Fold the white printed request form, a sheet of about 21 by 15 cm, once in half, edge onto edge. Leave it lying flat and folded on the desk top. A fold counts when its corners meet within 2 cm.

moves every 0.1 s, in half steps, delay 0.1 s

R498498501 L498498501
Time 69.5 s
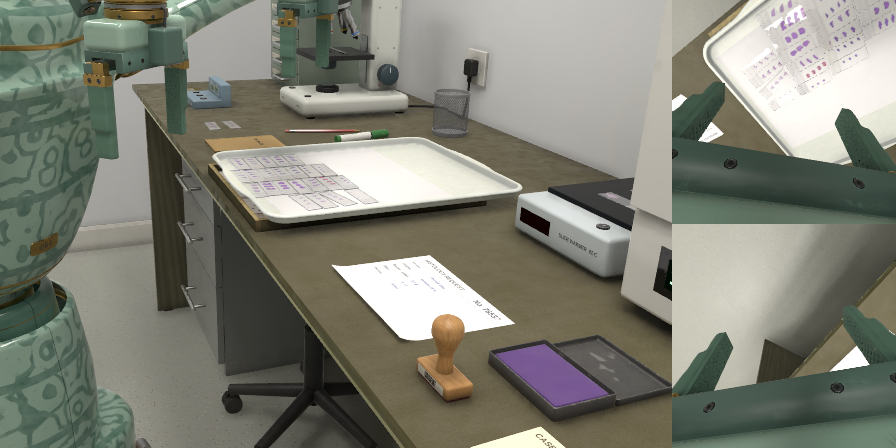C520 R450552445499600500538500592110e390511406 L489545538500600499539501592110e472508607

R500504500 L500504500
R502520499e500506500 L502520499e500506500
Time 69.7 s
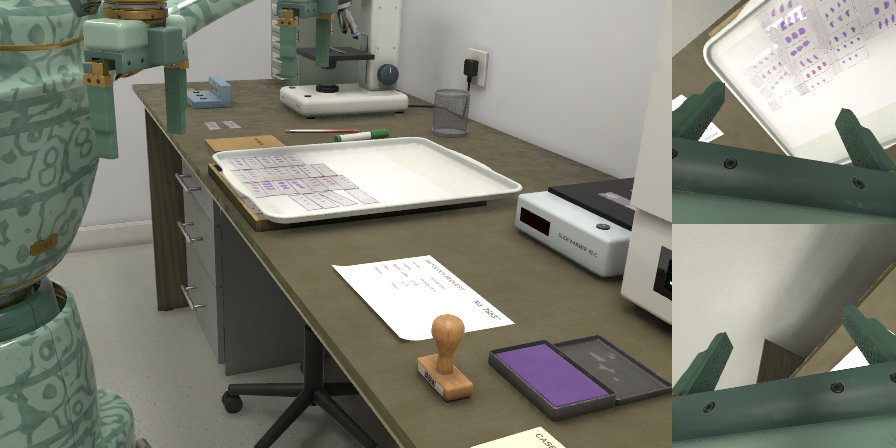C520 R450552445499600500538500592110e390511406 L489545538500600499539501592110e472508607

R502538499501500502500e503518496 L502538499501500502500e503516501
R504552498e504528494 L504552498e506528504
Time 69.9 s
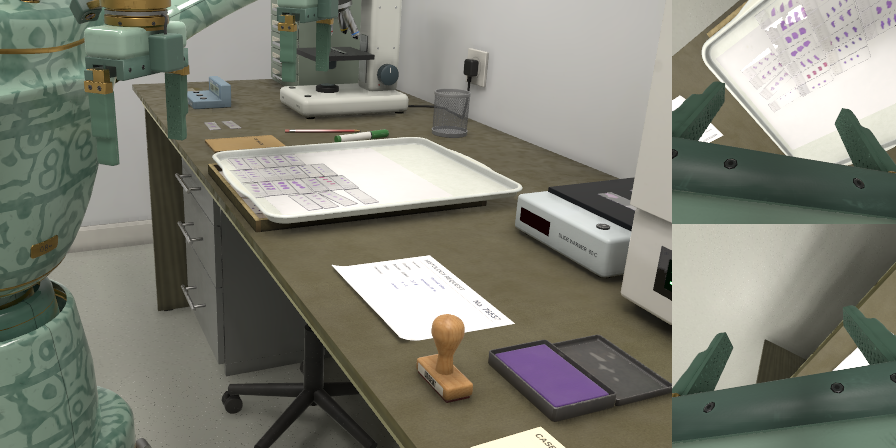C520 R450555445499600501538500592110e390512406 L489548538500600499539501592110e472509607

R503554501e504534491 L502552499e509534504
R498550501e505538488 L498550501e511538504
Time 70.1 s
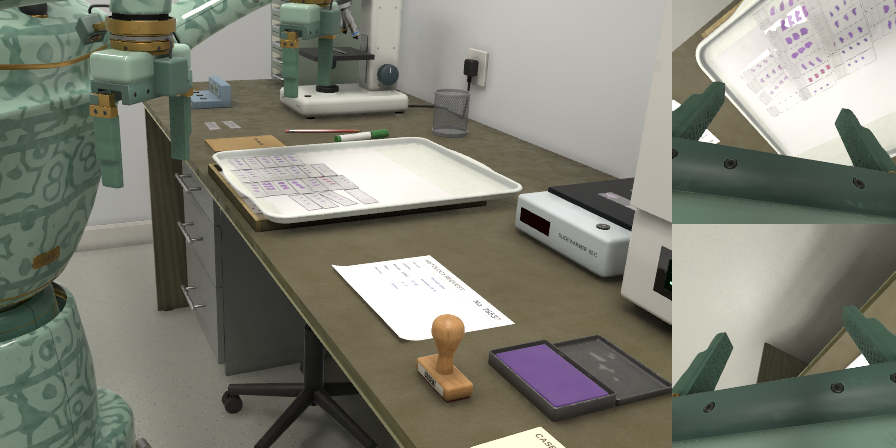C520 R451561444498600501538500592110e391515406 L490554538499600500539501592110e473512607

R498538501e504534491 L498540501e509534504
R498536501e504534491 L498536501e506528504
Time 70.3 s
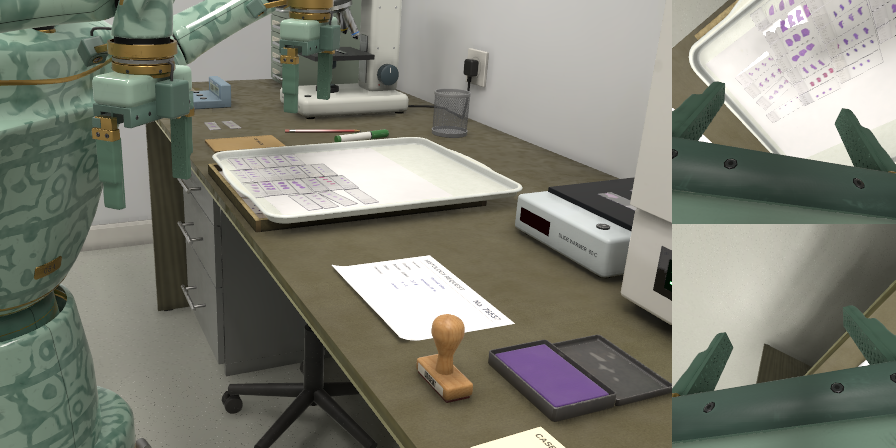C520 R451566444498600501538500592110e392519404 L490559538499600500539501592110e474516608

R498536501e504532491 L498534501e496514502
R498536501e504534491 L498538501e487502502
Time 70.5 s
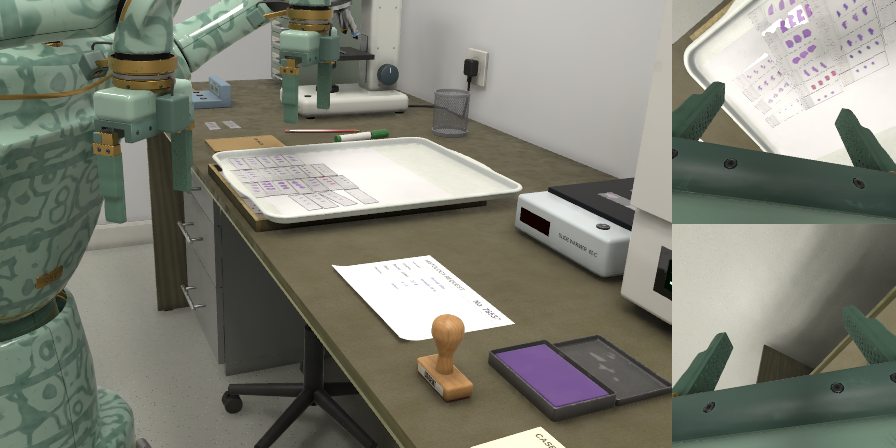C520 R451570445498600501538500592110e392522403 L490563538499600500539501592110e475519608

R496536502e503534492 L496538500e495516503
R495528503e501532493 L500534500e507534501
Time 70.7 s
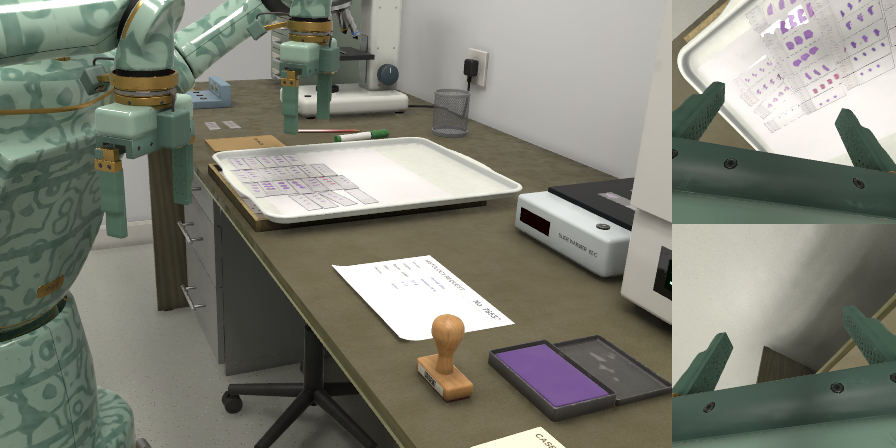C520 R451574444498600501538500592110e393526403 L490567538499600500539500592110e474519608

R495514503499500498500e498518496 L502522499e511532499
R496500502e496504500 Le504512500
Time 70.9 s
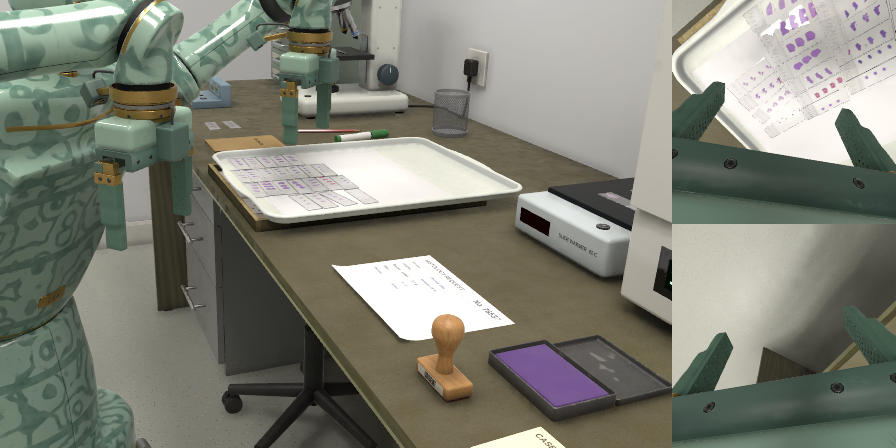C520 R451577445499600501538500592110e393529402 L490571538499600500539500592110e474523609

hold
L498500501
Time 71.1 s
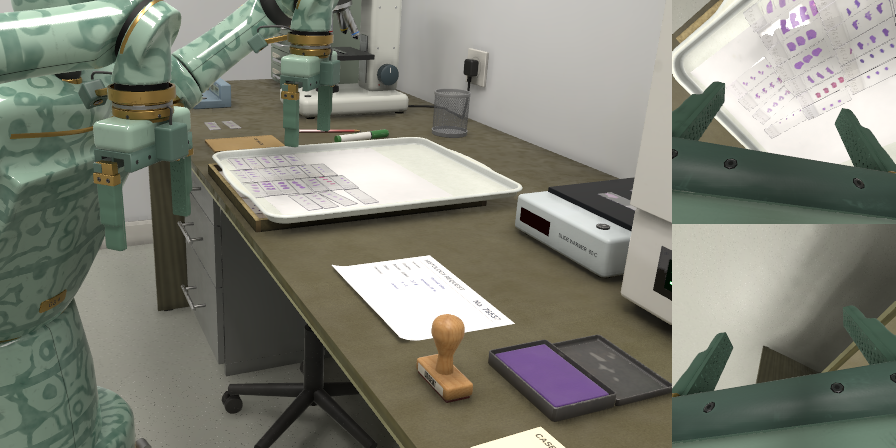C520 R450576445500600500538500592110e392530402 L490571538500600500539501592110e475524609

hold
R500502500500500500485 L500502500500500500479
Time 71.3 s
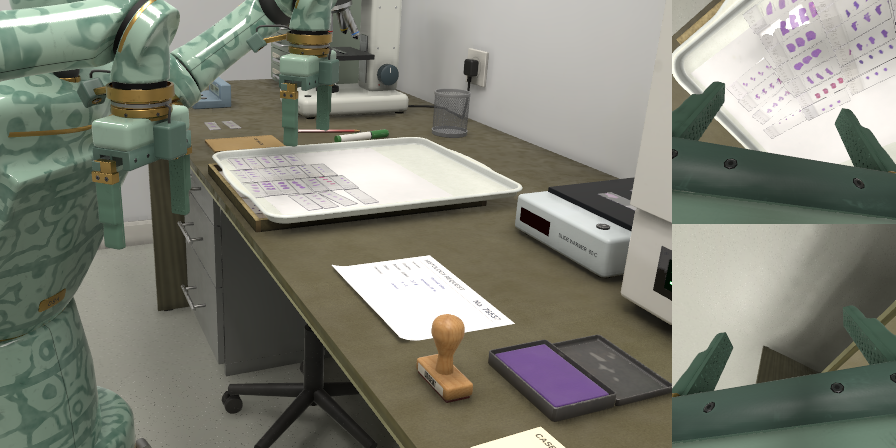C520 R450577445499600500538500592110e392530402 L490571538499600500539500592110e475524609

R517500494504502498500e512514496 L508500485496506497500e513512491
R545500486508508494475e527532491 L523504461492518493471e531532478
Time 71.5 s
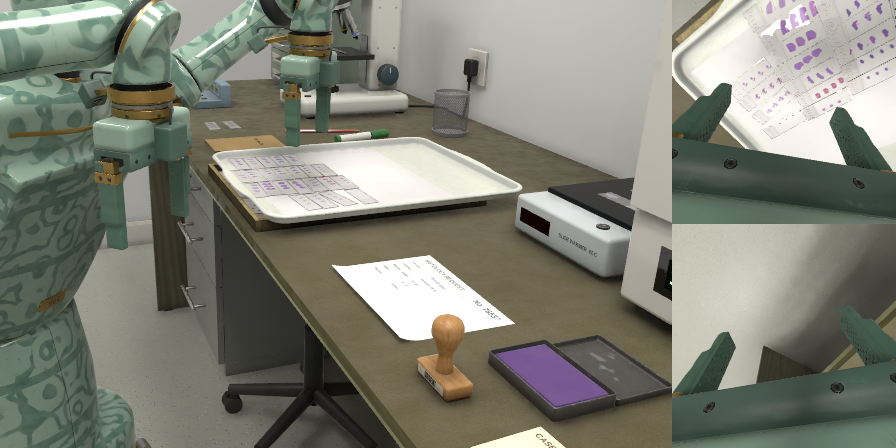C520 R450577445500600500538500592095e392530402 L490571538500600500539501592089e475524609

R573506477512512492500e539540494 L540510437487524488500e547548461
R590506470512514492486e546534502 L549512424487526487479e548550449
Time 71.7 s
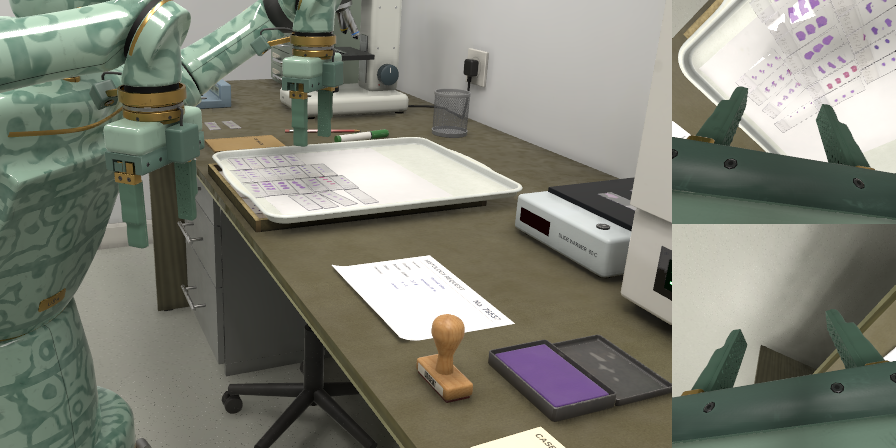C520 R456577443502600504541495591080e395533401 L493572533502600496546502589069e478527606

R598504468513512491500 L551510414486526485500e541542444
R606508467512512489485 L553514409486526485479
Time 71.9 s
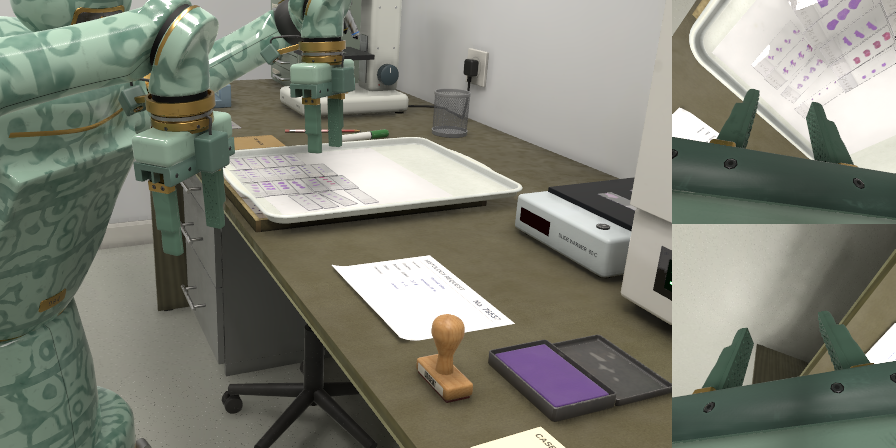C520 R466577440504600508546490588066e400536401 L499573525506599491554504584048e483532601

R610508465512512489500 L555516405486528485500
R612510464511514490484 L557518404487528487481
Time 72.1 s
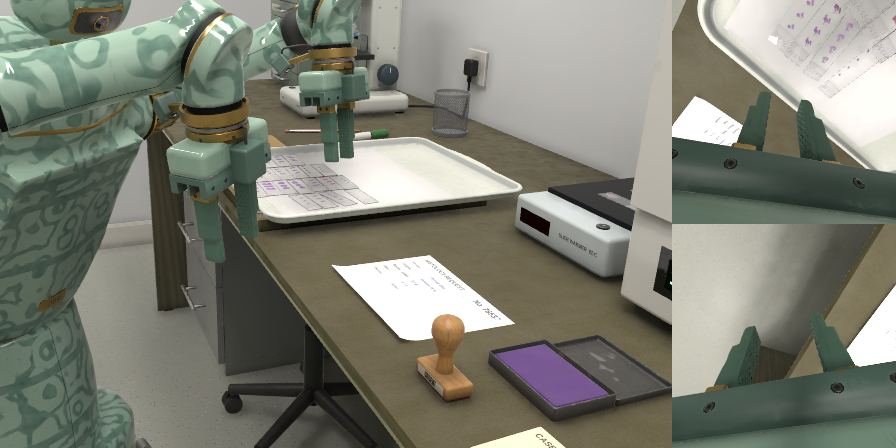C520 R478578437508599513549485586051e405539403 L504574515510598486562505578027e487536595

R610510465511514490500 L556518407485526488500
R604510466512514489496 L552518411484526486493
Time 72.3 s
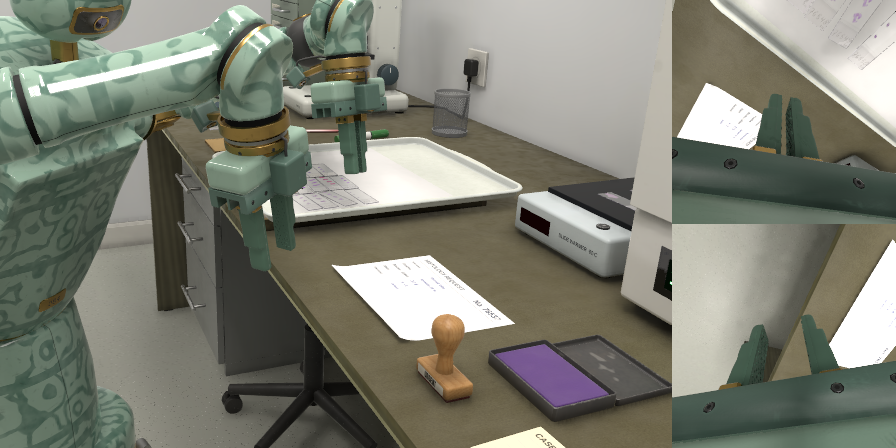C520 R489580433511598517553480583035e412541406 L510576505512597480570506571007e489539587

R597506469512512489500 L546518419485526483500
R588506474510512488500 L543516425486528485500
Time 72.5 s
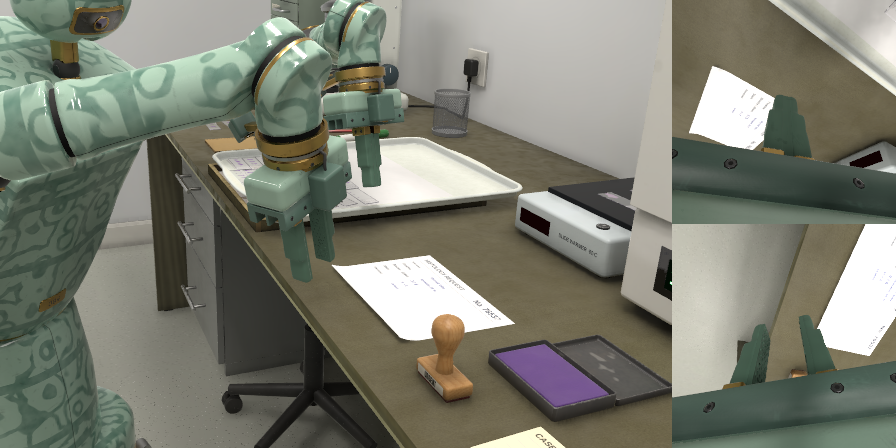C520 R500581430515597521556474579031e419544410 L516578496515595474576506564000e491544581

R577506479510512488500 L537516435486528485500
R564506481512514487500 L530514444486526485500
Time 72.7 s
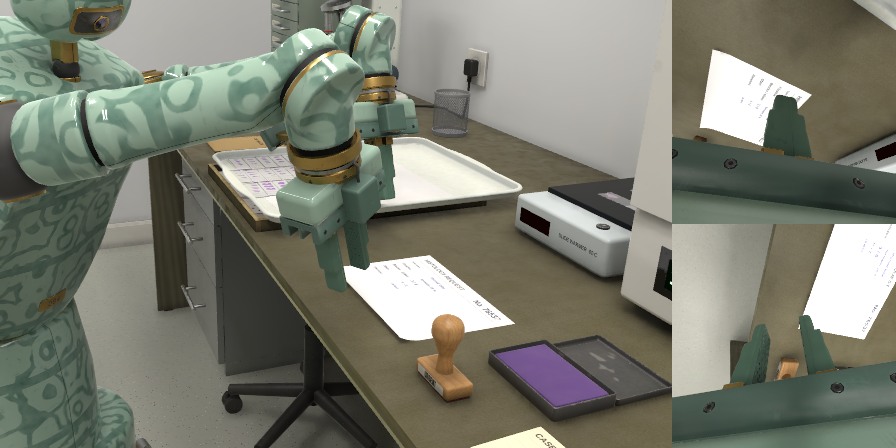C520 R509582427519595524558469575031e426546416 L520580489516593468583505556000e493548575

R549506486512514489500 L523512457486526485500
R536504491511514490500e522522527 L516510470486526485500
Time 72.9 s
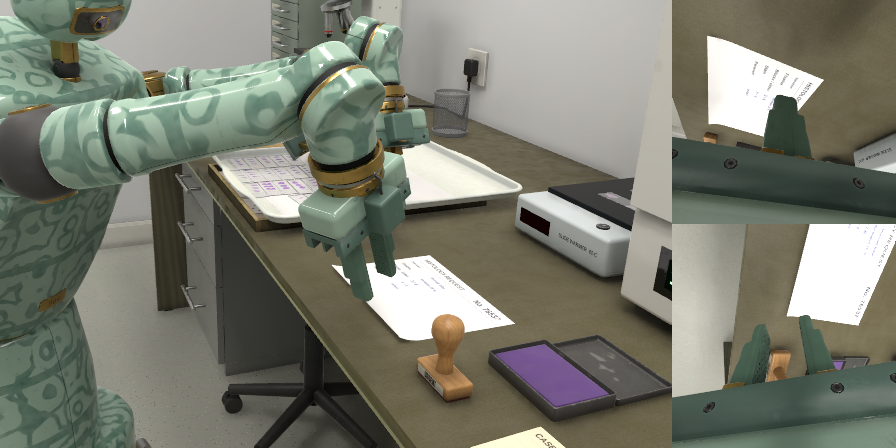C520 R515583425524593528560463571031e432548422 L523582483518591462587503548000e493552572

R522502495507510492500 L509506482487520488500
L503500492
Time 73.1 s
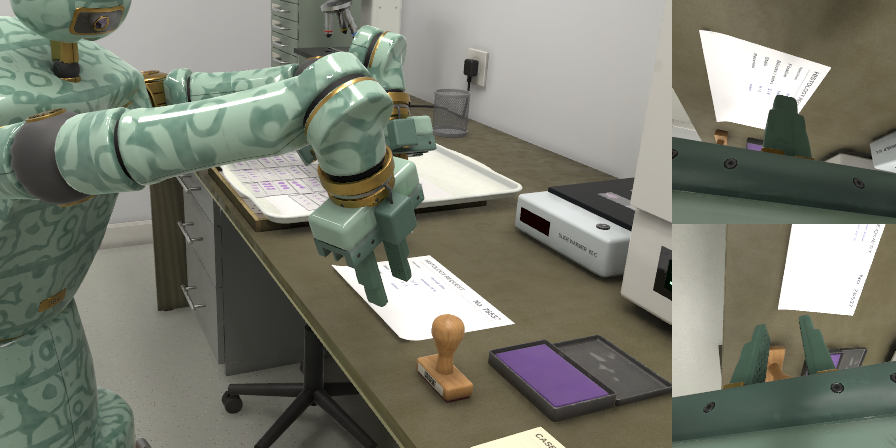C520 R518583425528591530562459567031e435550425 L525583481518588456592501540000e494556571

hold
L498496501499500498500
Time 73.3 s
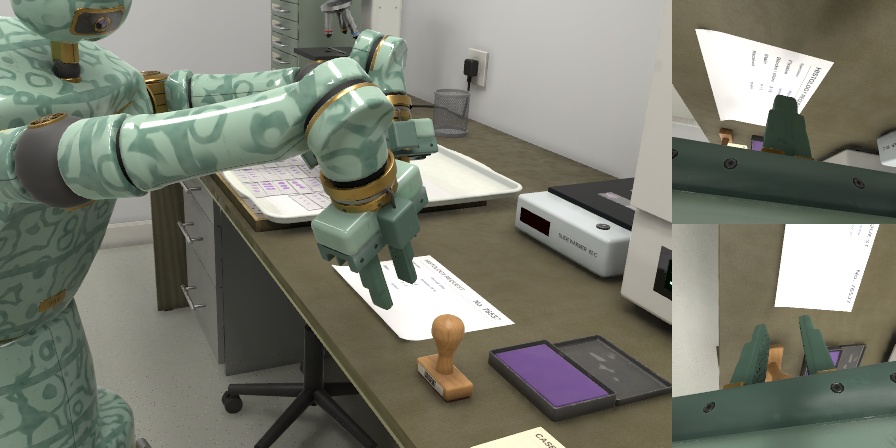C520 R519583424529591531563458565031e435551426 L525583480518587454592500538000e494557571

hold
hold
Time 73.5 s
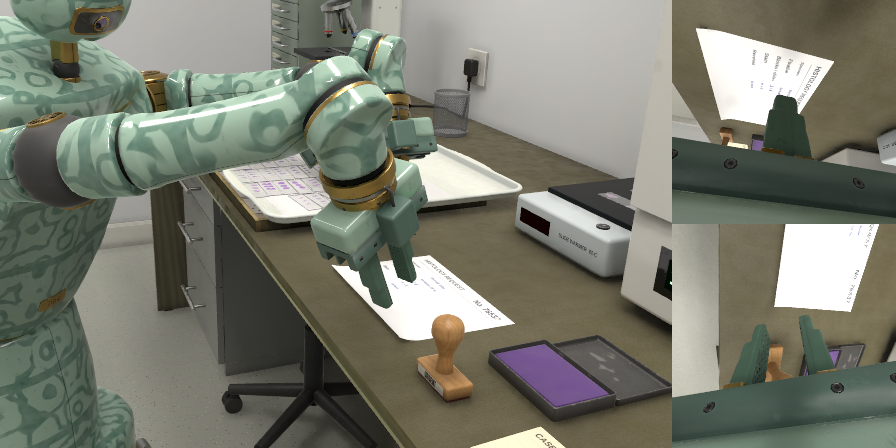C520 R519583424529591531563458566031e435551426 L525583480519587454593500538000e494557571

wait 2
R496496502 L496496502
hold
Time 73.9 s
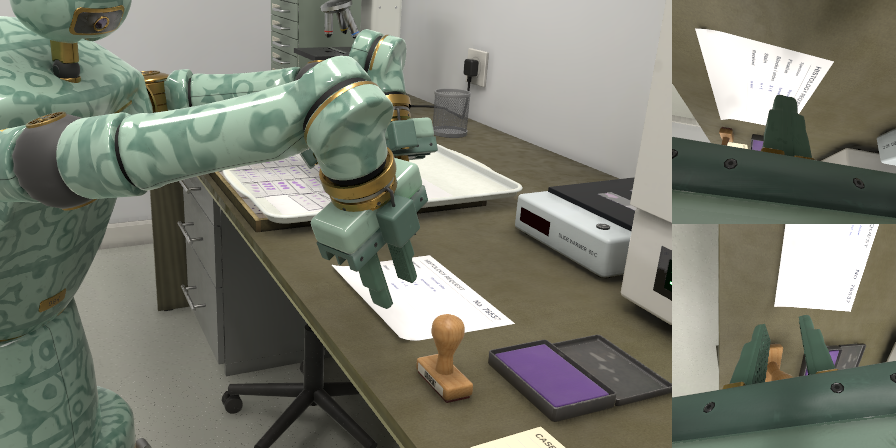C520 R519583424529591531563458566031e435551426 L525583480519587454592500538000e494557572

hold
hold
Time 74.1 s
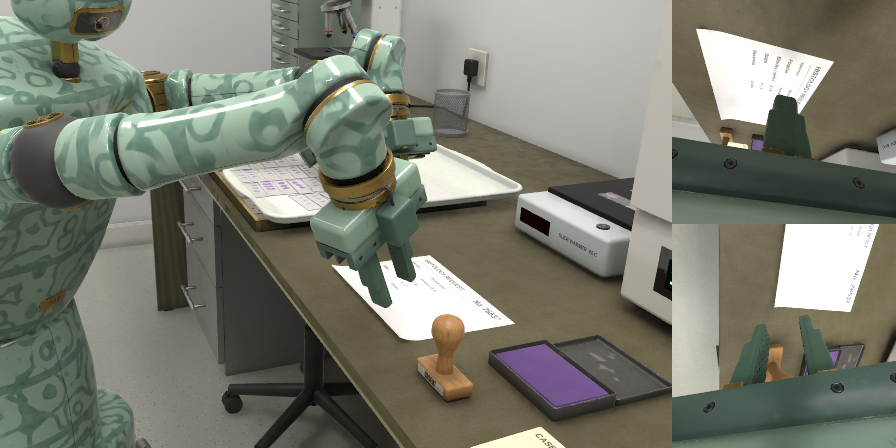C520 R519583425529591531563458566031e434551425 L525583480519587454592500538000e494557572

R501502502 L498502501
R509520509499500503500 L499516498500502500500
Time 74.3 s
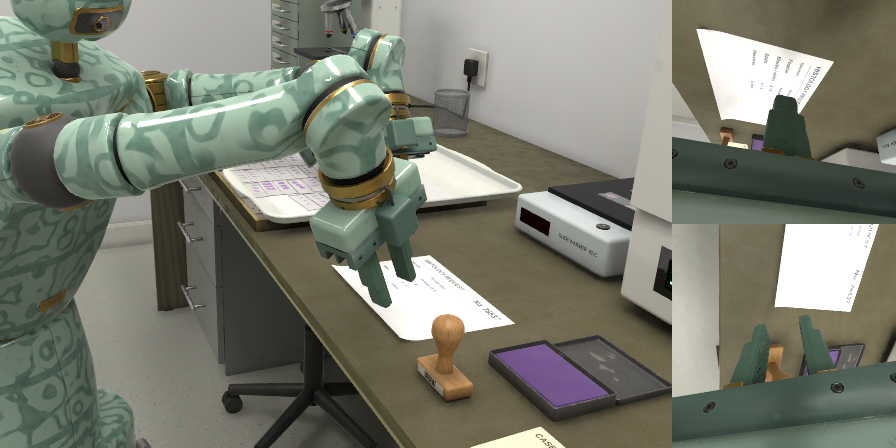C520 R519583425529591531563458566031e434551425 L525583480519587454592500538000e494557572

R517544516496502504500 L500536496
R521564519492502506500 L500552496500504500500
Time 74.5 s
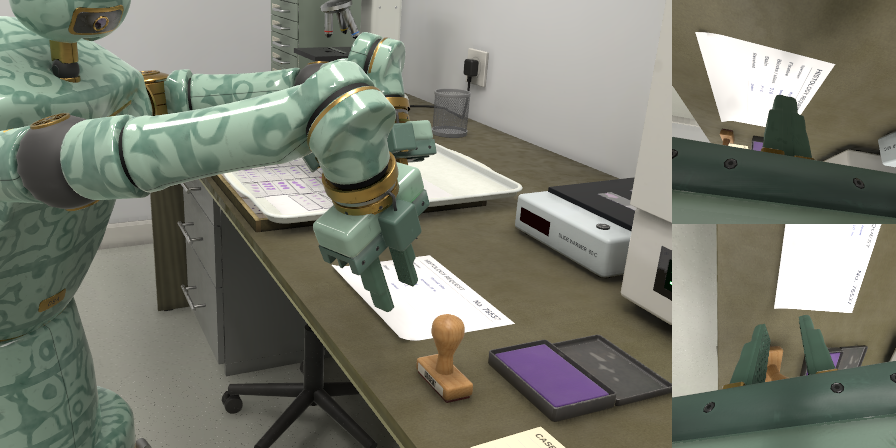C520 R520586426528591530563459566031e436551426 L525585480519587454593500537000e494558572

R516568514492502506500 L499556498
R507552510 L498544501
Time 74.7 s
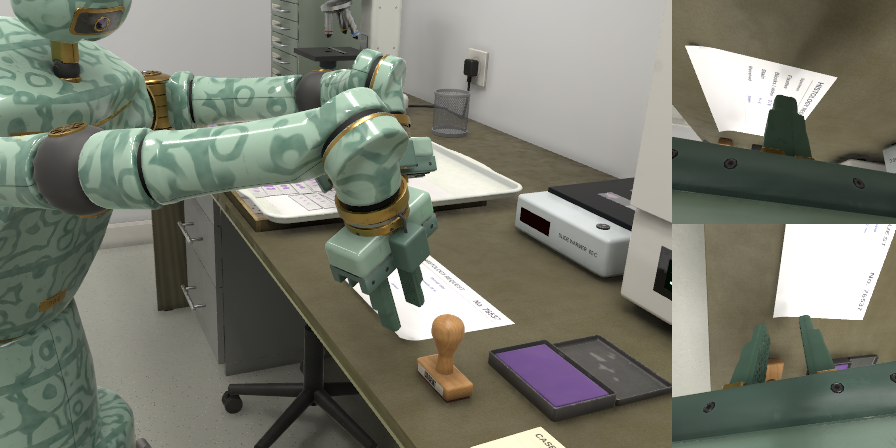C520 R522593427526593527565462566031e438554429 L525591479518587454593500536000e495561572

R502532504 L498530501
R497520499 L497518499
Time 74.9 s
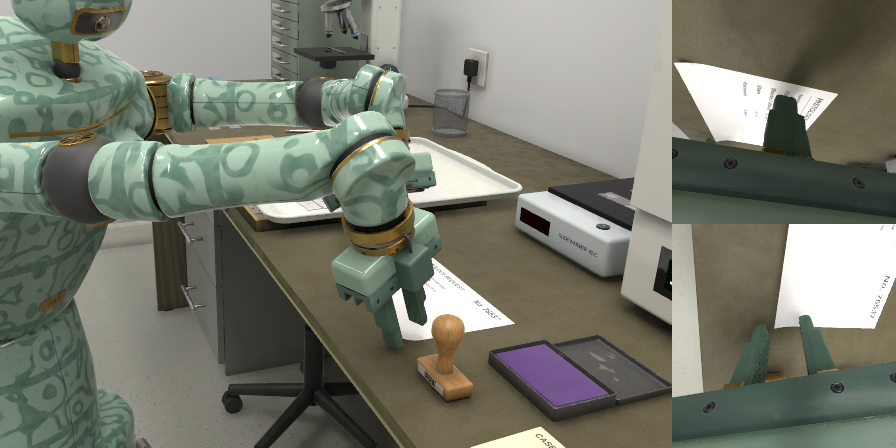C520 R523598428525593526565464567030e439557431 L525596479518587454593500536000e495564572

R500520500 L498514501
R500522500 L500510500
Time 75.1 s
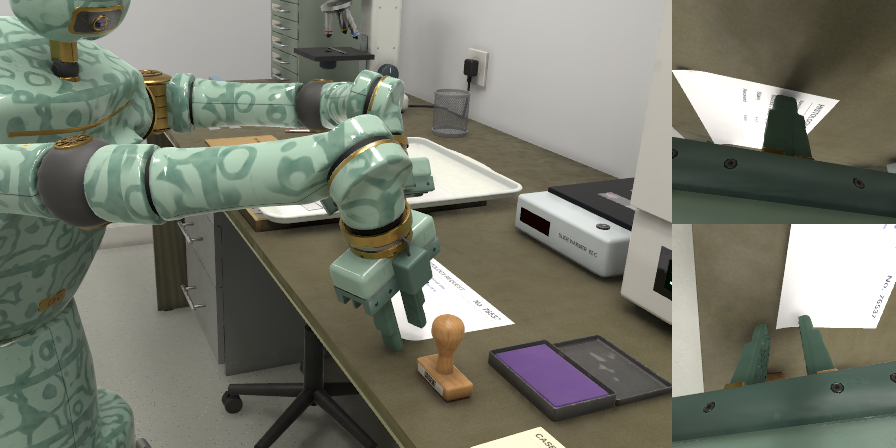C520 R523598428526593526565463567030e439558430 L525597479518587454593500536000e495566573

hold
R500522500
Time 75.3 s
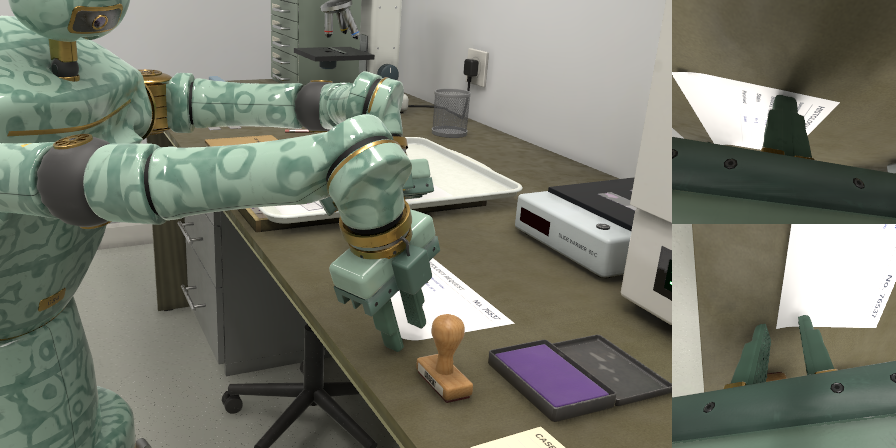C520 R523598428526593526565463567029e439558430 L525597479518586453593500536000e495566573

hold
R500520500
R501510506
R504498512
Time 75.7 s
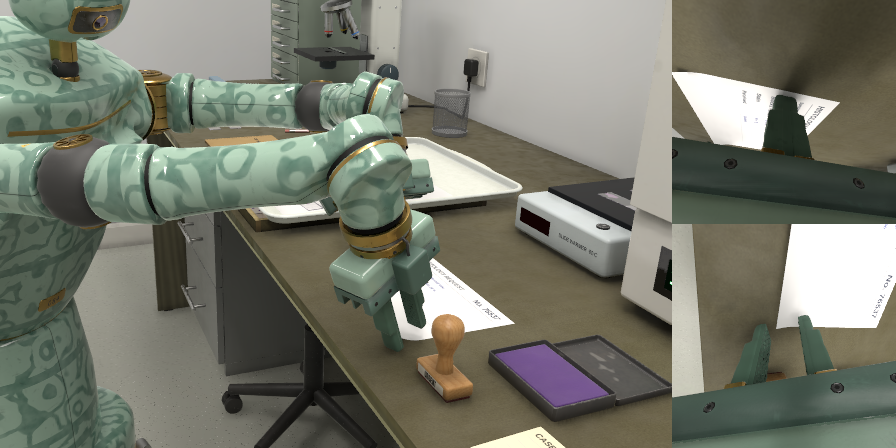C520 R523598428526593526565463567029e439558430 L525597479518586453593500536000e495566573

R506494517505500497500
R513492521512500492500
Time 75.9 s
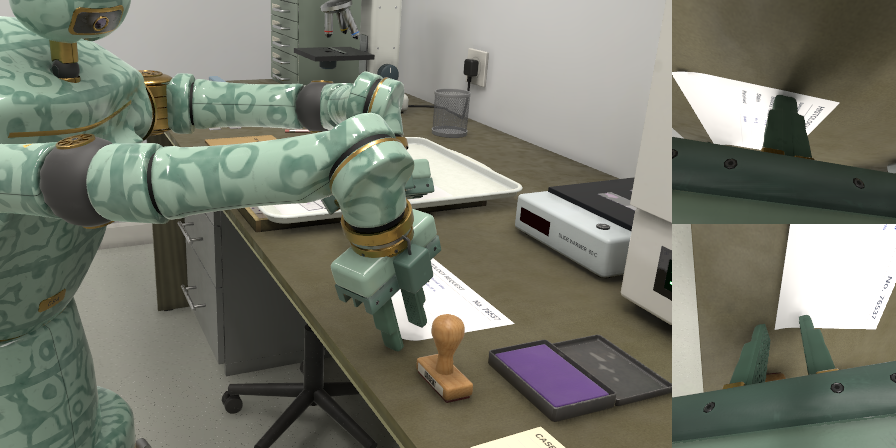C520 R523598429526593526565464567031e439558430 L525597479518587453593500536000e495566573

R511488512517500485500
R511482512521500478500 L500506500
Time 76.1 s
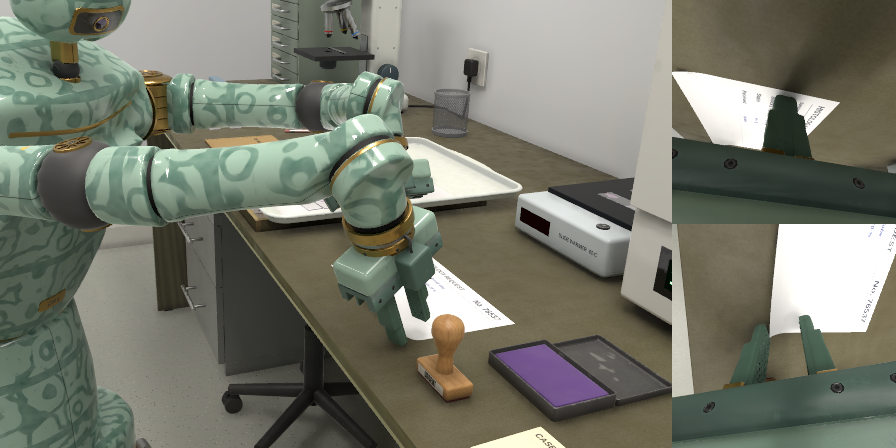C520 R525597431529591530564458565031e439558429 L525597479518587453593500536000e495566573

R509480509523500475500
R509480509526500476495
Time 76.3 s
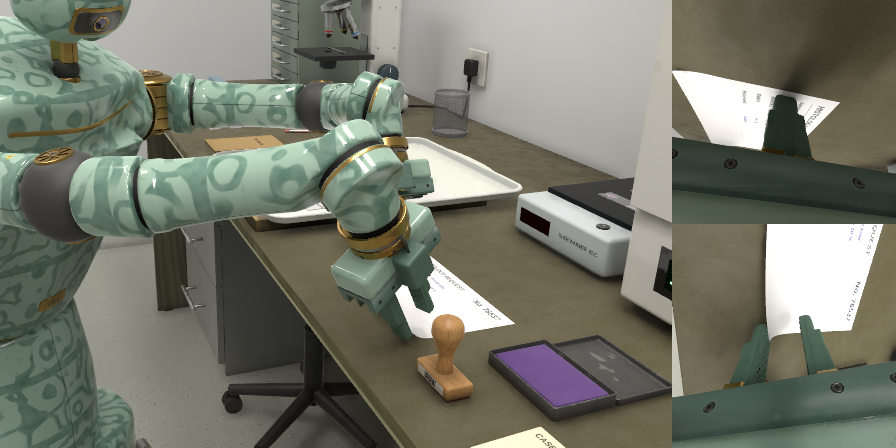C520 R525595432536586537560449561031e436560424 L525597479518587453593500536000e495566573

R508480507524500477500
R507482505521500478486
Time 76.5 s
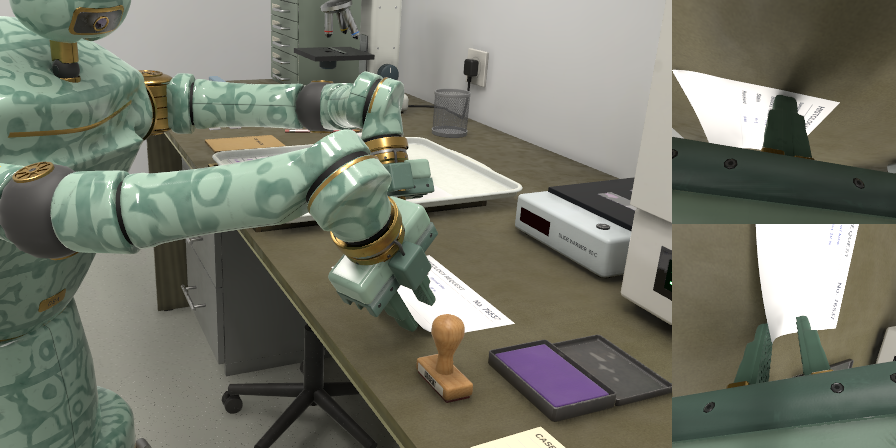C520 R526593433543579544555438556026e433562420 L525597479518587453593500536000e495566573

R501490502513500487500
R496496497508500494500
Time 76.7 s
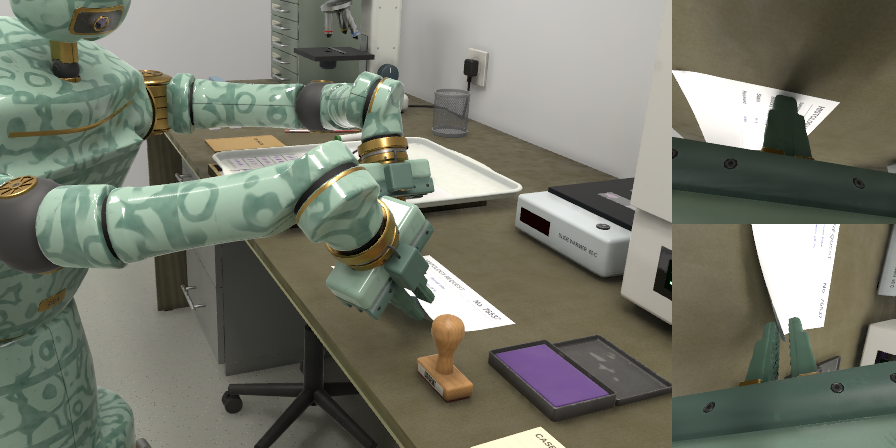C520 R527592434548572549551431552012e430565416 L525597479518587453593500536000e495566573

hold
hold
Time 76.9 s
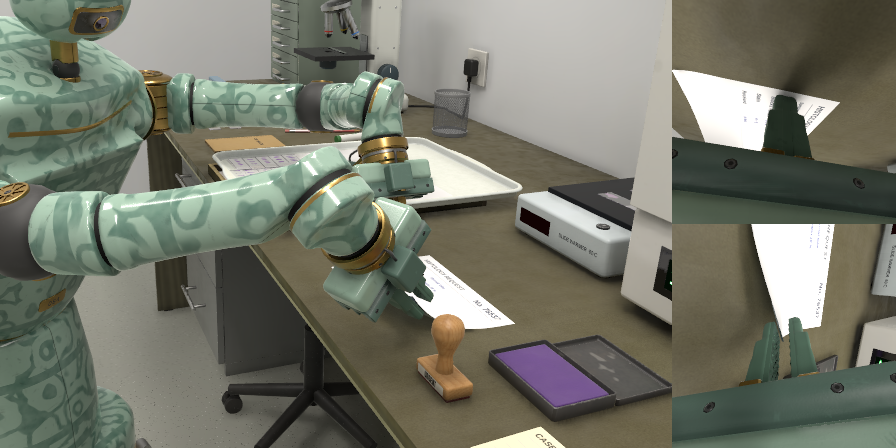C520 R527592433549571551550429550012e429566415 L525597479518587453593500536000e495566573

hold
R500498500500500500488
hold
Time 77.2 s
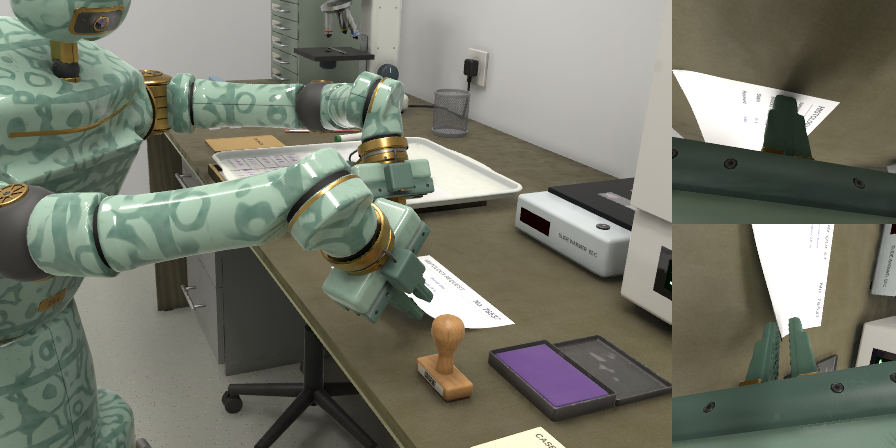C520 R527592433549571551550429550012e429566415 L525597479518587453593500536000e495566573

hold
hold
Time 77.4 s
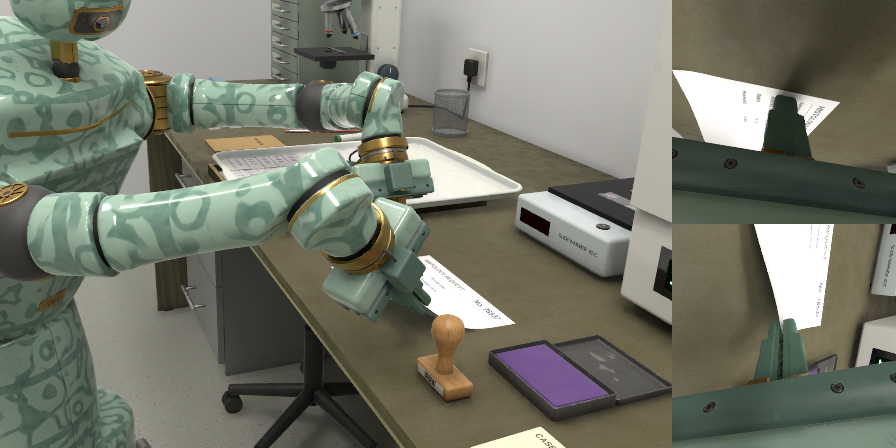C520 R527591433549571551550429550002e429566415 L525597479518587453593500536000e495566573

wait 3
R500502500
hold
R500502500
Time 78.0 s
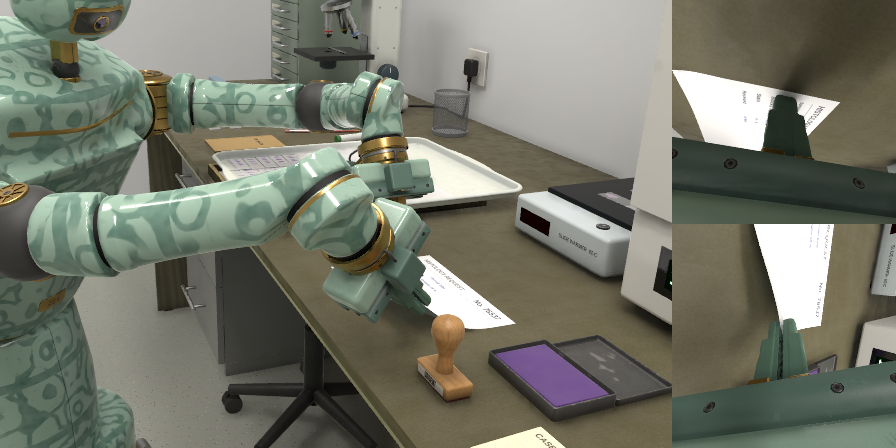C520 R527592433549571551550429550002e429566415 L525597479518587453593500536000e495566573

hold
hold
R498492505485490483500e481496480
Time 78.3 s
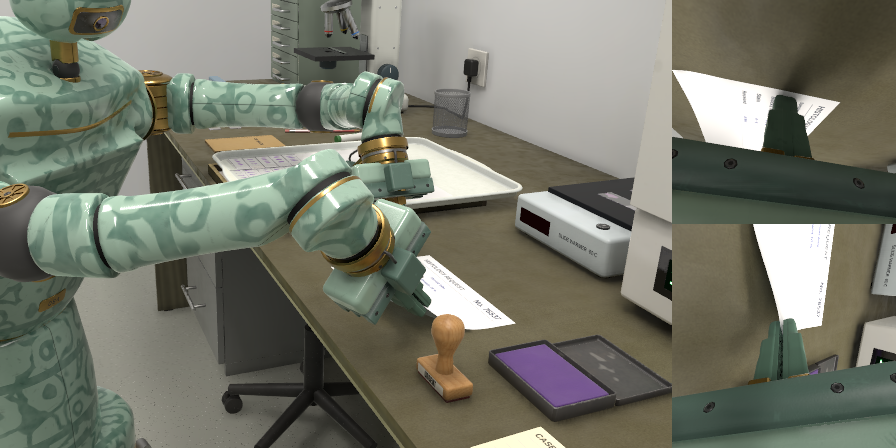C520 R527592433549571551550429550002e429566415 L525597479518587453593500536000e495566573

R497482508470482468500
R493474513465478462500
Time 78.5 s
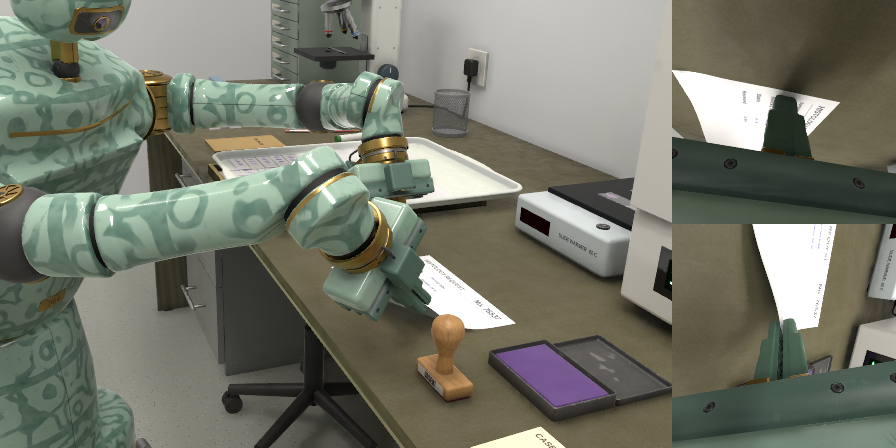C520 R527591434553570548542429557002e428566413 L525597479518587453593500536000e495566573

R493472517464476464500
R492468520462474465500
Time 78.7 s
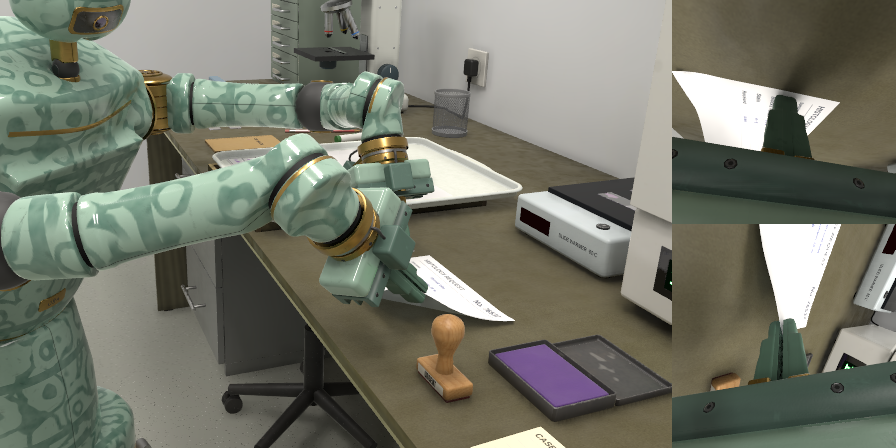C520 R526588435558568544528432568002e424566409 L525597479518587453593500536000e495566573

R491466522462474465500
R490466525461474466500
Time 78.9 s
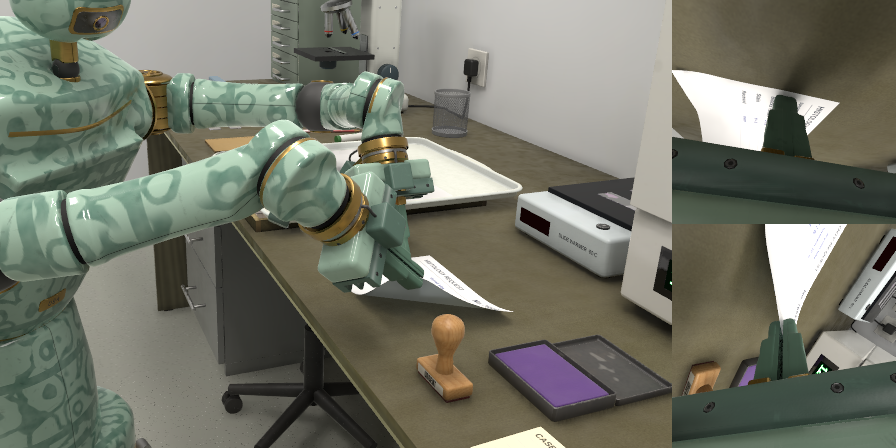C520 R525585437563566540513440579002e421566407 L525597479518587453593500536000e495566573

R488468529460474469500
R487468531459472471500
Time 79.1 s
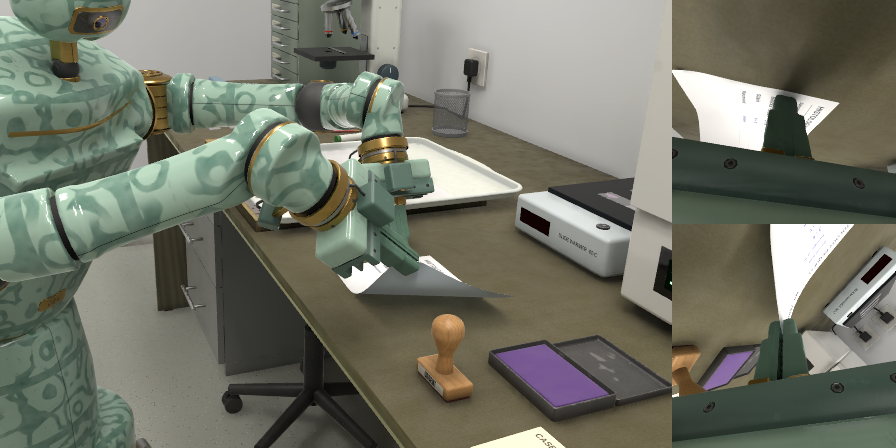C520 R524581440568564537498451587002e419566405 L525597479518587453593500536000e495566573

R486472534459472471500
R487474536458472474500
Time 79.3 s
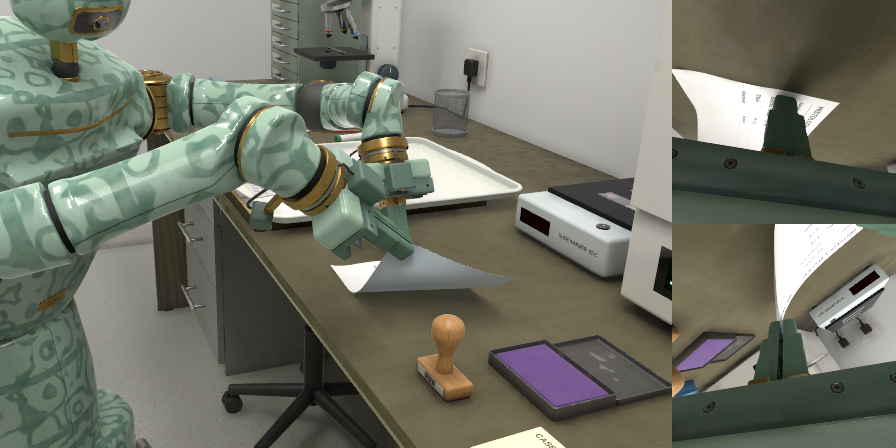C520 R522578443571562535485465593002e417566404 L525597479518587453593500536000e495566573

R484478539457474477500e494486496
R483482542455474478500
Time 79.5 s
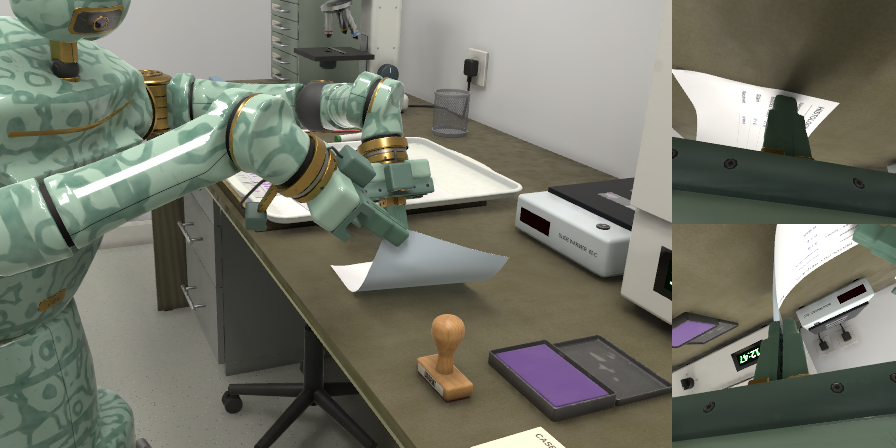C520 R521576447573560533473482594002e417566404 L525597479518587453593500536000e495566573

R483488542453472479500
R482494545452472484500
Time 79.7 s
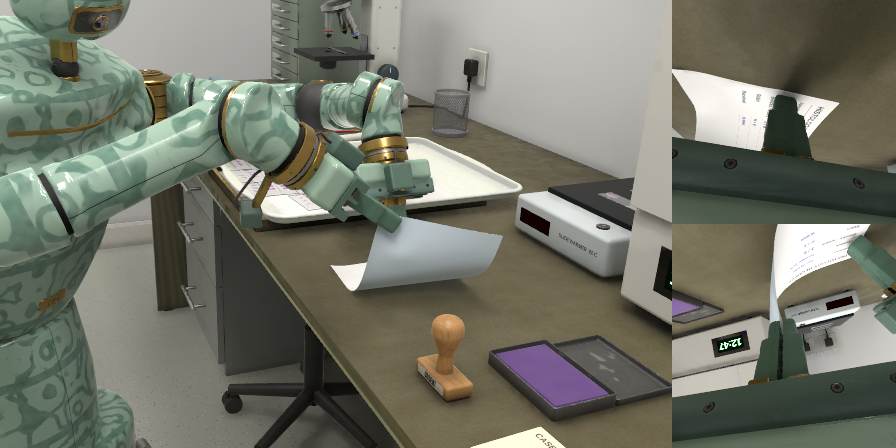C520 R519574452575559530463500593002e416564403 L525597479518587453593500536000e495566573

R483498547452474484500
R481504547451476487500
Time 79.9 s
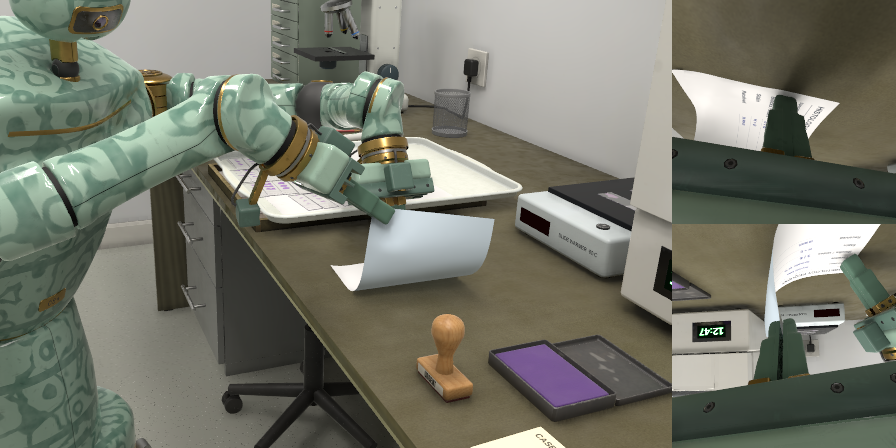C520 R517574456576559527455518587002e416563404 L525597479518587453593500536000e495566573

R480510546449476488500
R480516546448476490500
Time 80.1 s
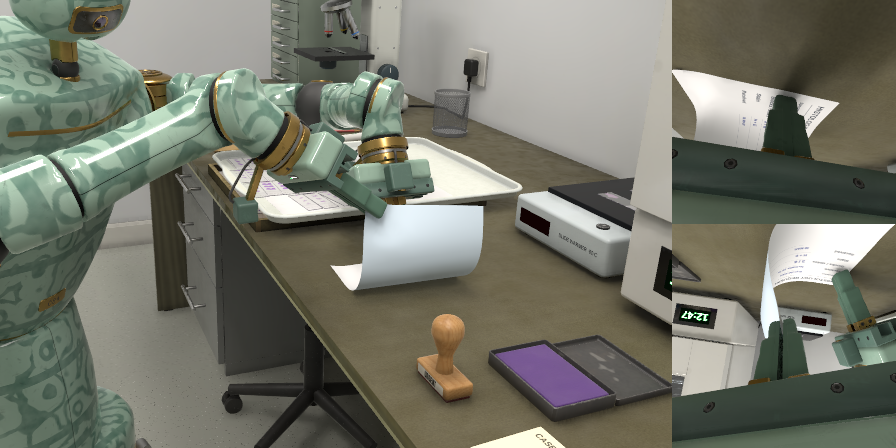C520 R515575461577559523449536578002e418562405 L525597479518587453593500536000e495566573

R482522545449478492500
R482526545449478492500
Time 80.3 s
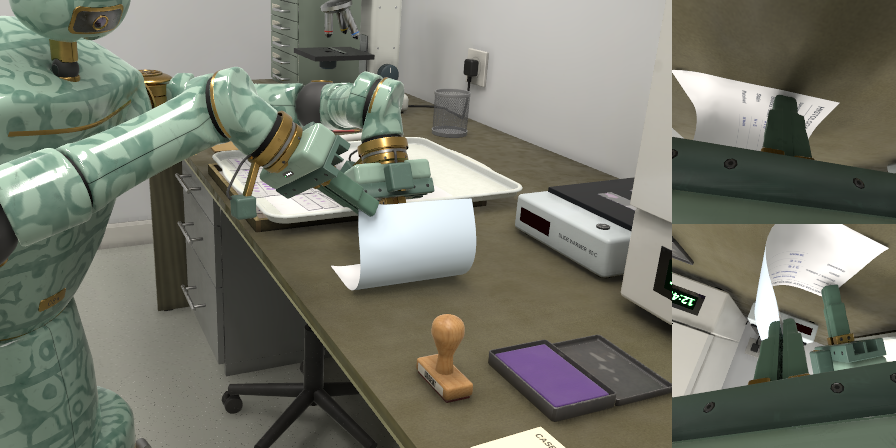C520 R513576466578560519444551565002e419561406 L525597479518587453593500536000e495566573

R483530542447480493500
R484534539446480496500
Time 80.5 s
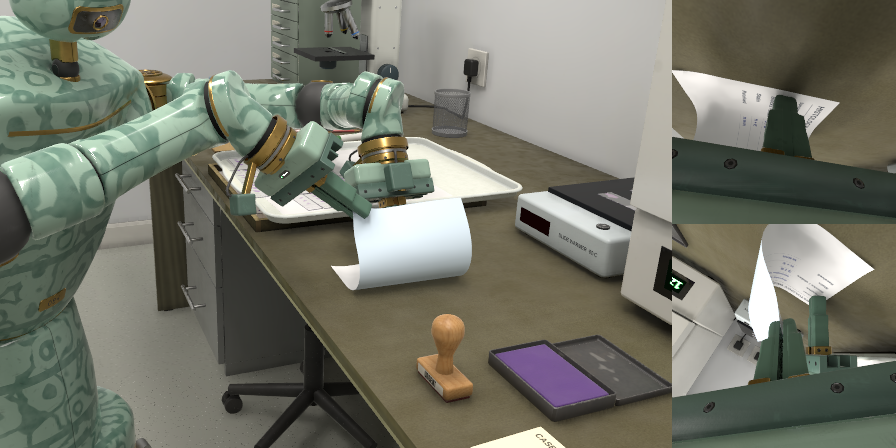C520 R511579470578561514442564550002e421560408 L525597479518587453593500536000e495566573

R487536536449482497500 L500504500
R491524522468490498500 L497490504
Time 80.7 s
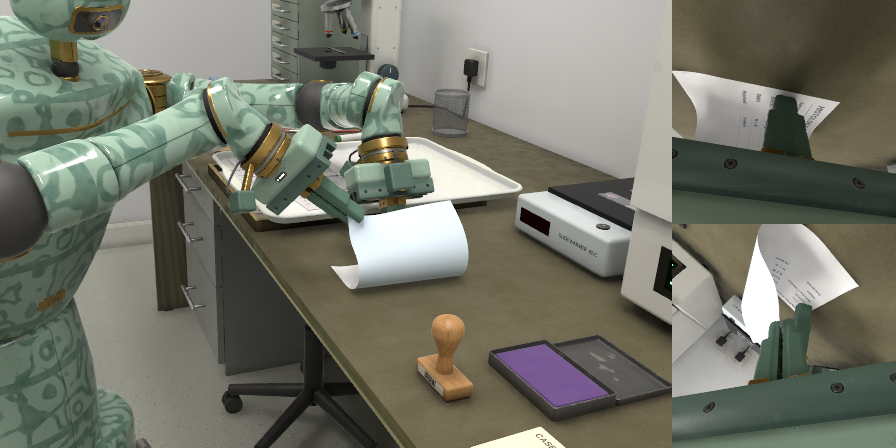C520 R509583474579561507440573533002e424559410 L525597479518587453593500536000e495566573

L495472512
R498498501498500501500 L488446529505500502500
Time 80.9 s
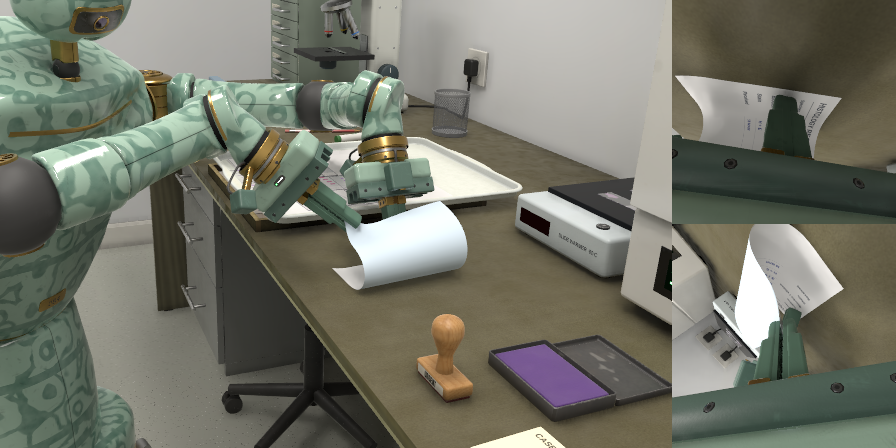C520 R509586476579561504440576524002e426558413 L525596480518587454593500536000e495566573

L480428541511500504530
L480414532517500507500
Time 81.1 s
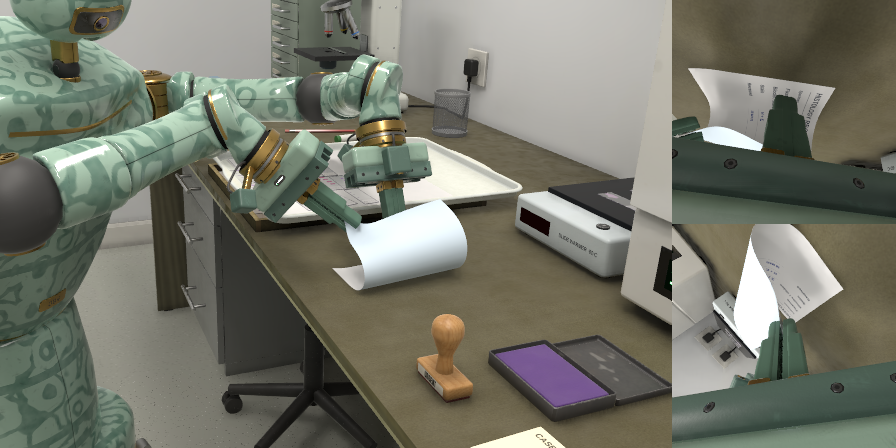C520 R509585476579561504440576524002e426558413 L523590483517588456593500536001e495563575

L488408511520500508540
L495418480514500506530
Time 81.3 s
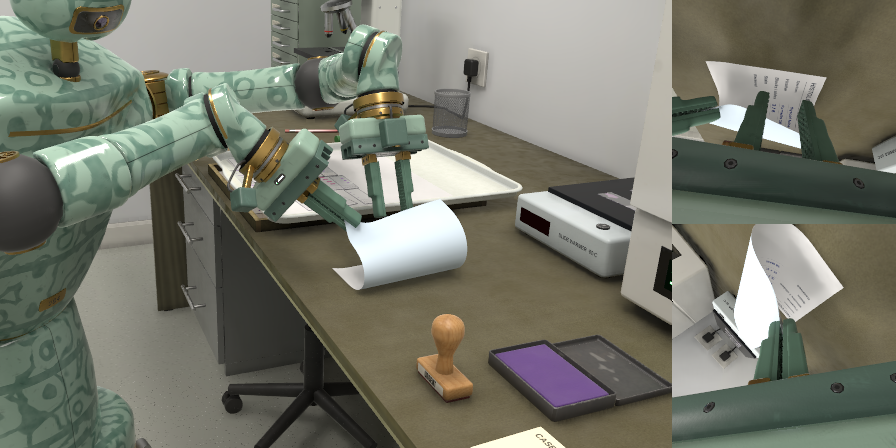C520 R509585476579561504440576524002e426558413 L521581486515591461593500536045e494556575

L503438456
R499500503 L508470436
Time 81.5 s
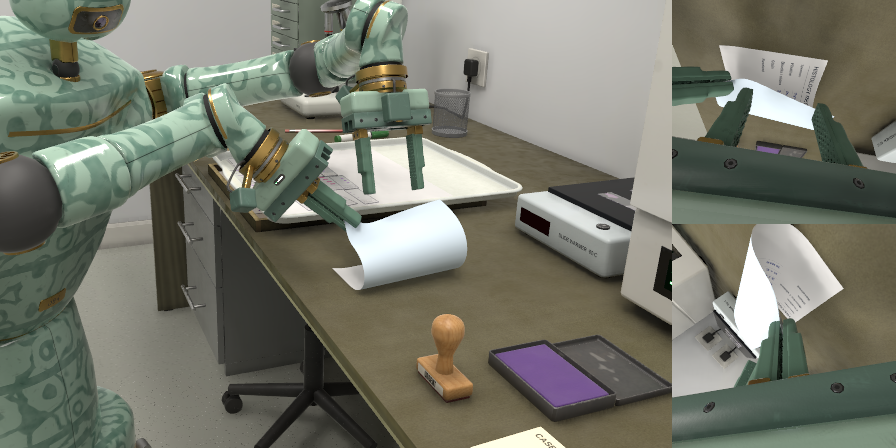C520 R509585476579561504440576524002e426558413 L521573483513593465593500536060e492549569

R498500505 L512498427
R496500506 L514528435
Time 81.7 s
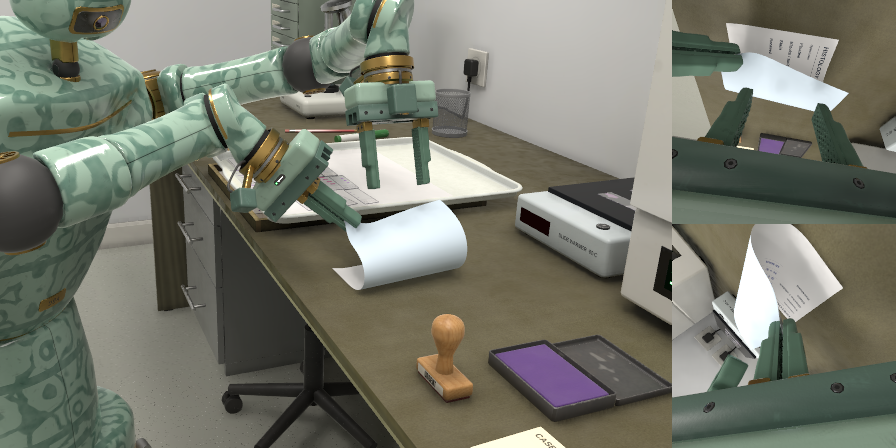C520 R509585476579561504440576524002e426558413 L522571476513593465593501536060e490546560

R496498506e501492502 L513544451
L509534473
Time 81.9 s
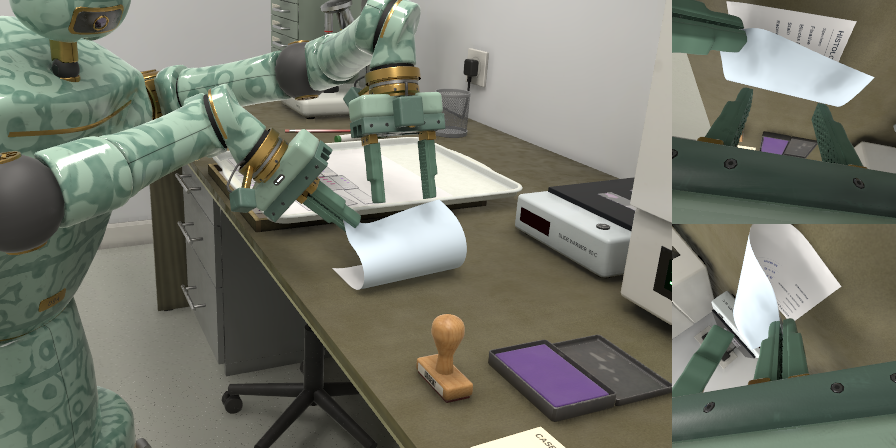C520 R508586477579562504440576524002e427558413 L524575470512593466593501536060e488547552

hold
L500500500
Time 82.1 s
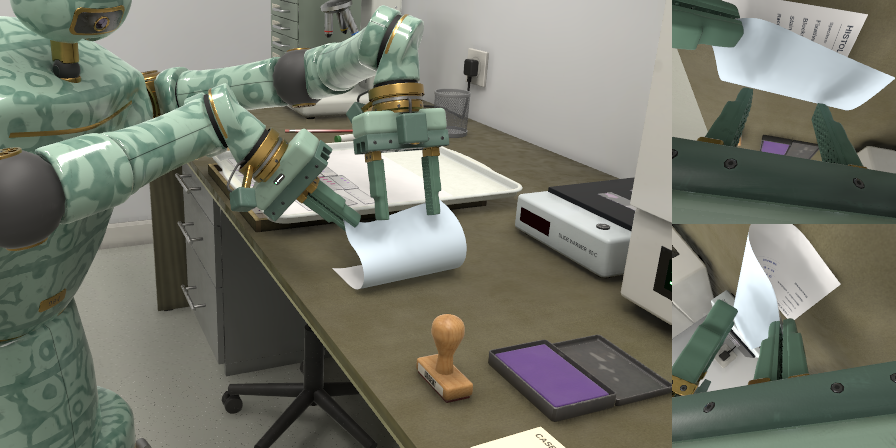C520 R508586477579562504440576524002e427557414 L525578467513593465593501536060e487549549

hold
hold
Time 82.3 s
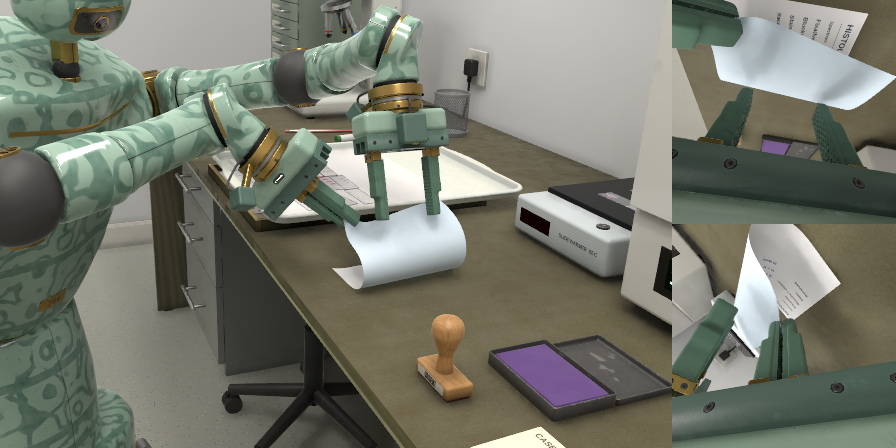C520 R508585477579561504440576524002e427557414 L525578467513593465593500536060e487550549

hold
R499506498499494498500 L502516499500488500500
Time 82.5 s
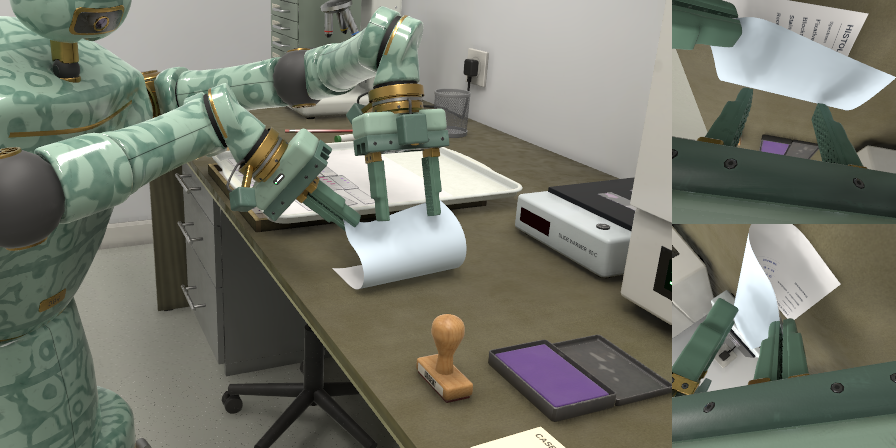C520 R508585477579562504440576524002e427557413 L525578467513593465593500536060e487550549

R497514495499488498500 L504532498500478500500
R498520492500484500500 L503544496500484500500
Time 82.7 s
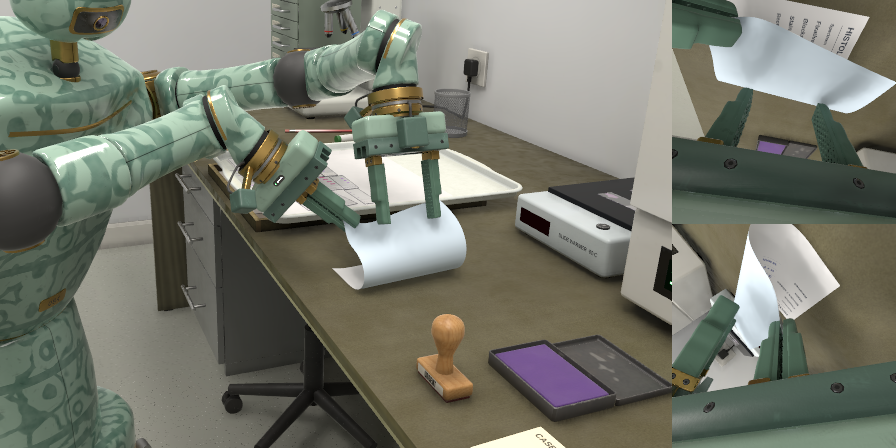C520 R508586477579561506439576522002e426557413 L525580467515593466591501541060e487550549

R499518494500486500500 L498542496
R501518493500492500500 L496536496
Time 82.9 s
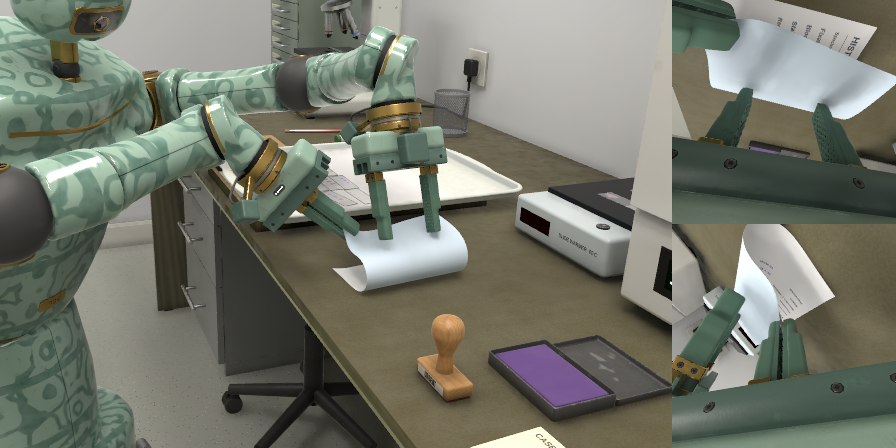C520 R508588476578561510438576519002e425560411 L526585467516593467589501545060e488552549

R499516494 L496528496
R497510495 L499514498
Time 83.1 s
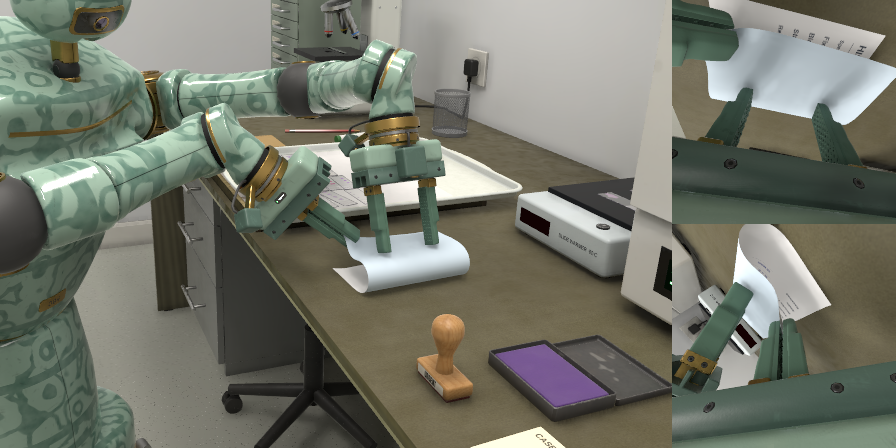C520 R508590475578561512438576518002e424562410 L525589466516593467589501545060e489555550

L498504501
hold
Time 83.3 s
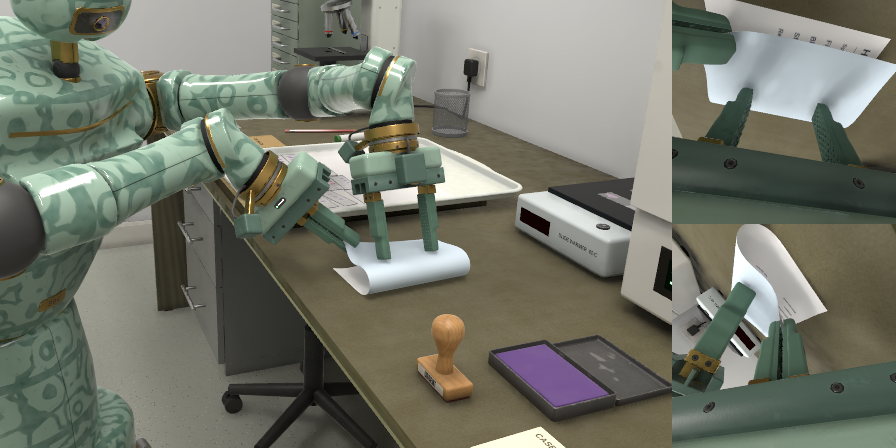C520 R508591475578561512438576518002e423563409 L525590466516593467589501545060e489556550

hold
hold
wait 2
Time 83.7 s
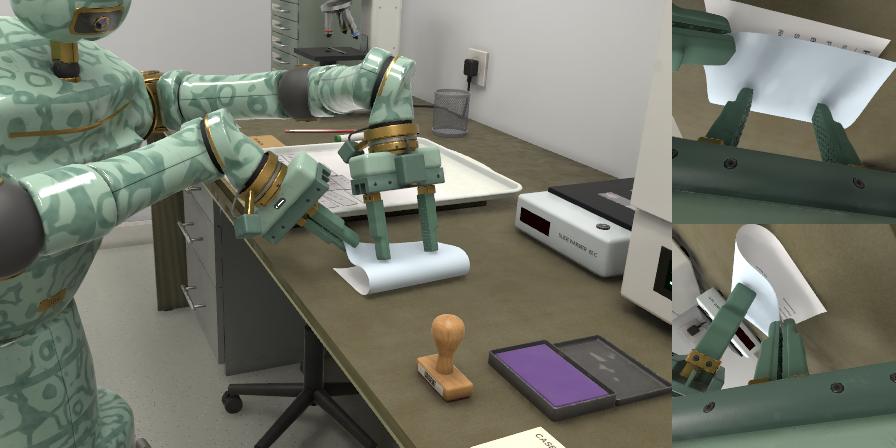C520 R508591475578561512438576518002e423563409 L525590466516593467589501545060e489556550

R498496501
hold
hold
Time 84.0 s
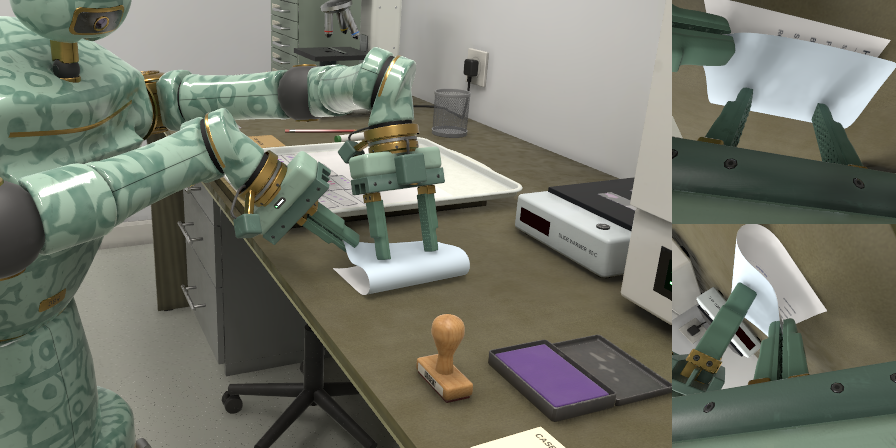C520 R508591475578561512438576518002e423563409 L525590466516593467589501545060e489556550

hold
R498504501500496500500 L502510499500496500500e500498500
R496510502 L503522496500492500500
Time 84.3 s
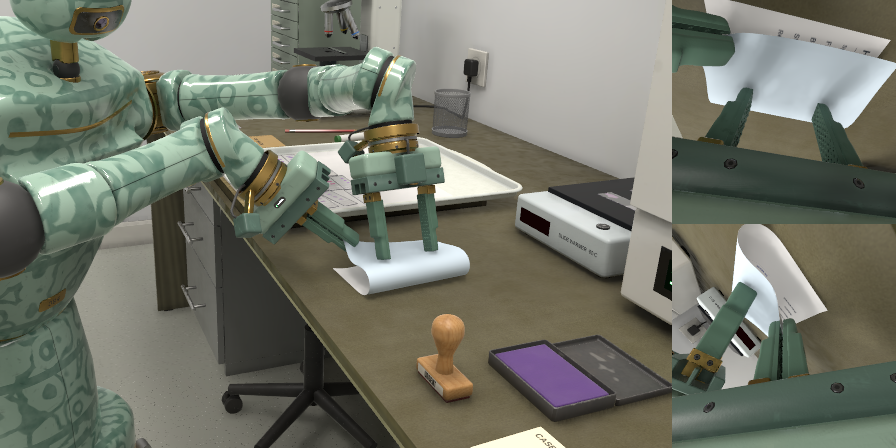C520 R508591475578561512438576518002e423563409 L525590466516593467589501545060e489556550

R496514500500496500500 L505520488
R496512500500496500500 L505510484
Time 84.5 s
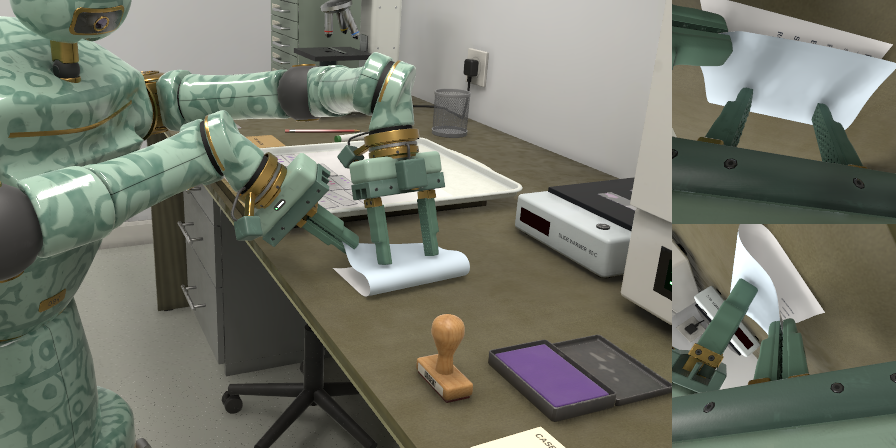C520 R508592475578561513437576517002e423564409 L526592466517593467588501548060e489556550

L503502487
R498502501
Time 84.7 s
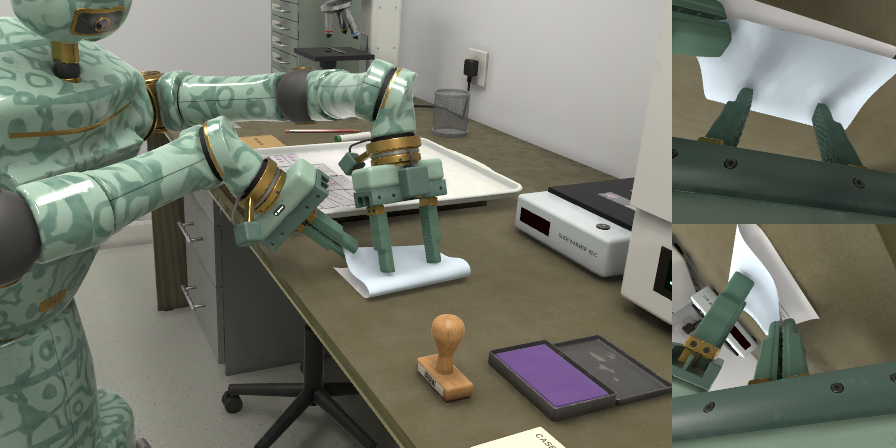C520 R508594475578561514437576516002e422565408 L526594464517593467588501548060e488557547

L500498500
hold
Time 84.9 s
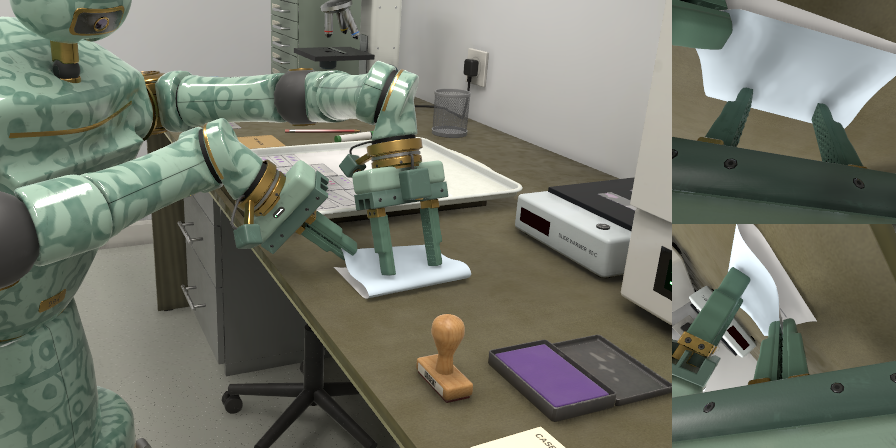C520 R508594475578561515437576516002e422565408 L527594463517593467588501548060e488557547

hold
L510500479499508498500
L519504461500514500500
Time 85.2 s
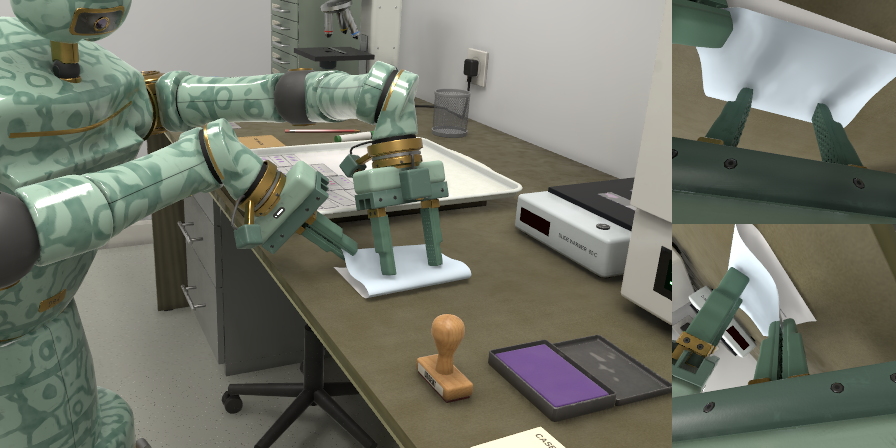C520 R508594475578561515437576516002e422565408 L527594463517593467588501548060e488557546

L512514467
L505518484
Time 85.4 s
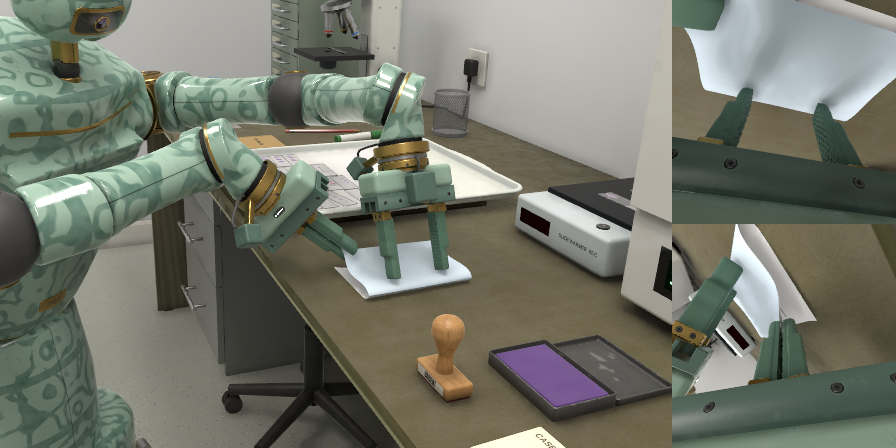C520 R508594475578561514437576516002e422565408 L529594460516593466590501544060e484557540

L503516496
L499512498499500498500
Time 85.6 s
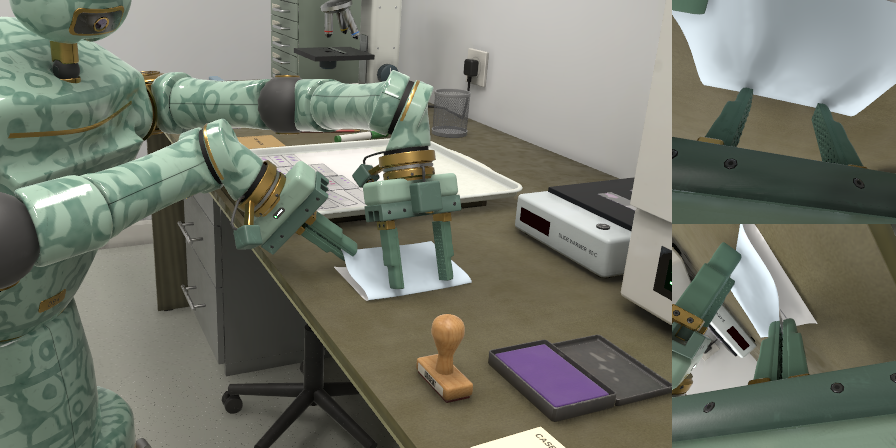C520 R508594475578561514437576516002e422565408 L530596458515593466590501543060e482558536

L498508501
L500504500
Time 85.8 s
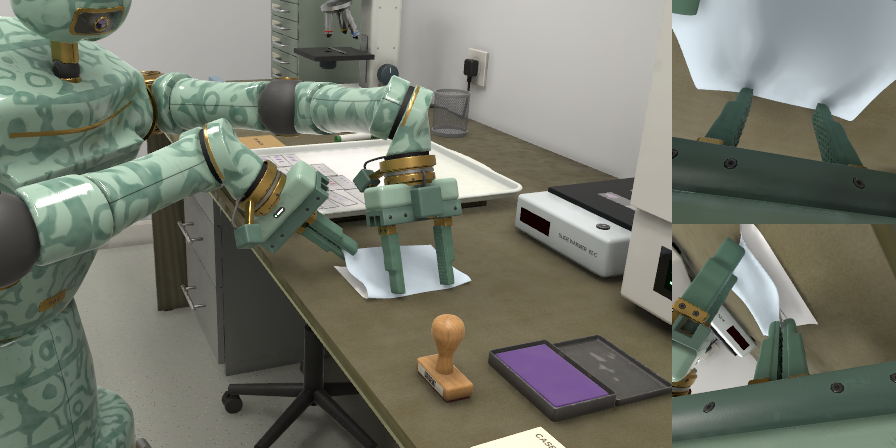C520 R508594475578561514437576516002e422565408 L530597457516593466590500543060e482559536

L500492500
L500480500500500500540
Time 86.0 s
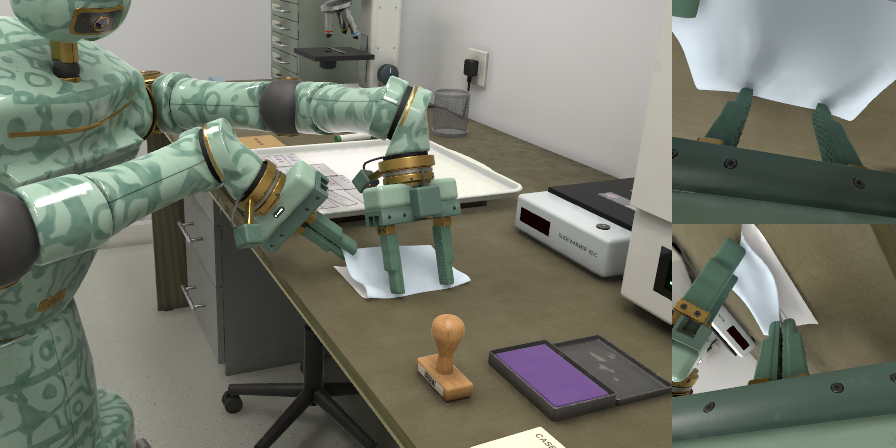C520 R508594475578561514437576516002e422565408 L530597457516593466590500543060e483559537

L500472500500500500540
L498474501500500500540
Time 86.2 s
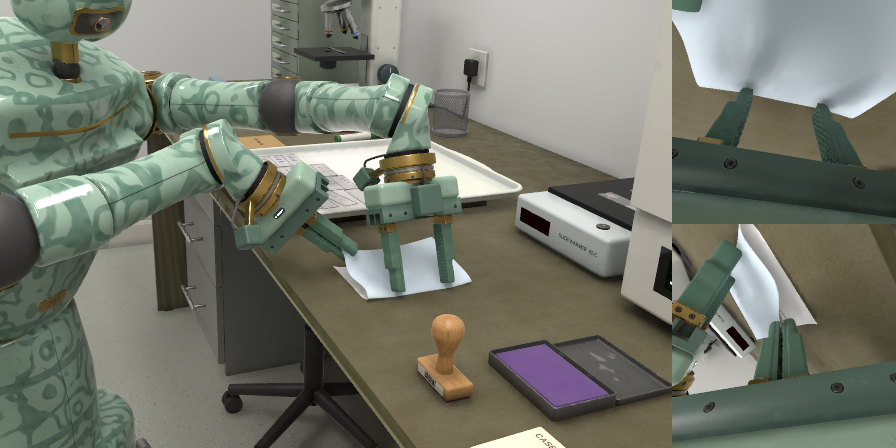C520 R508594475578561515437576516002e422565408 L530596457516593466590501543066e482558536

L498486496500500500514
L502500495
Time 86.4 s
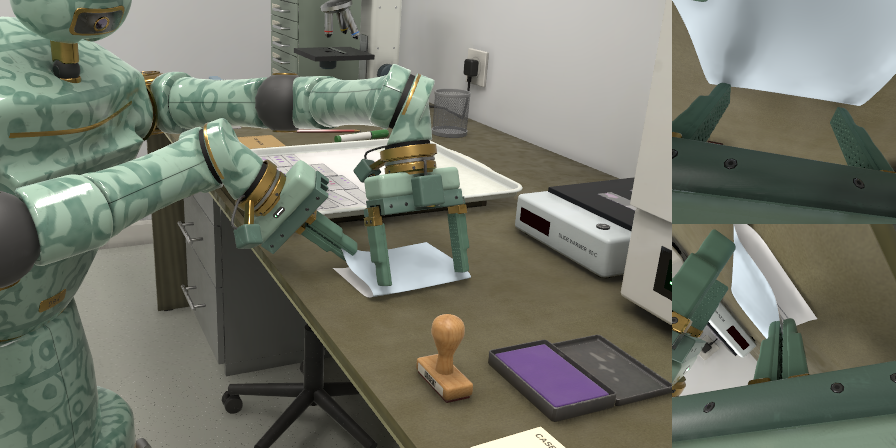C520 R508594475578561515437576516002e422565408 L530593457515593466590501543106e481557535

L500510496
L499518498
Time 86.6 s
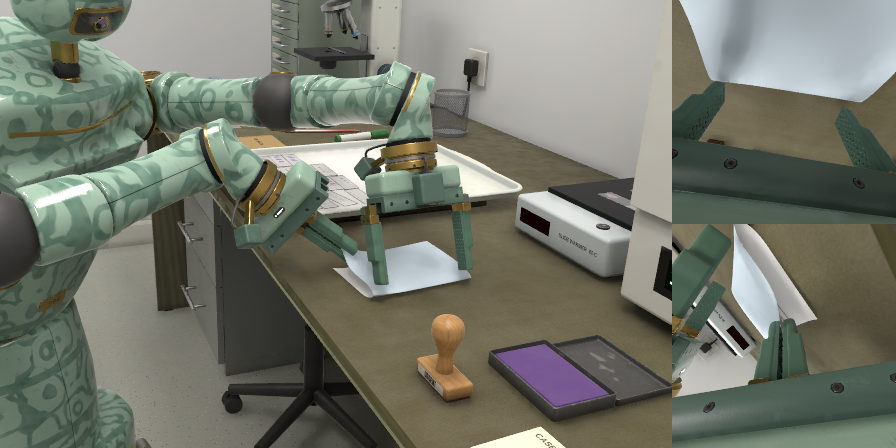C520 R508594475578561515437576516002e422565408 L530593457515593466590501543110e480557534

R498498501 L500522500
L501520502
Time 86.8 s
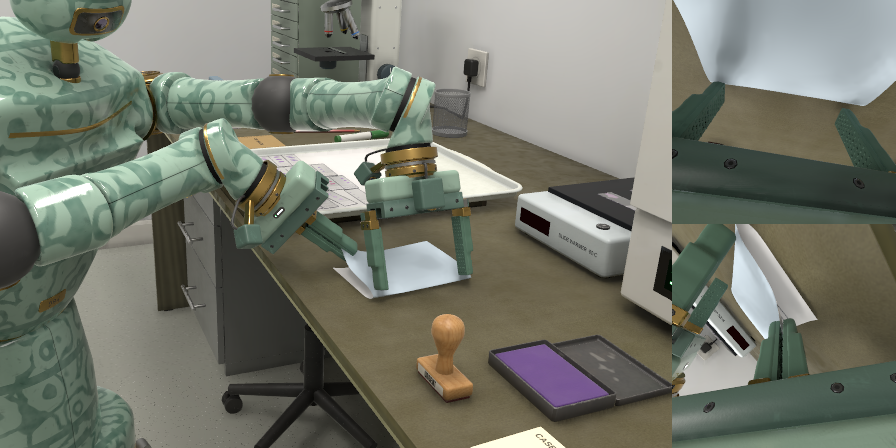C520 R508594475578561515437576516002e422565408 L530595456515593466590501543110e480558534

L498512501
hold
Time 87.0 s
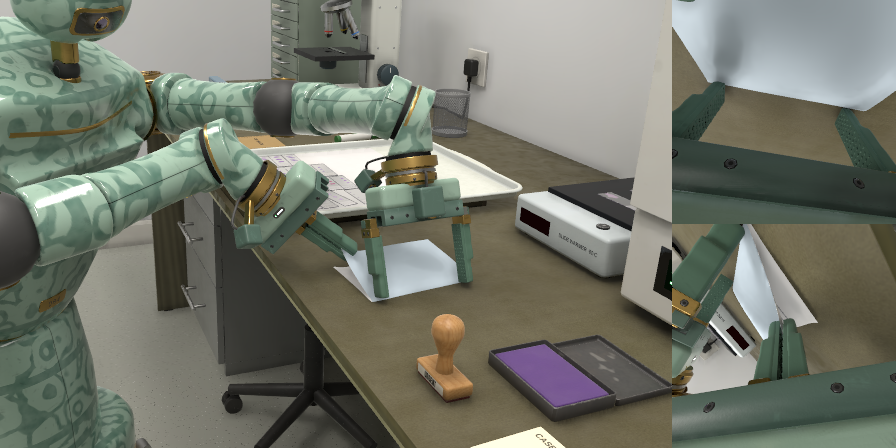C520 R508594475578561515437576516002e422565408 L530598456515593466590501543110e481559534

hold
hold
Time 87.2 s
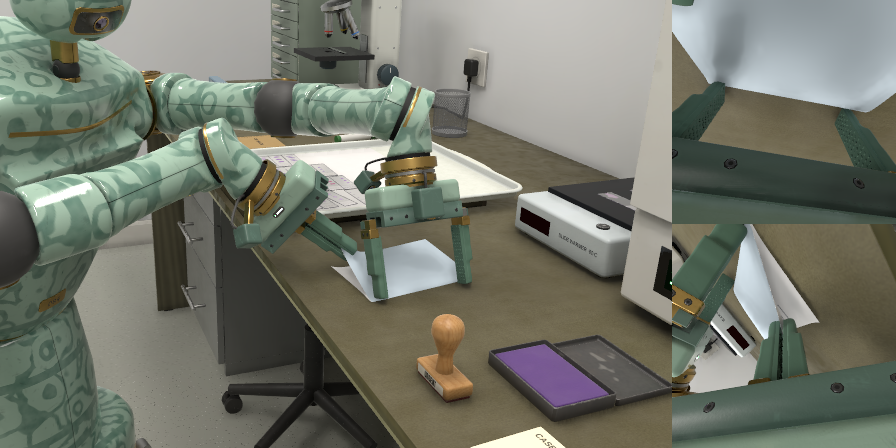C520 R508594475578561515437576516002e422565408 L530598456515593465590501543110e481559534

L500492500
L499482503
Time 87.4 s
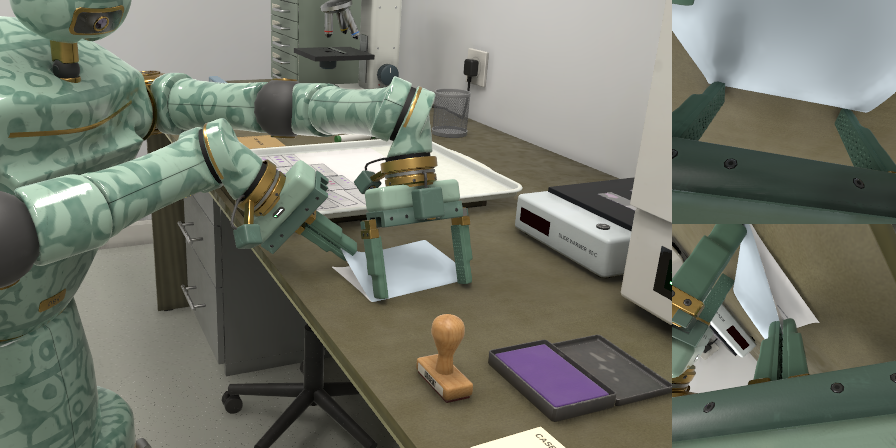C520 R508594475578561515437576516002e422565408 L530598456515593465590501543110e481559534

L498476510501496497500
L496482520501490497500
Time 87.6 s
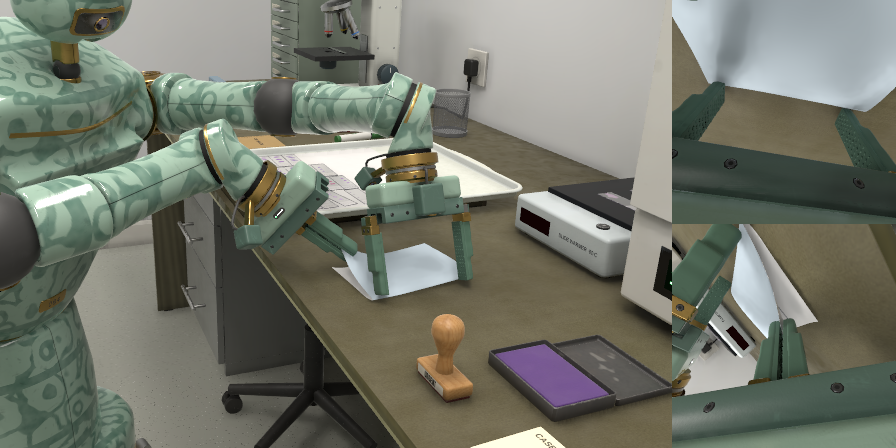C520 R508594475578561515437576516002e422565408 L530596457515593466590501543110e481558534

L497498517
L499514507
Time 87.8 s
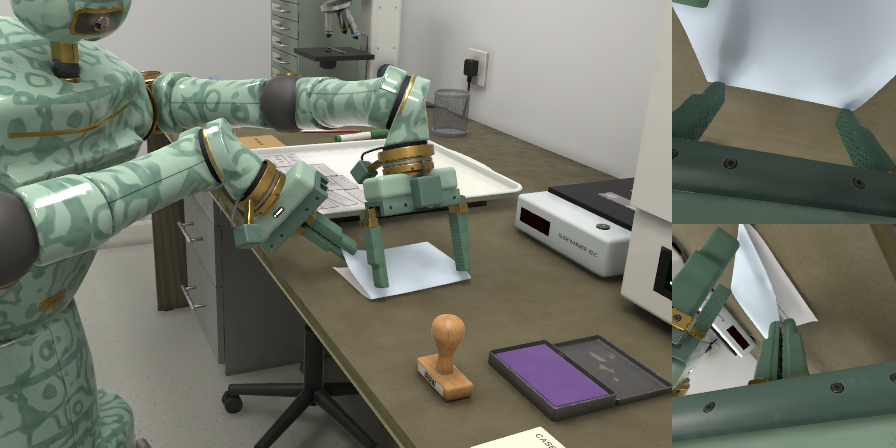C520 R508594475578561515437576516002e422565408 L530594459518593467588500547110e483558537

L498520501
L498518501
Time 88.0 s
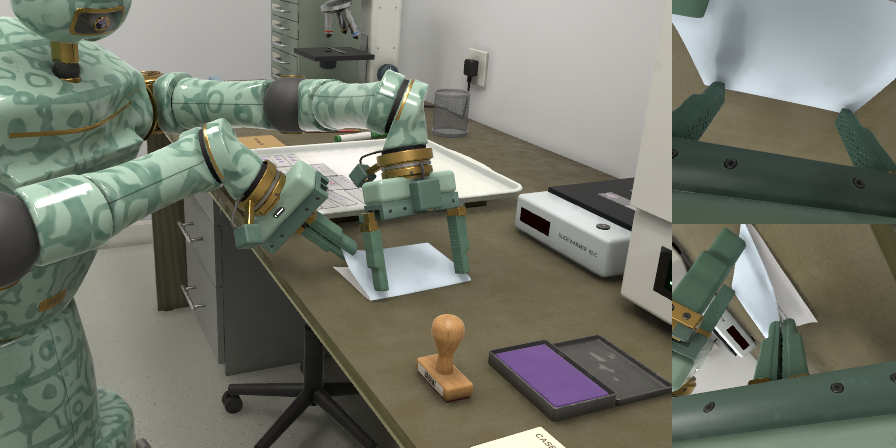C520 R508594475578561515437576516002e422565408 L530596459518593467588500547110e484558539

hold
hold
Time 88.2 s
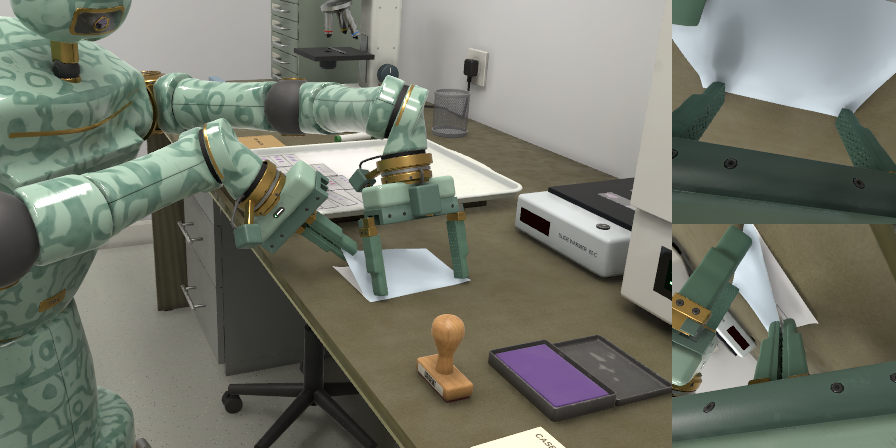C520 R508594475578561514437576516002e422565408 L530597459517593466588500547110e484559540

L500506500
hold
R498498501499498498523
R498496501
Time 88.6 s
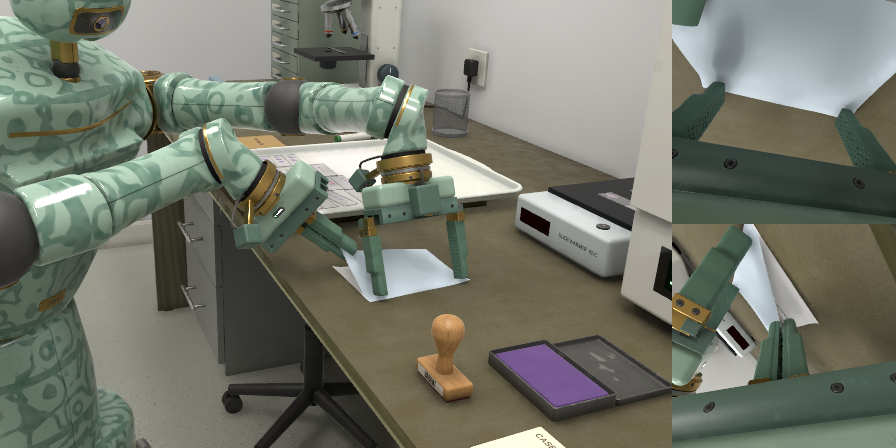C520 R508594475578561515437576516002e422565408 L530597459517593466588500547110e484560540

R498492501500500500530
R493490499
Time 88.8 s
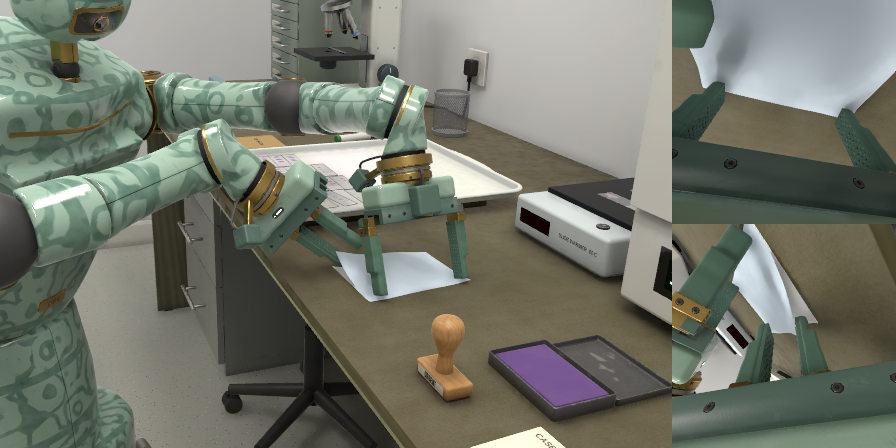C520 R507594475578561515437577515025e422565408 L530597459517593466588500547110e484560540

R486490498
R479486495
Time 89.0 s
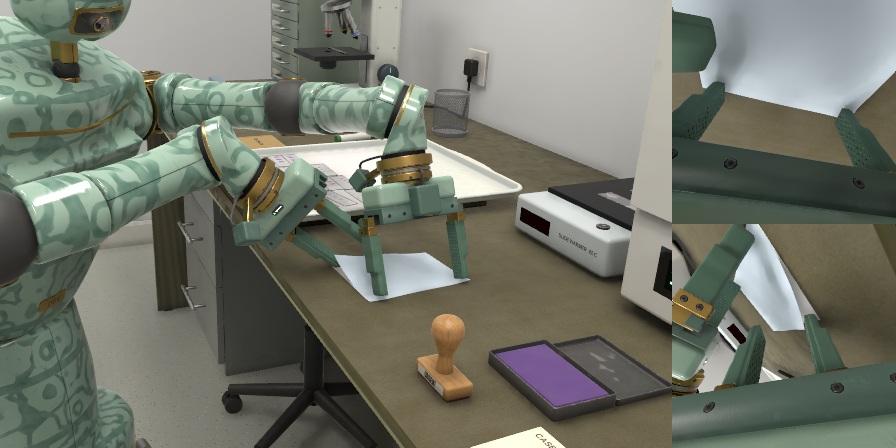C520 R507593475578561515437576515040e422565408 L530597459517593466588501547110e484560540

R478478491 L500502500
R481466480 L497488508
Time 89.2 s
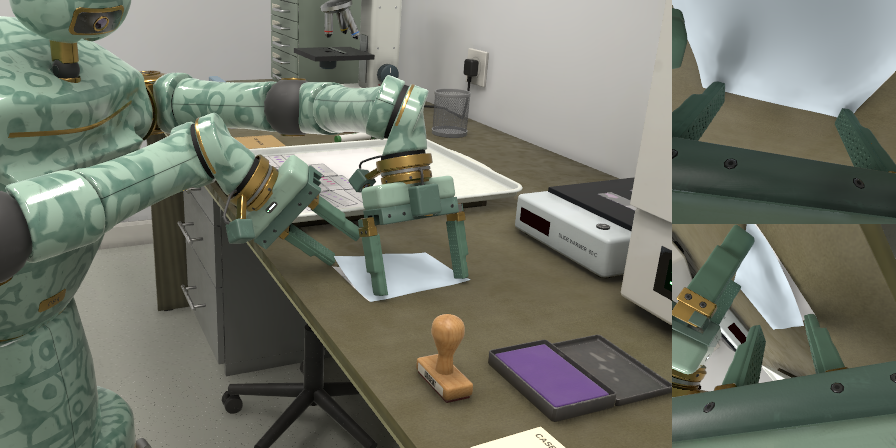C520 R505592474578561515437576516040e421564407 L530597459517593466588500547110e484560540

R487456471 L497468517e507476519
R494446461 L504436530
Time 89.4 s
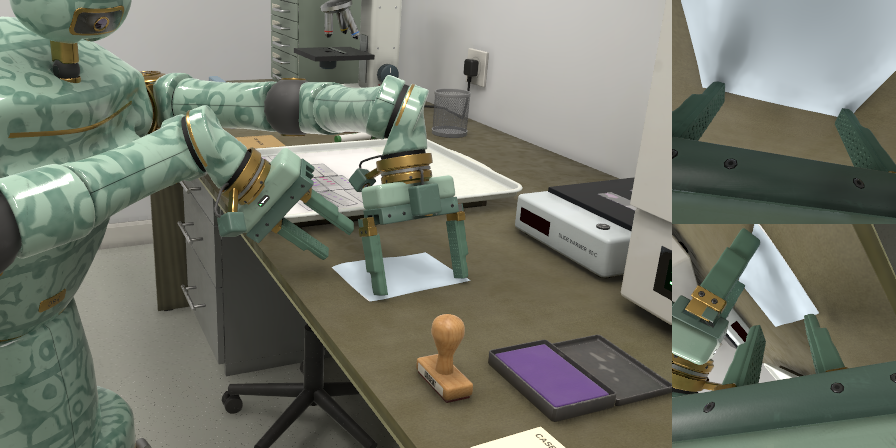C520 R503589472578561515437576516040e418562405 L529597460517593467588500547110e485559540

R497440454500500500515 L509416540
R499444449 L514414549504500503500
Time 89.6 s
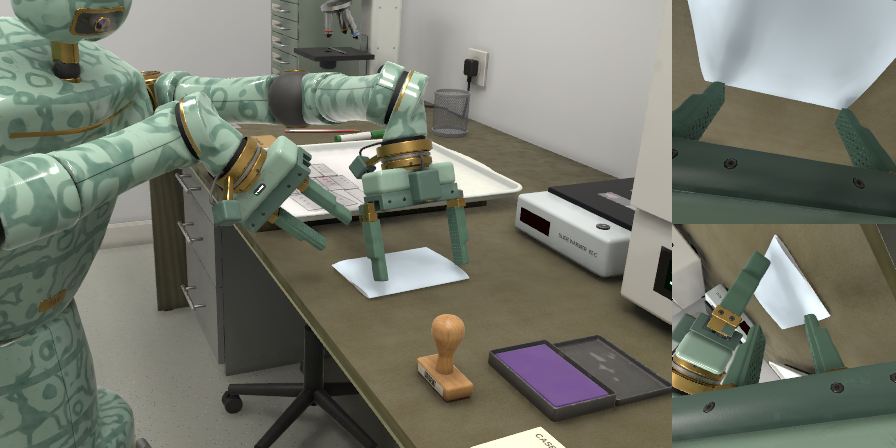C520 R502584469578561515437576515040e416559403 L530591462518593467588500547110e486555543

R501450448500500500540 L517422556507500505500
R501460453500500500540 L507434568513500507500
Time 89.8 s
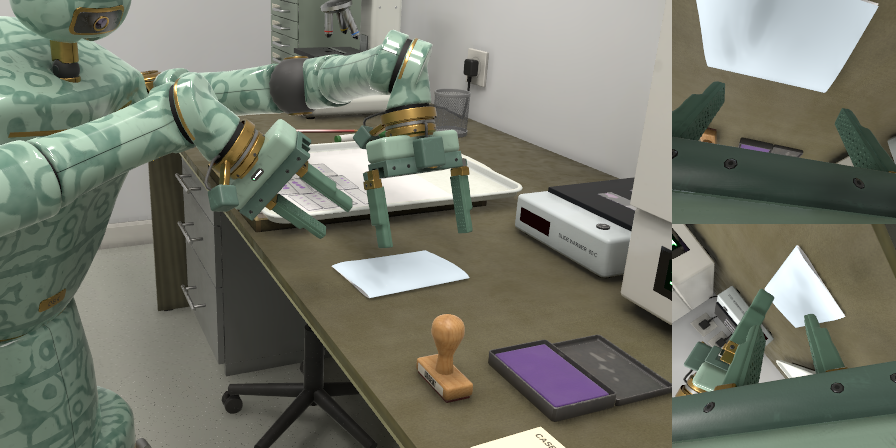C520 R503578463578561515437576515040e412557401 L531582467517593468588500547110e486551545

R499472462500500500540 L495446579515500508500
R500480478498500501540 L489460572515500508500
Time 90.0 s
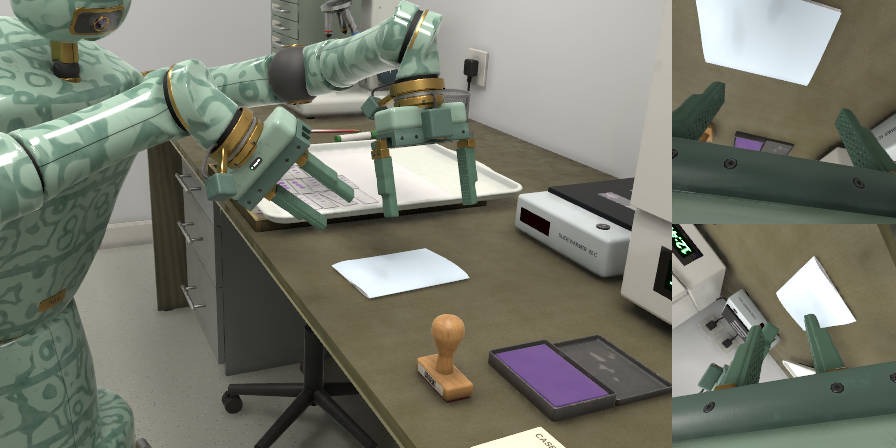C520 R503574458578561515437576516040e410556400 L532575474515595471588500547110e485547547

R500488487498500501540 L488474555514500506500
R499494494500500500530 L490488530509500504500
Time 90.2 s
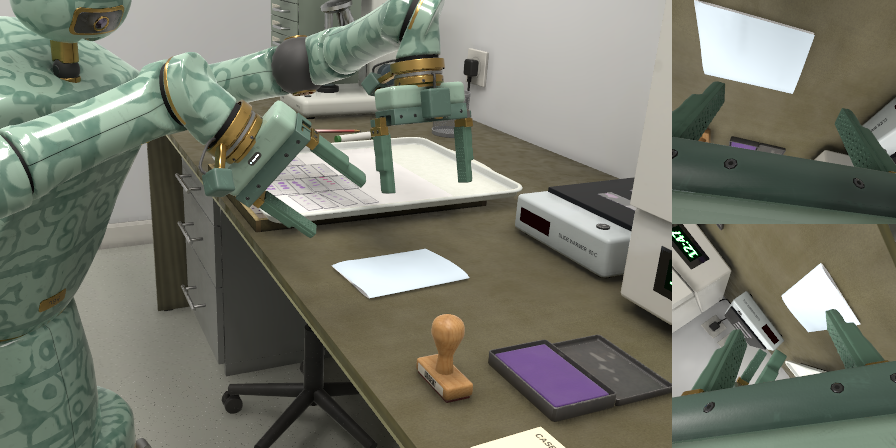C520 R503571455578561515437576515080e408555399 L531571482512596476588500547110e486544551

L495496512
hold
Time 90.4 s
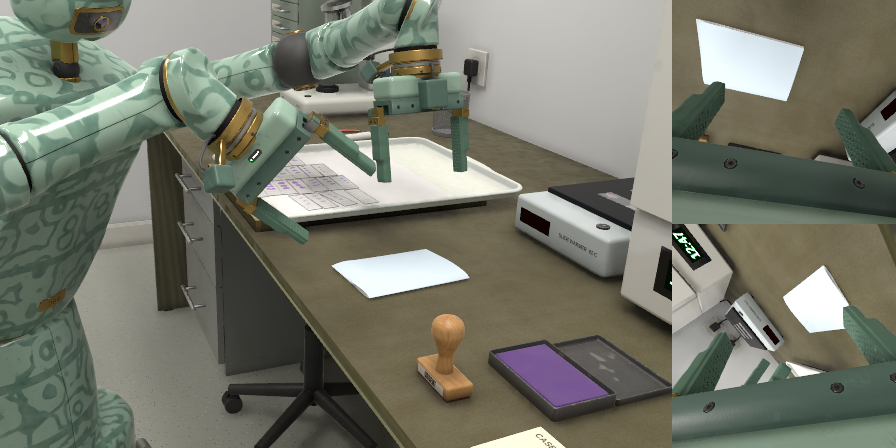C520 R503571454578561515437576515110e408555399 L530569485511597479588500547110e487543553

hold
hold
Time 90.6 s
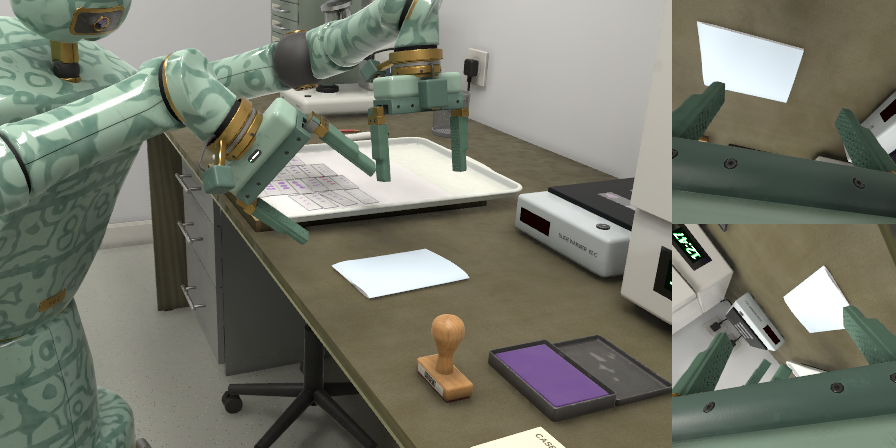C520 R503571454578561515437576515110e408555399 L530570486510597480588500547110e487543553

hold
hold
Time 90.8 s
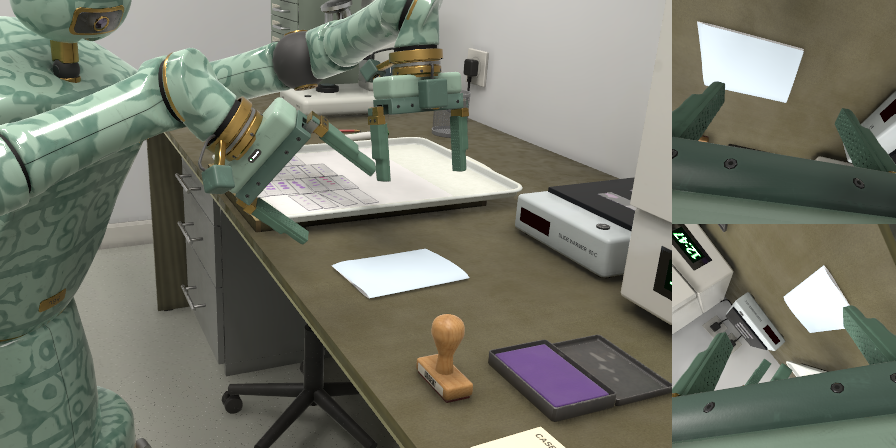C520 R503571454578561515437576515110e408555399 L530569486510597480588500547110e487543552

hold
hold
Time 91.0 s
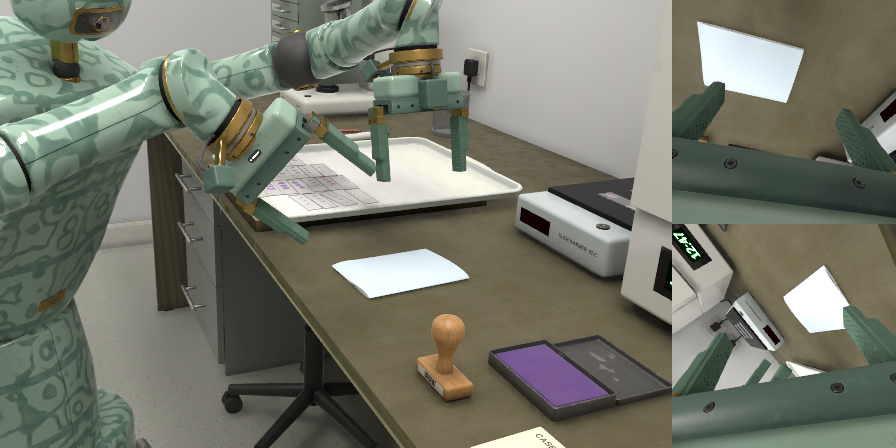C520 R503571454578561515437576515110e408555399 L530570486510597480588500547110e487543552

hold
hold
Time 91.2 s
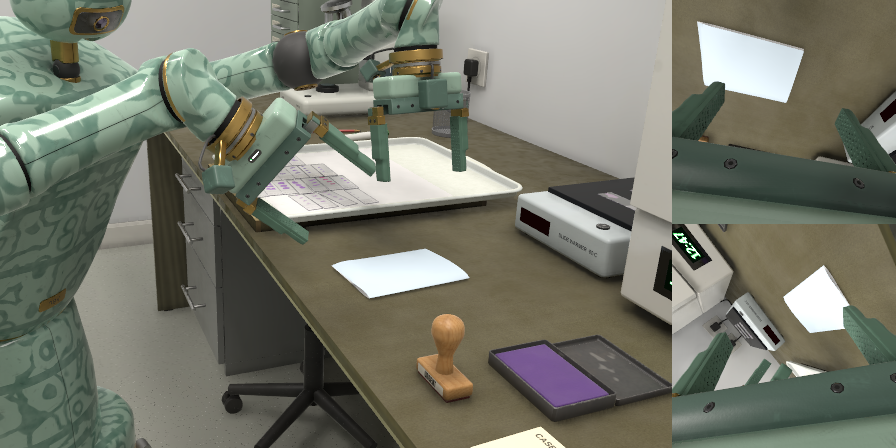C520 R503571454578561515437576515110e408555399 L530570486510597480588500547110e487543552

done
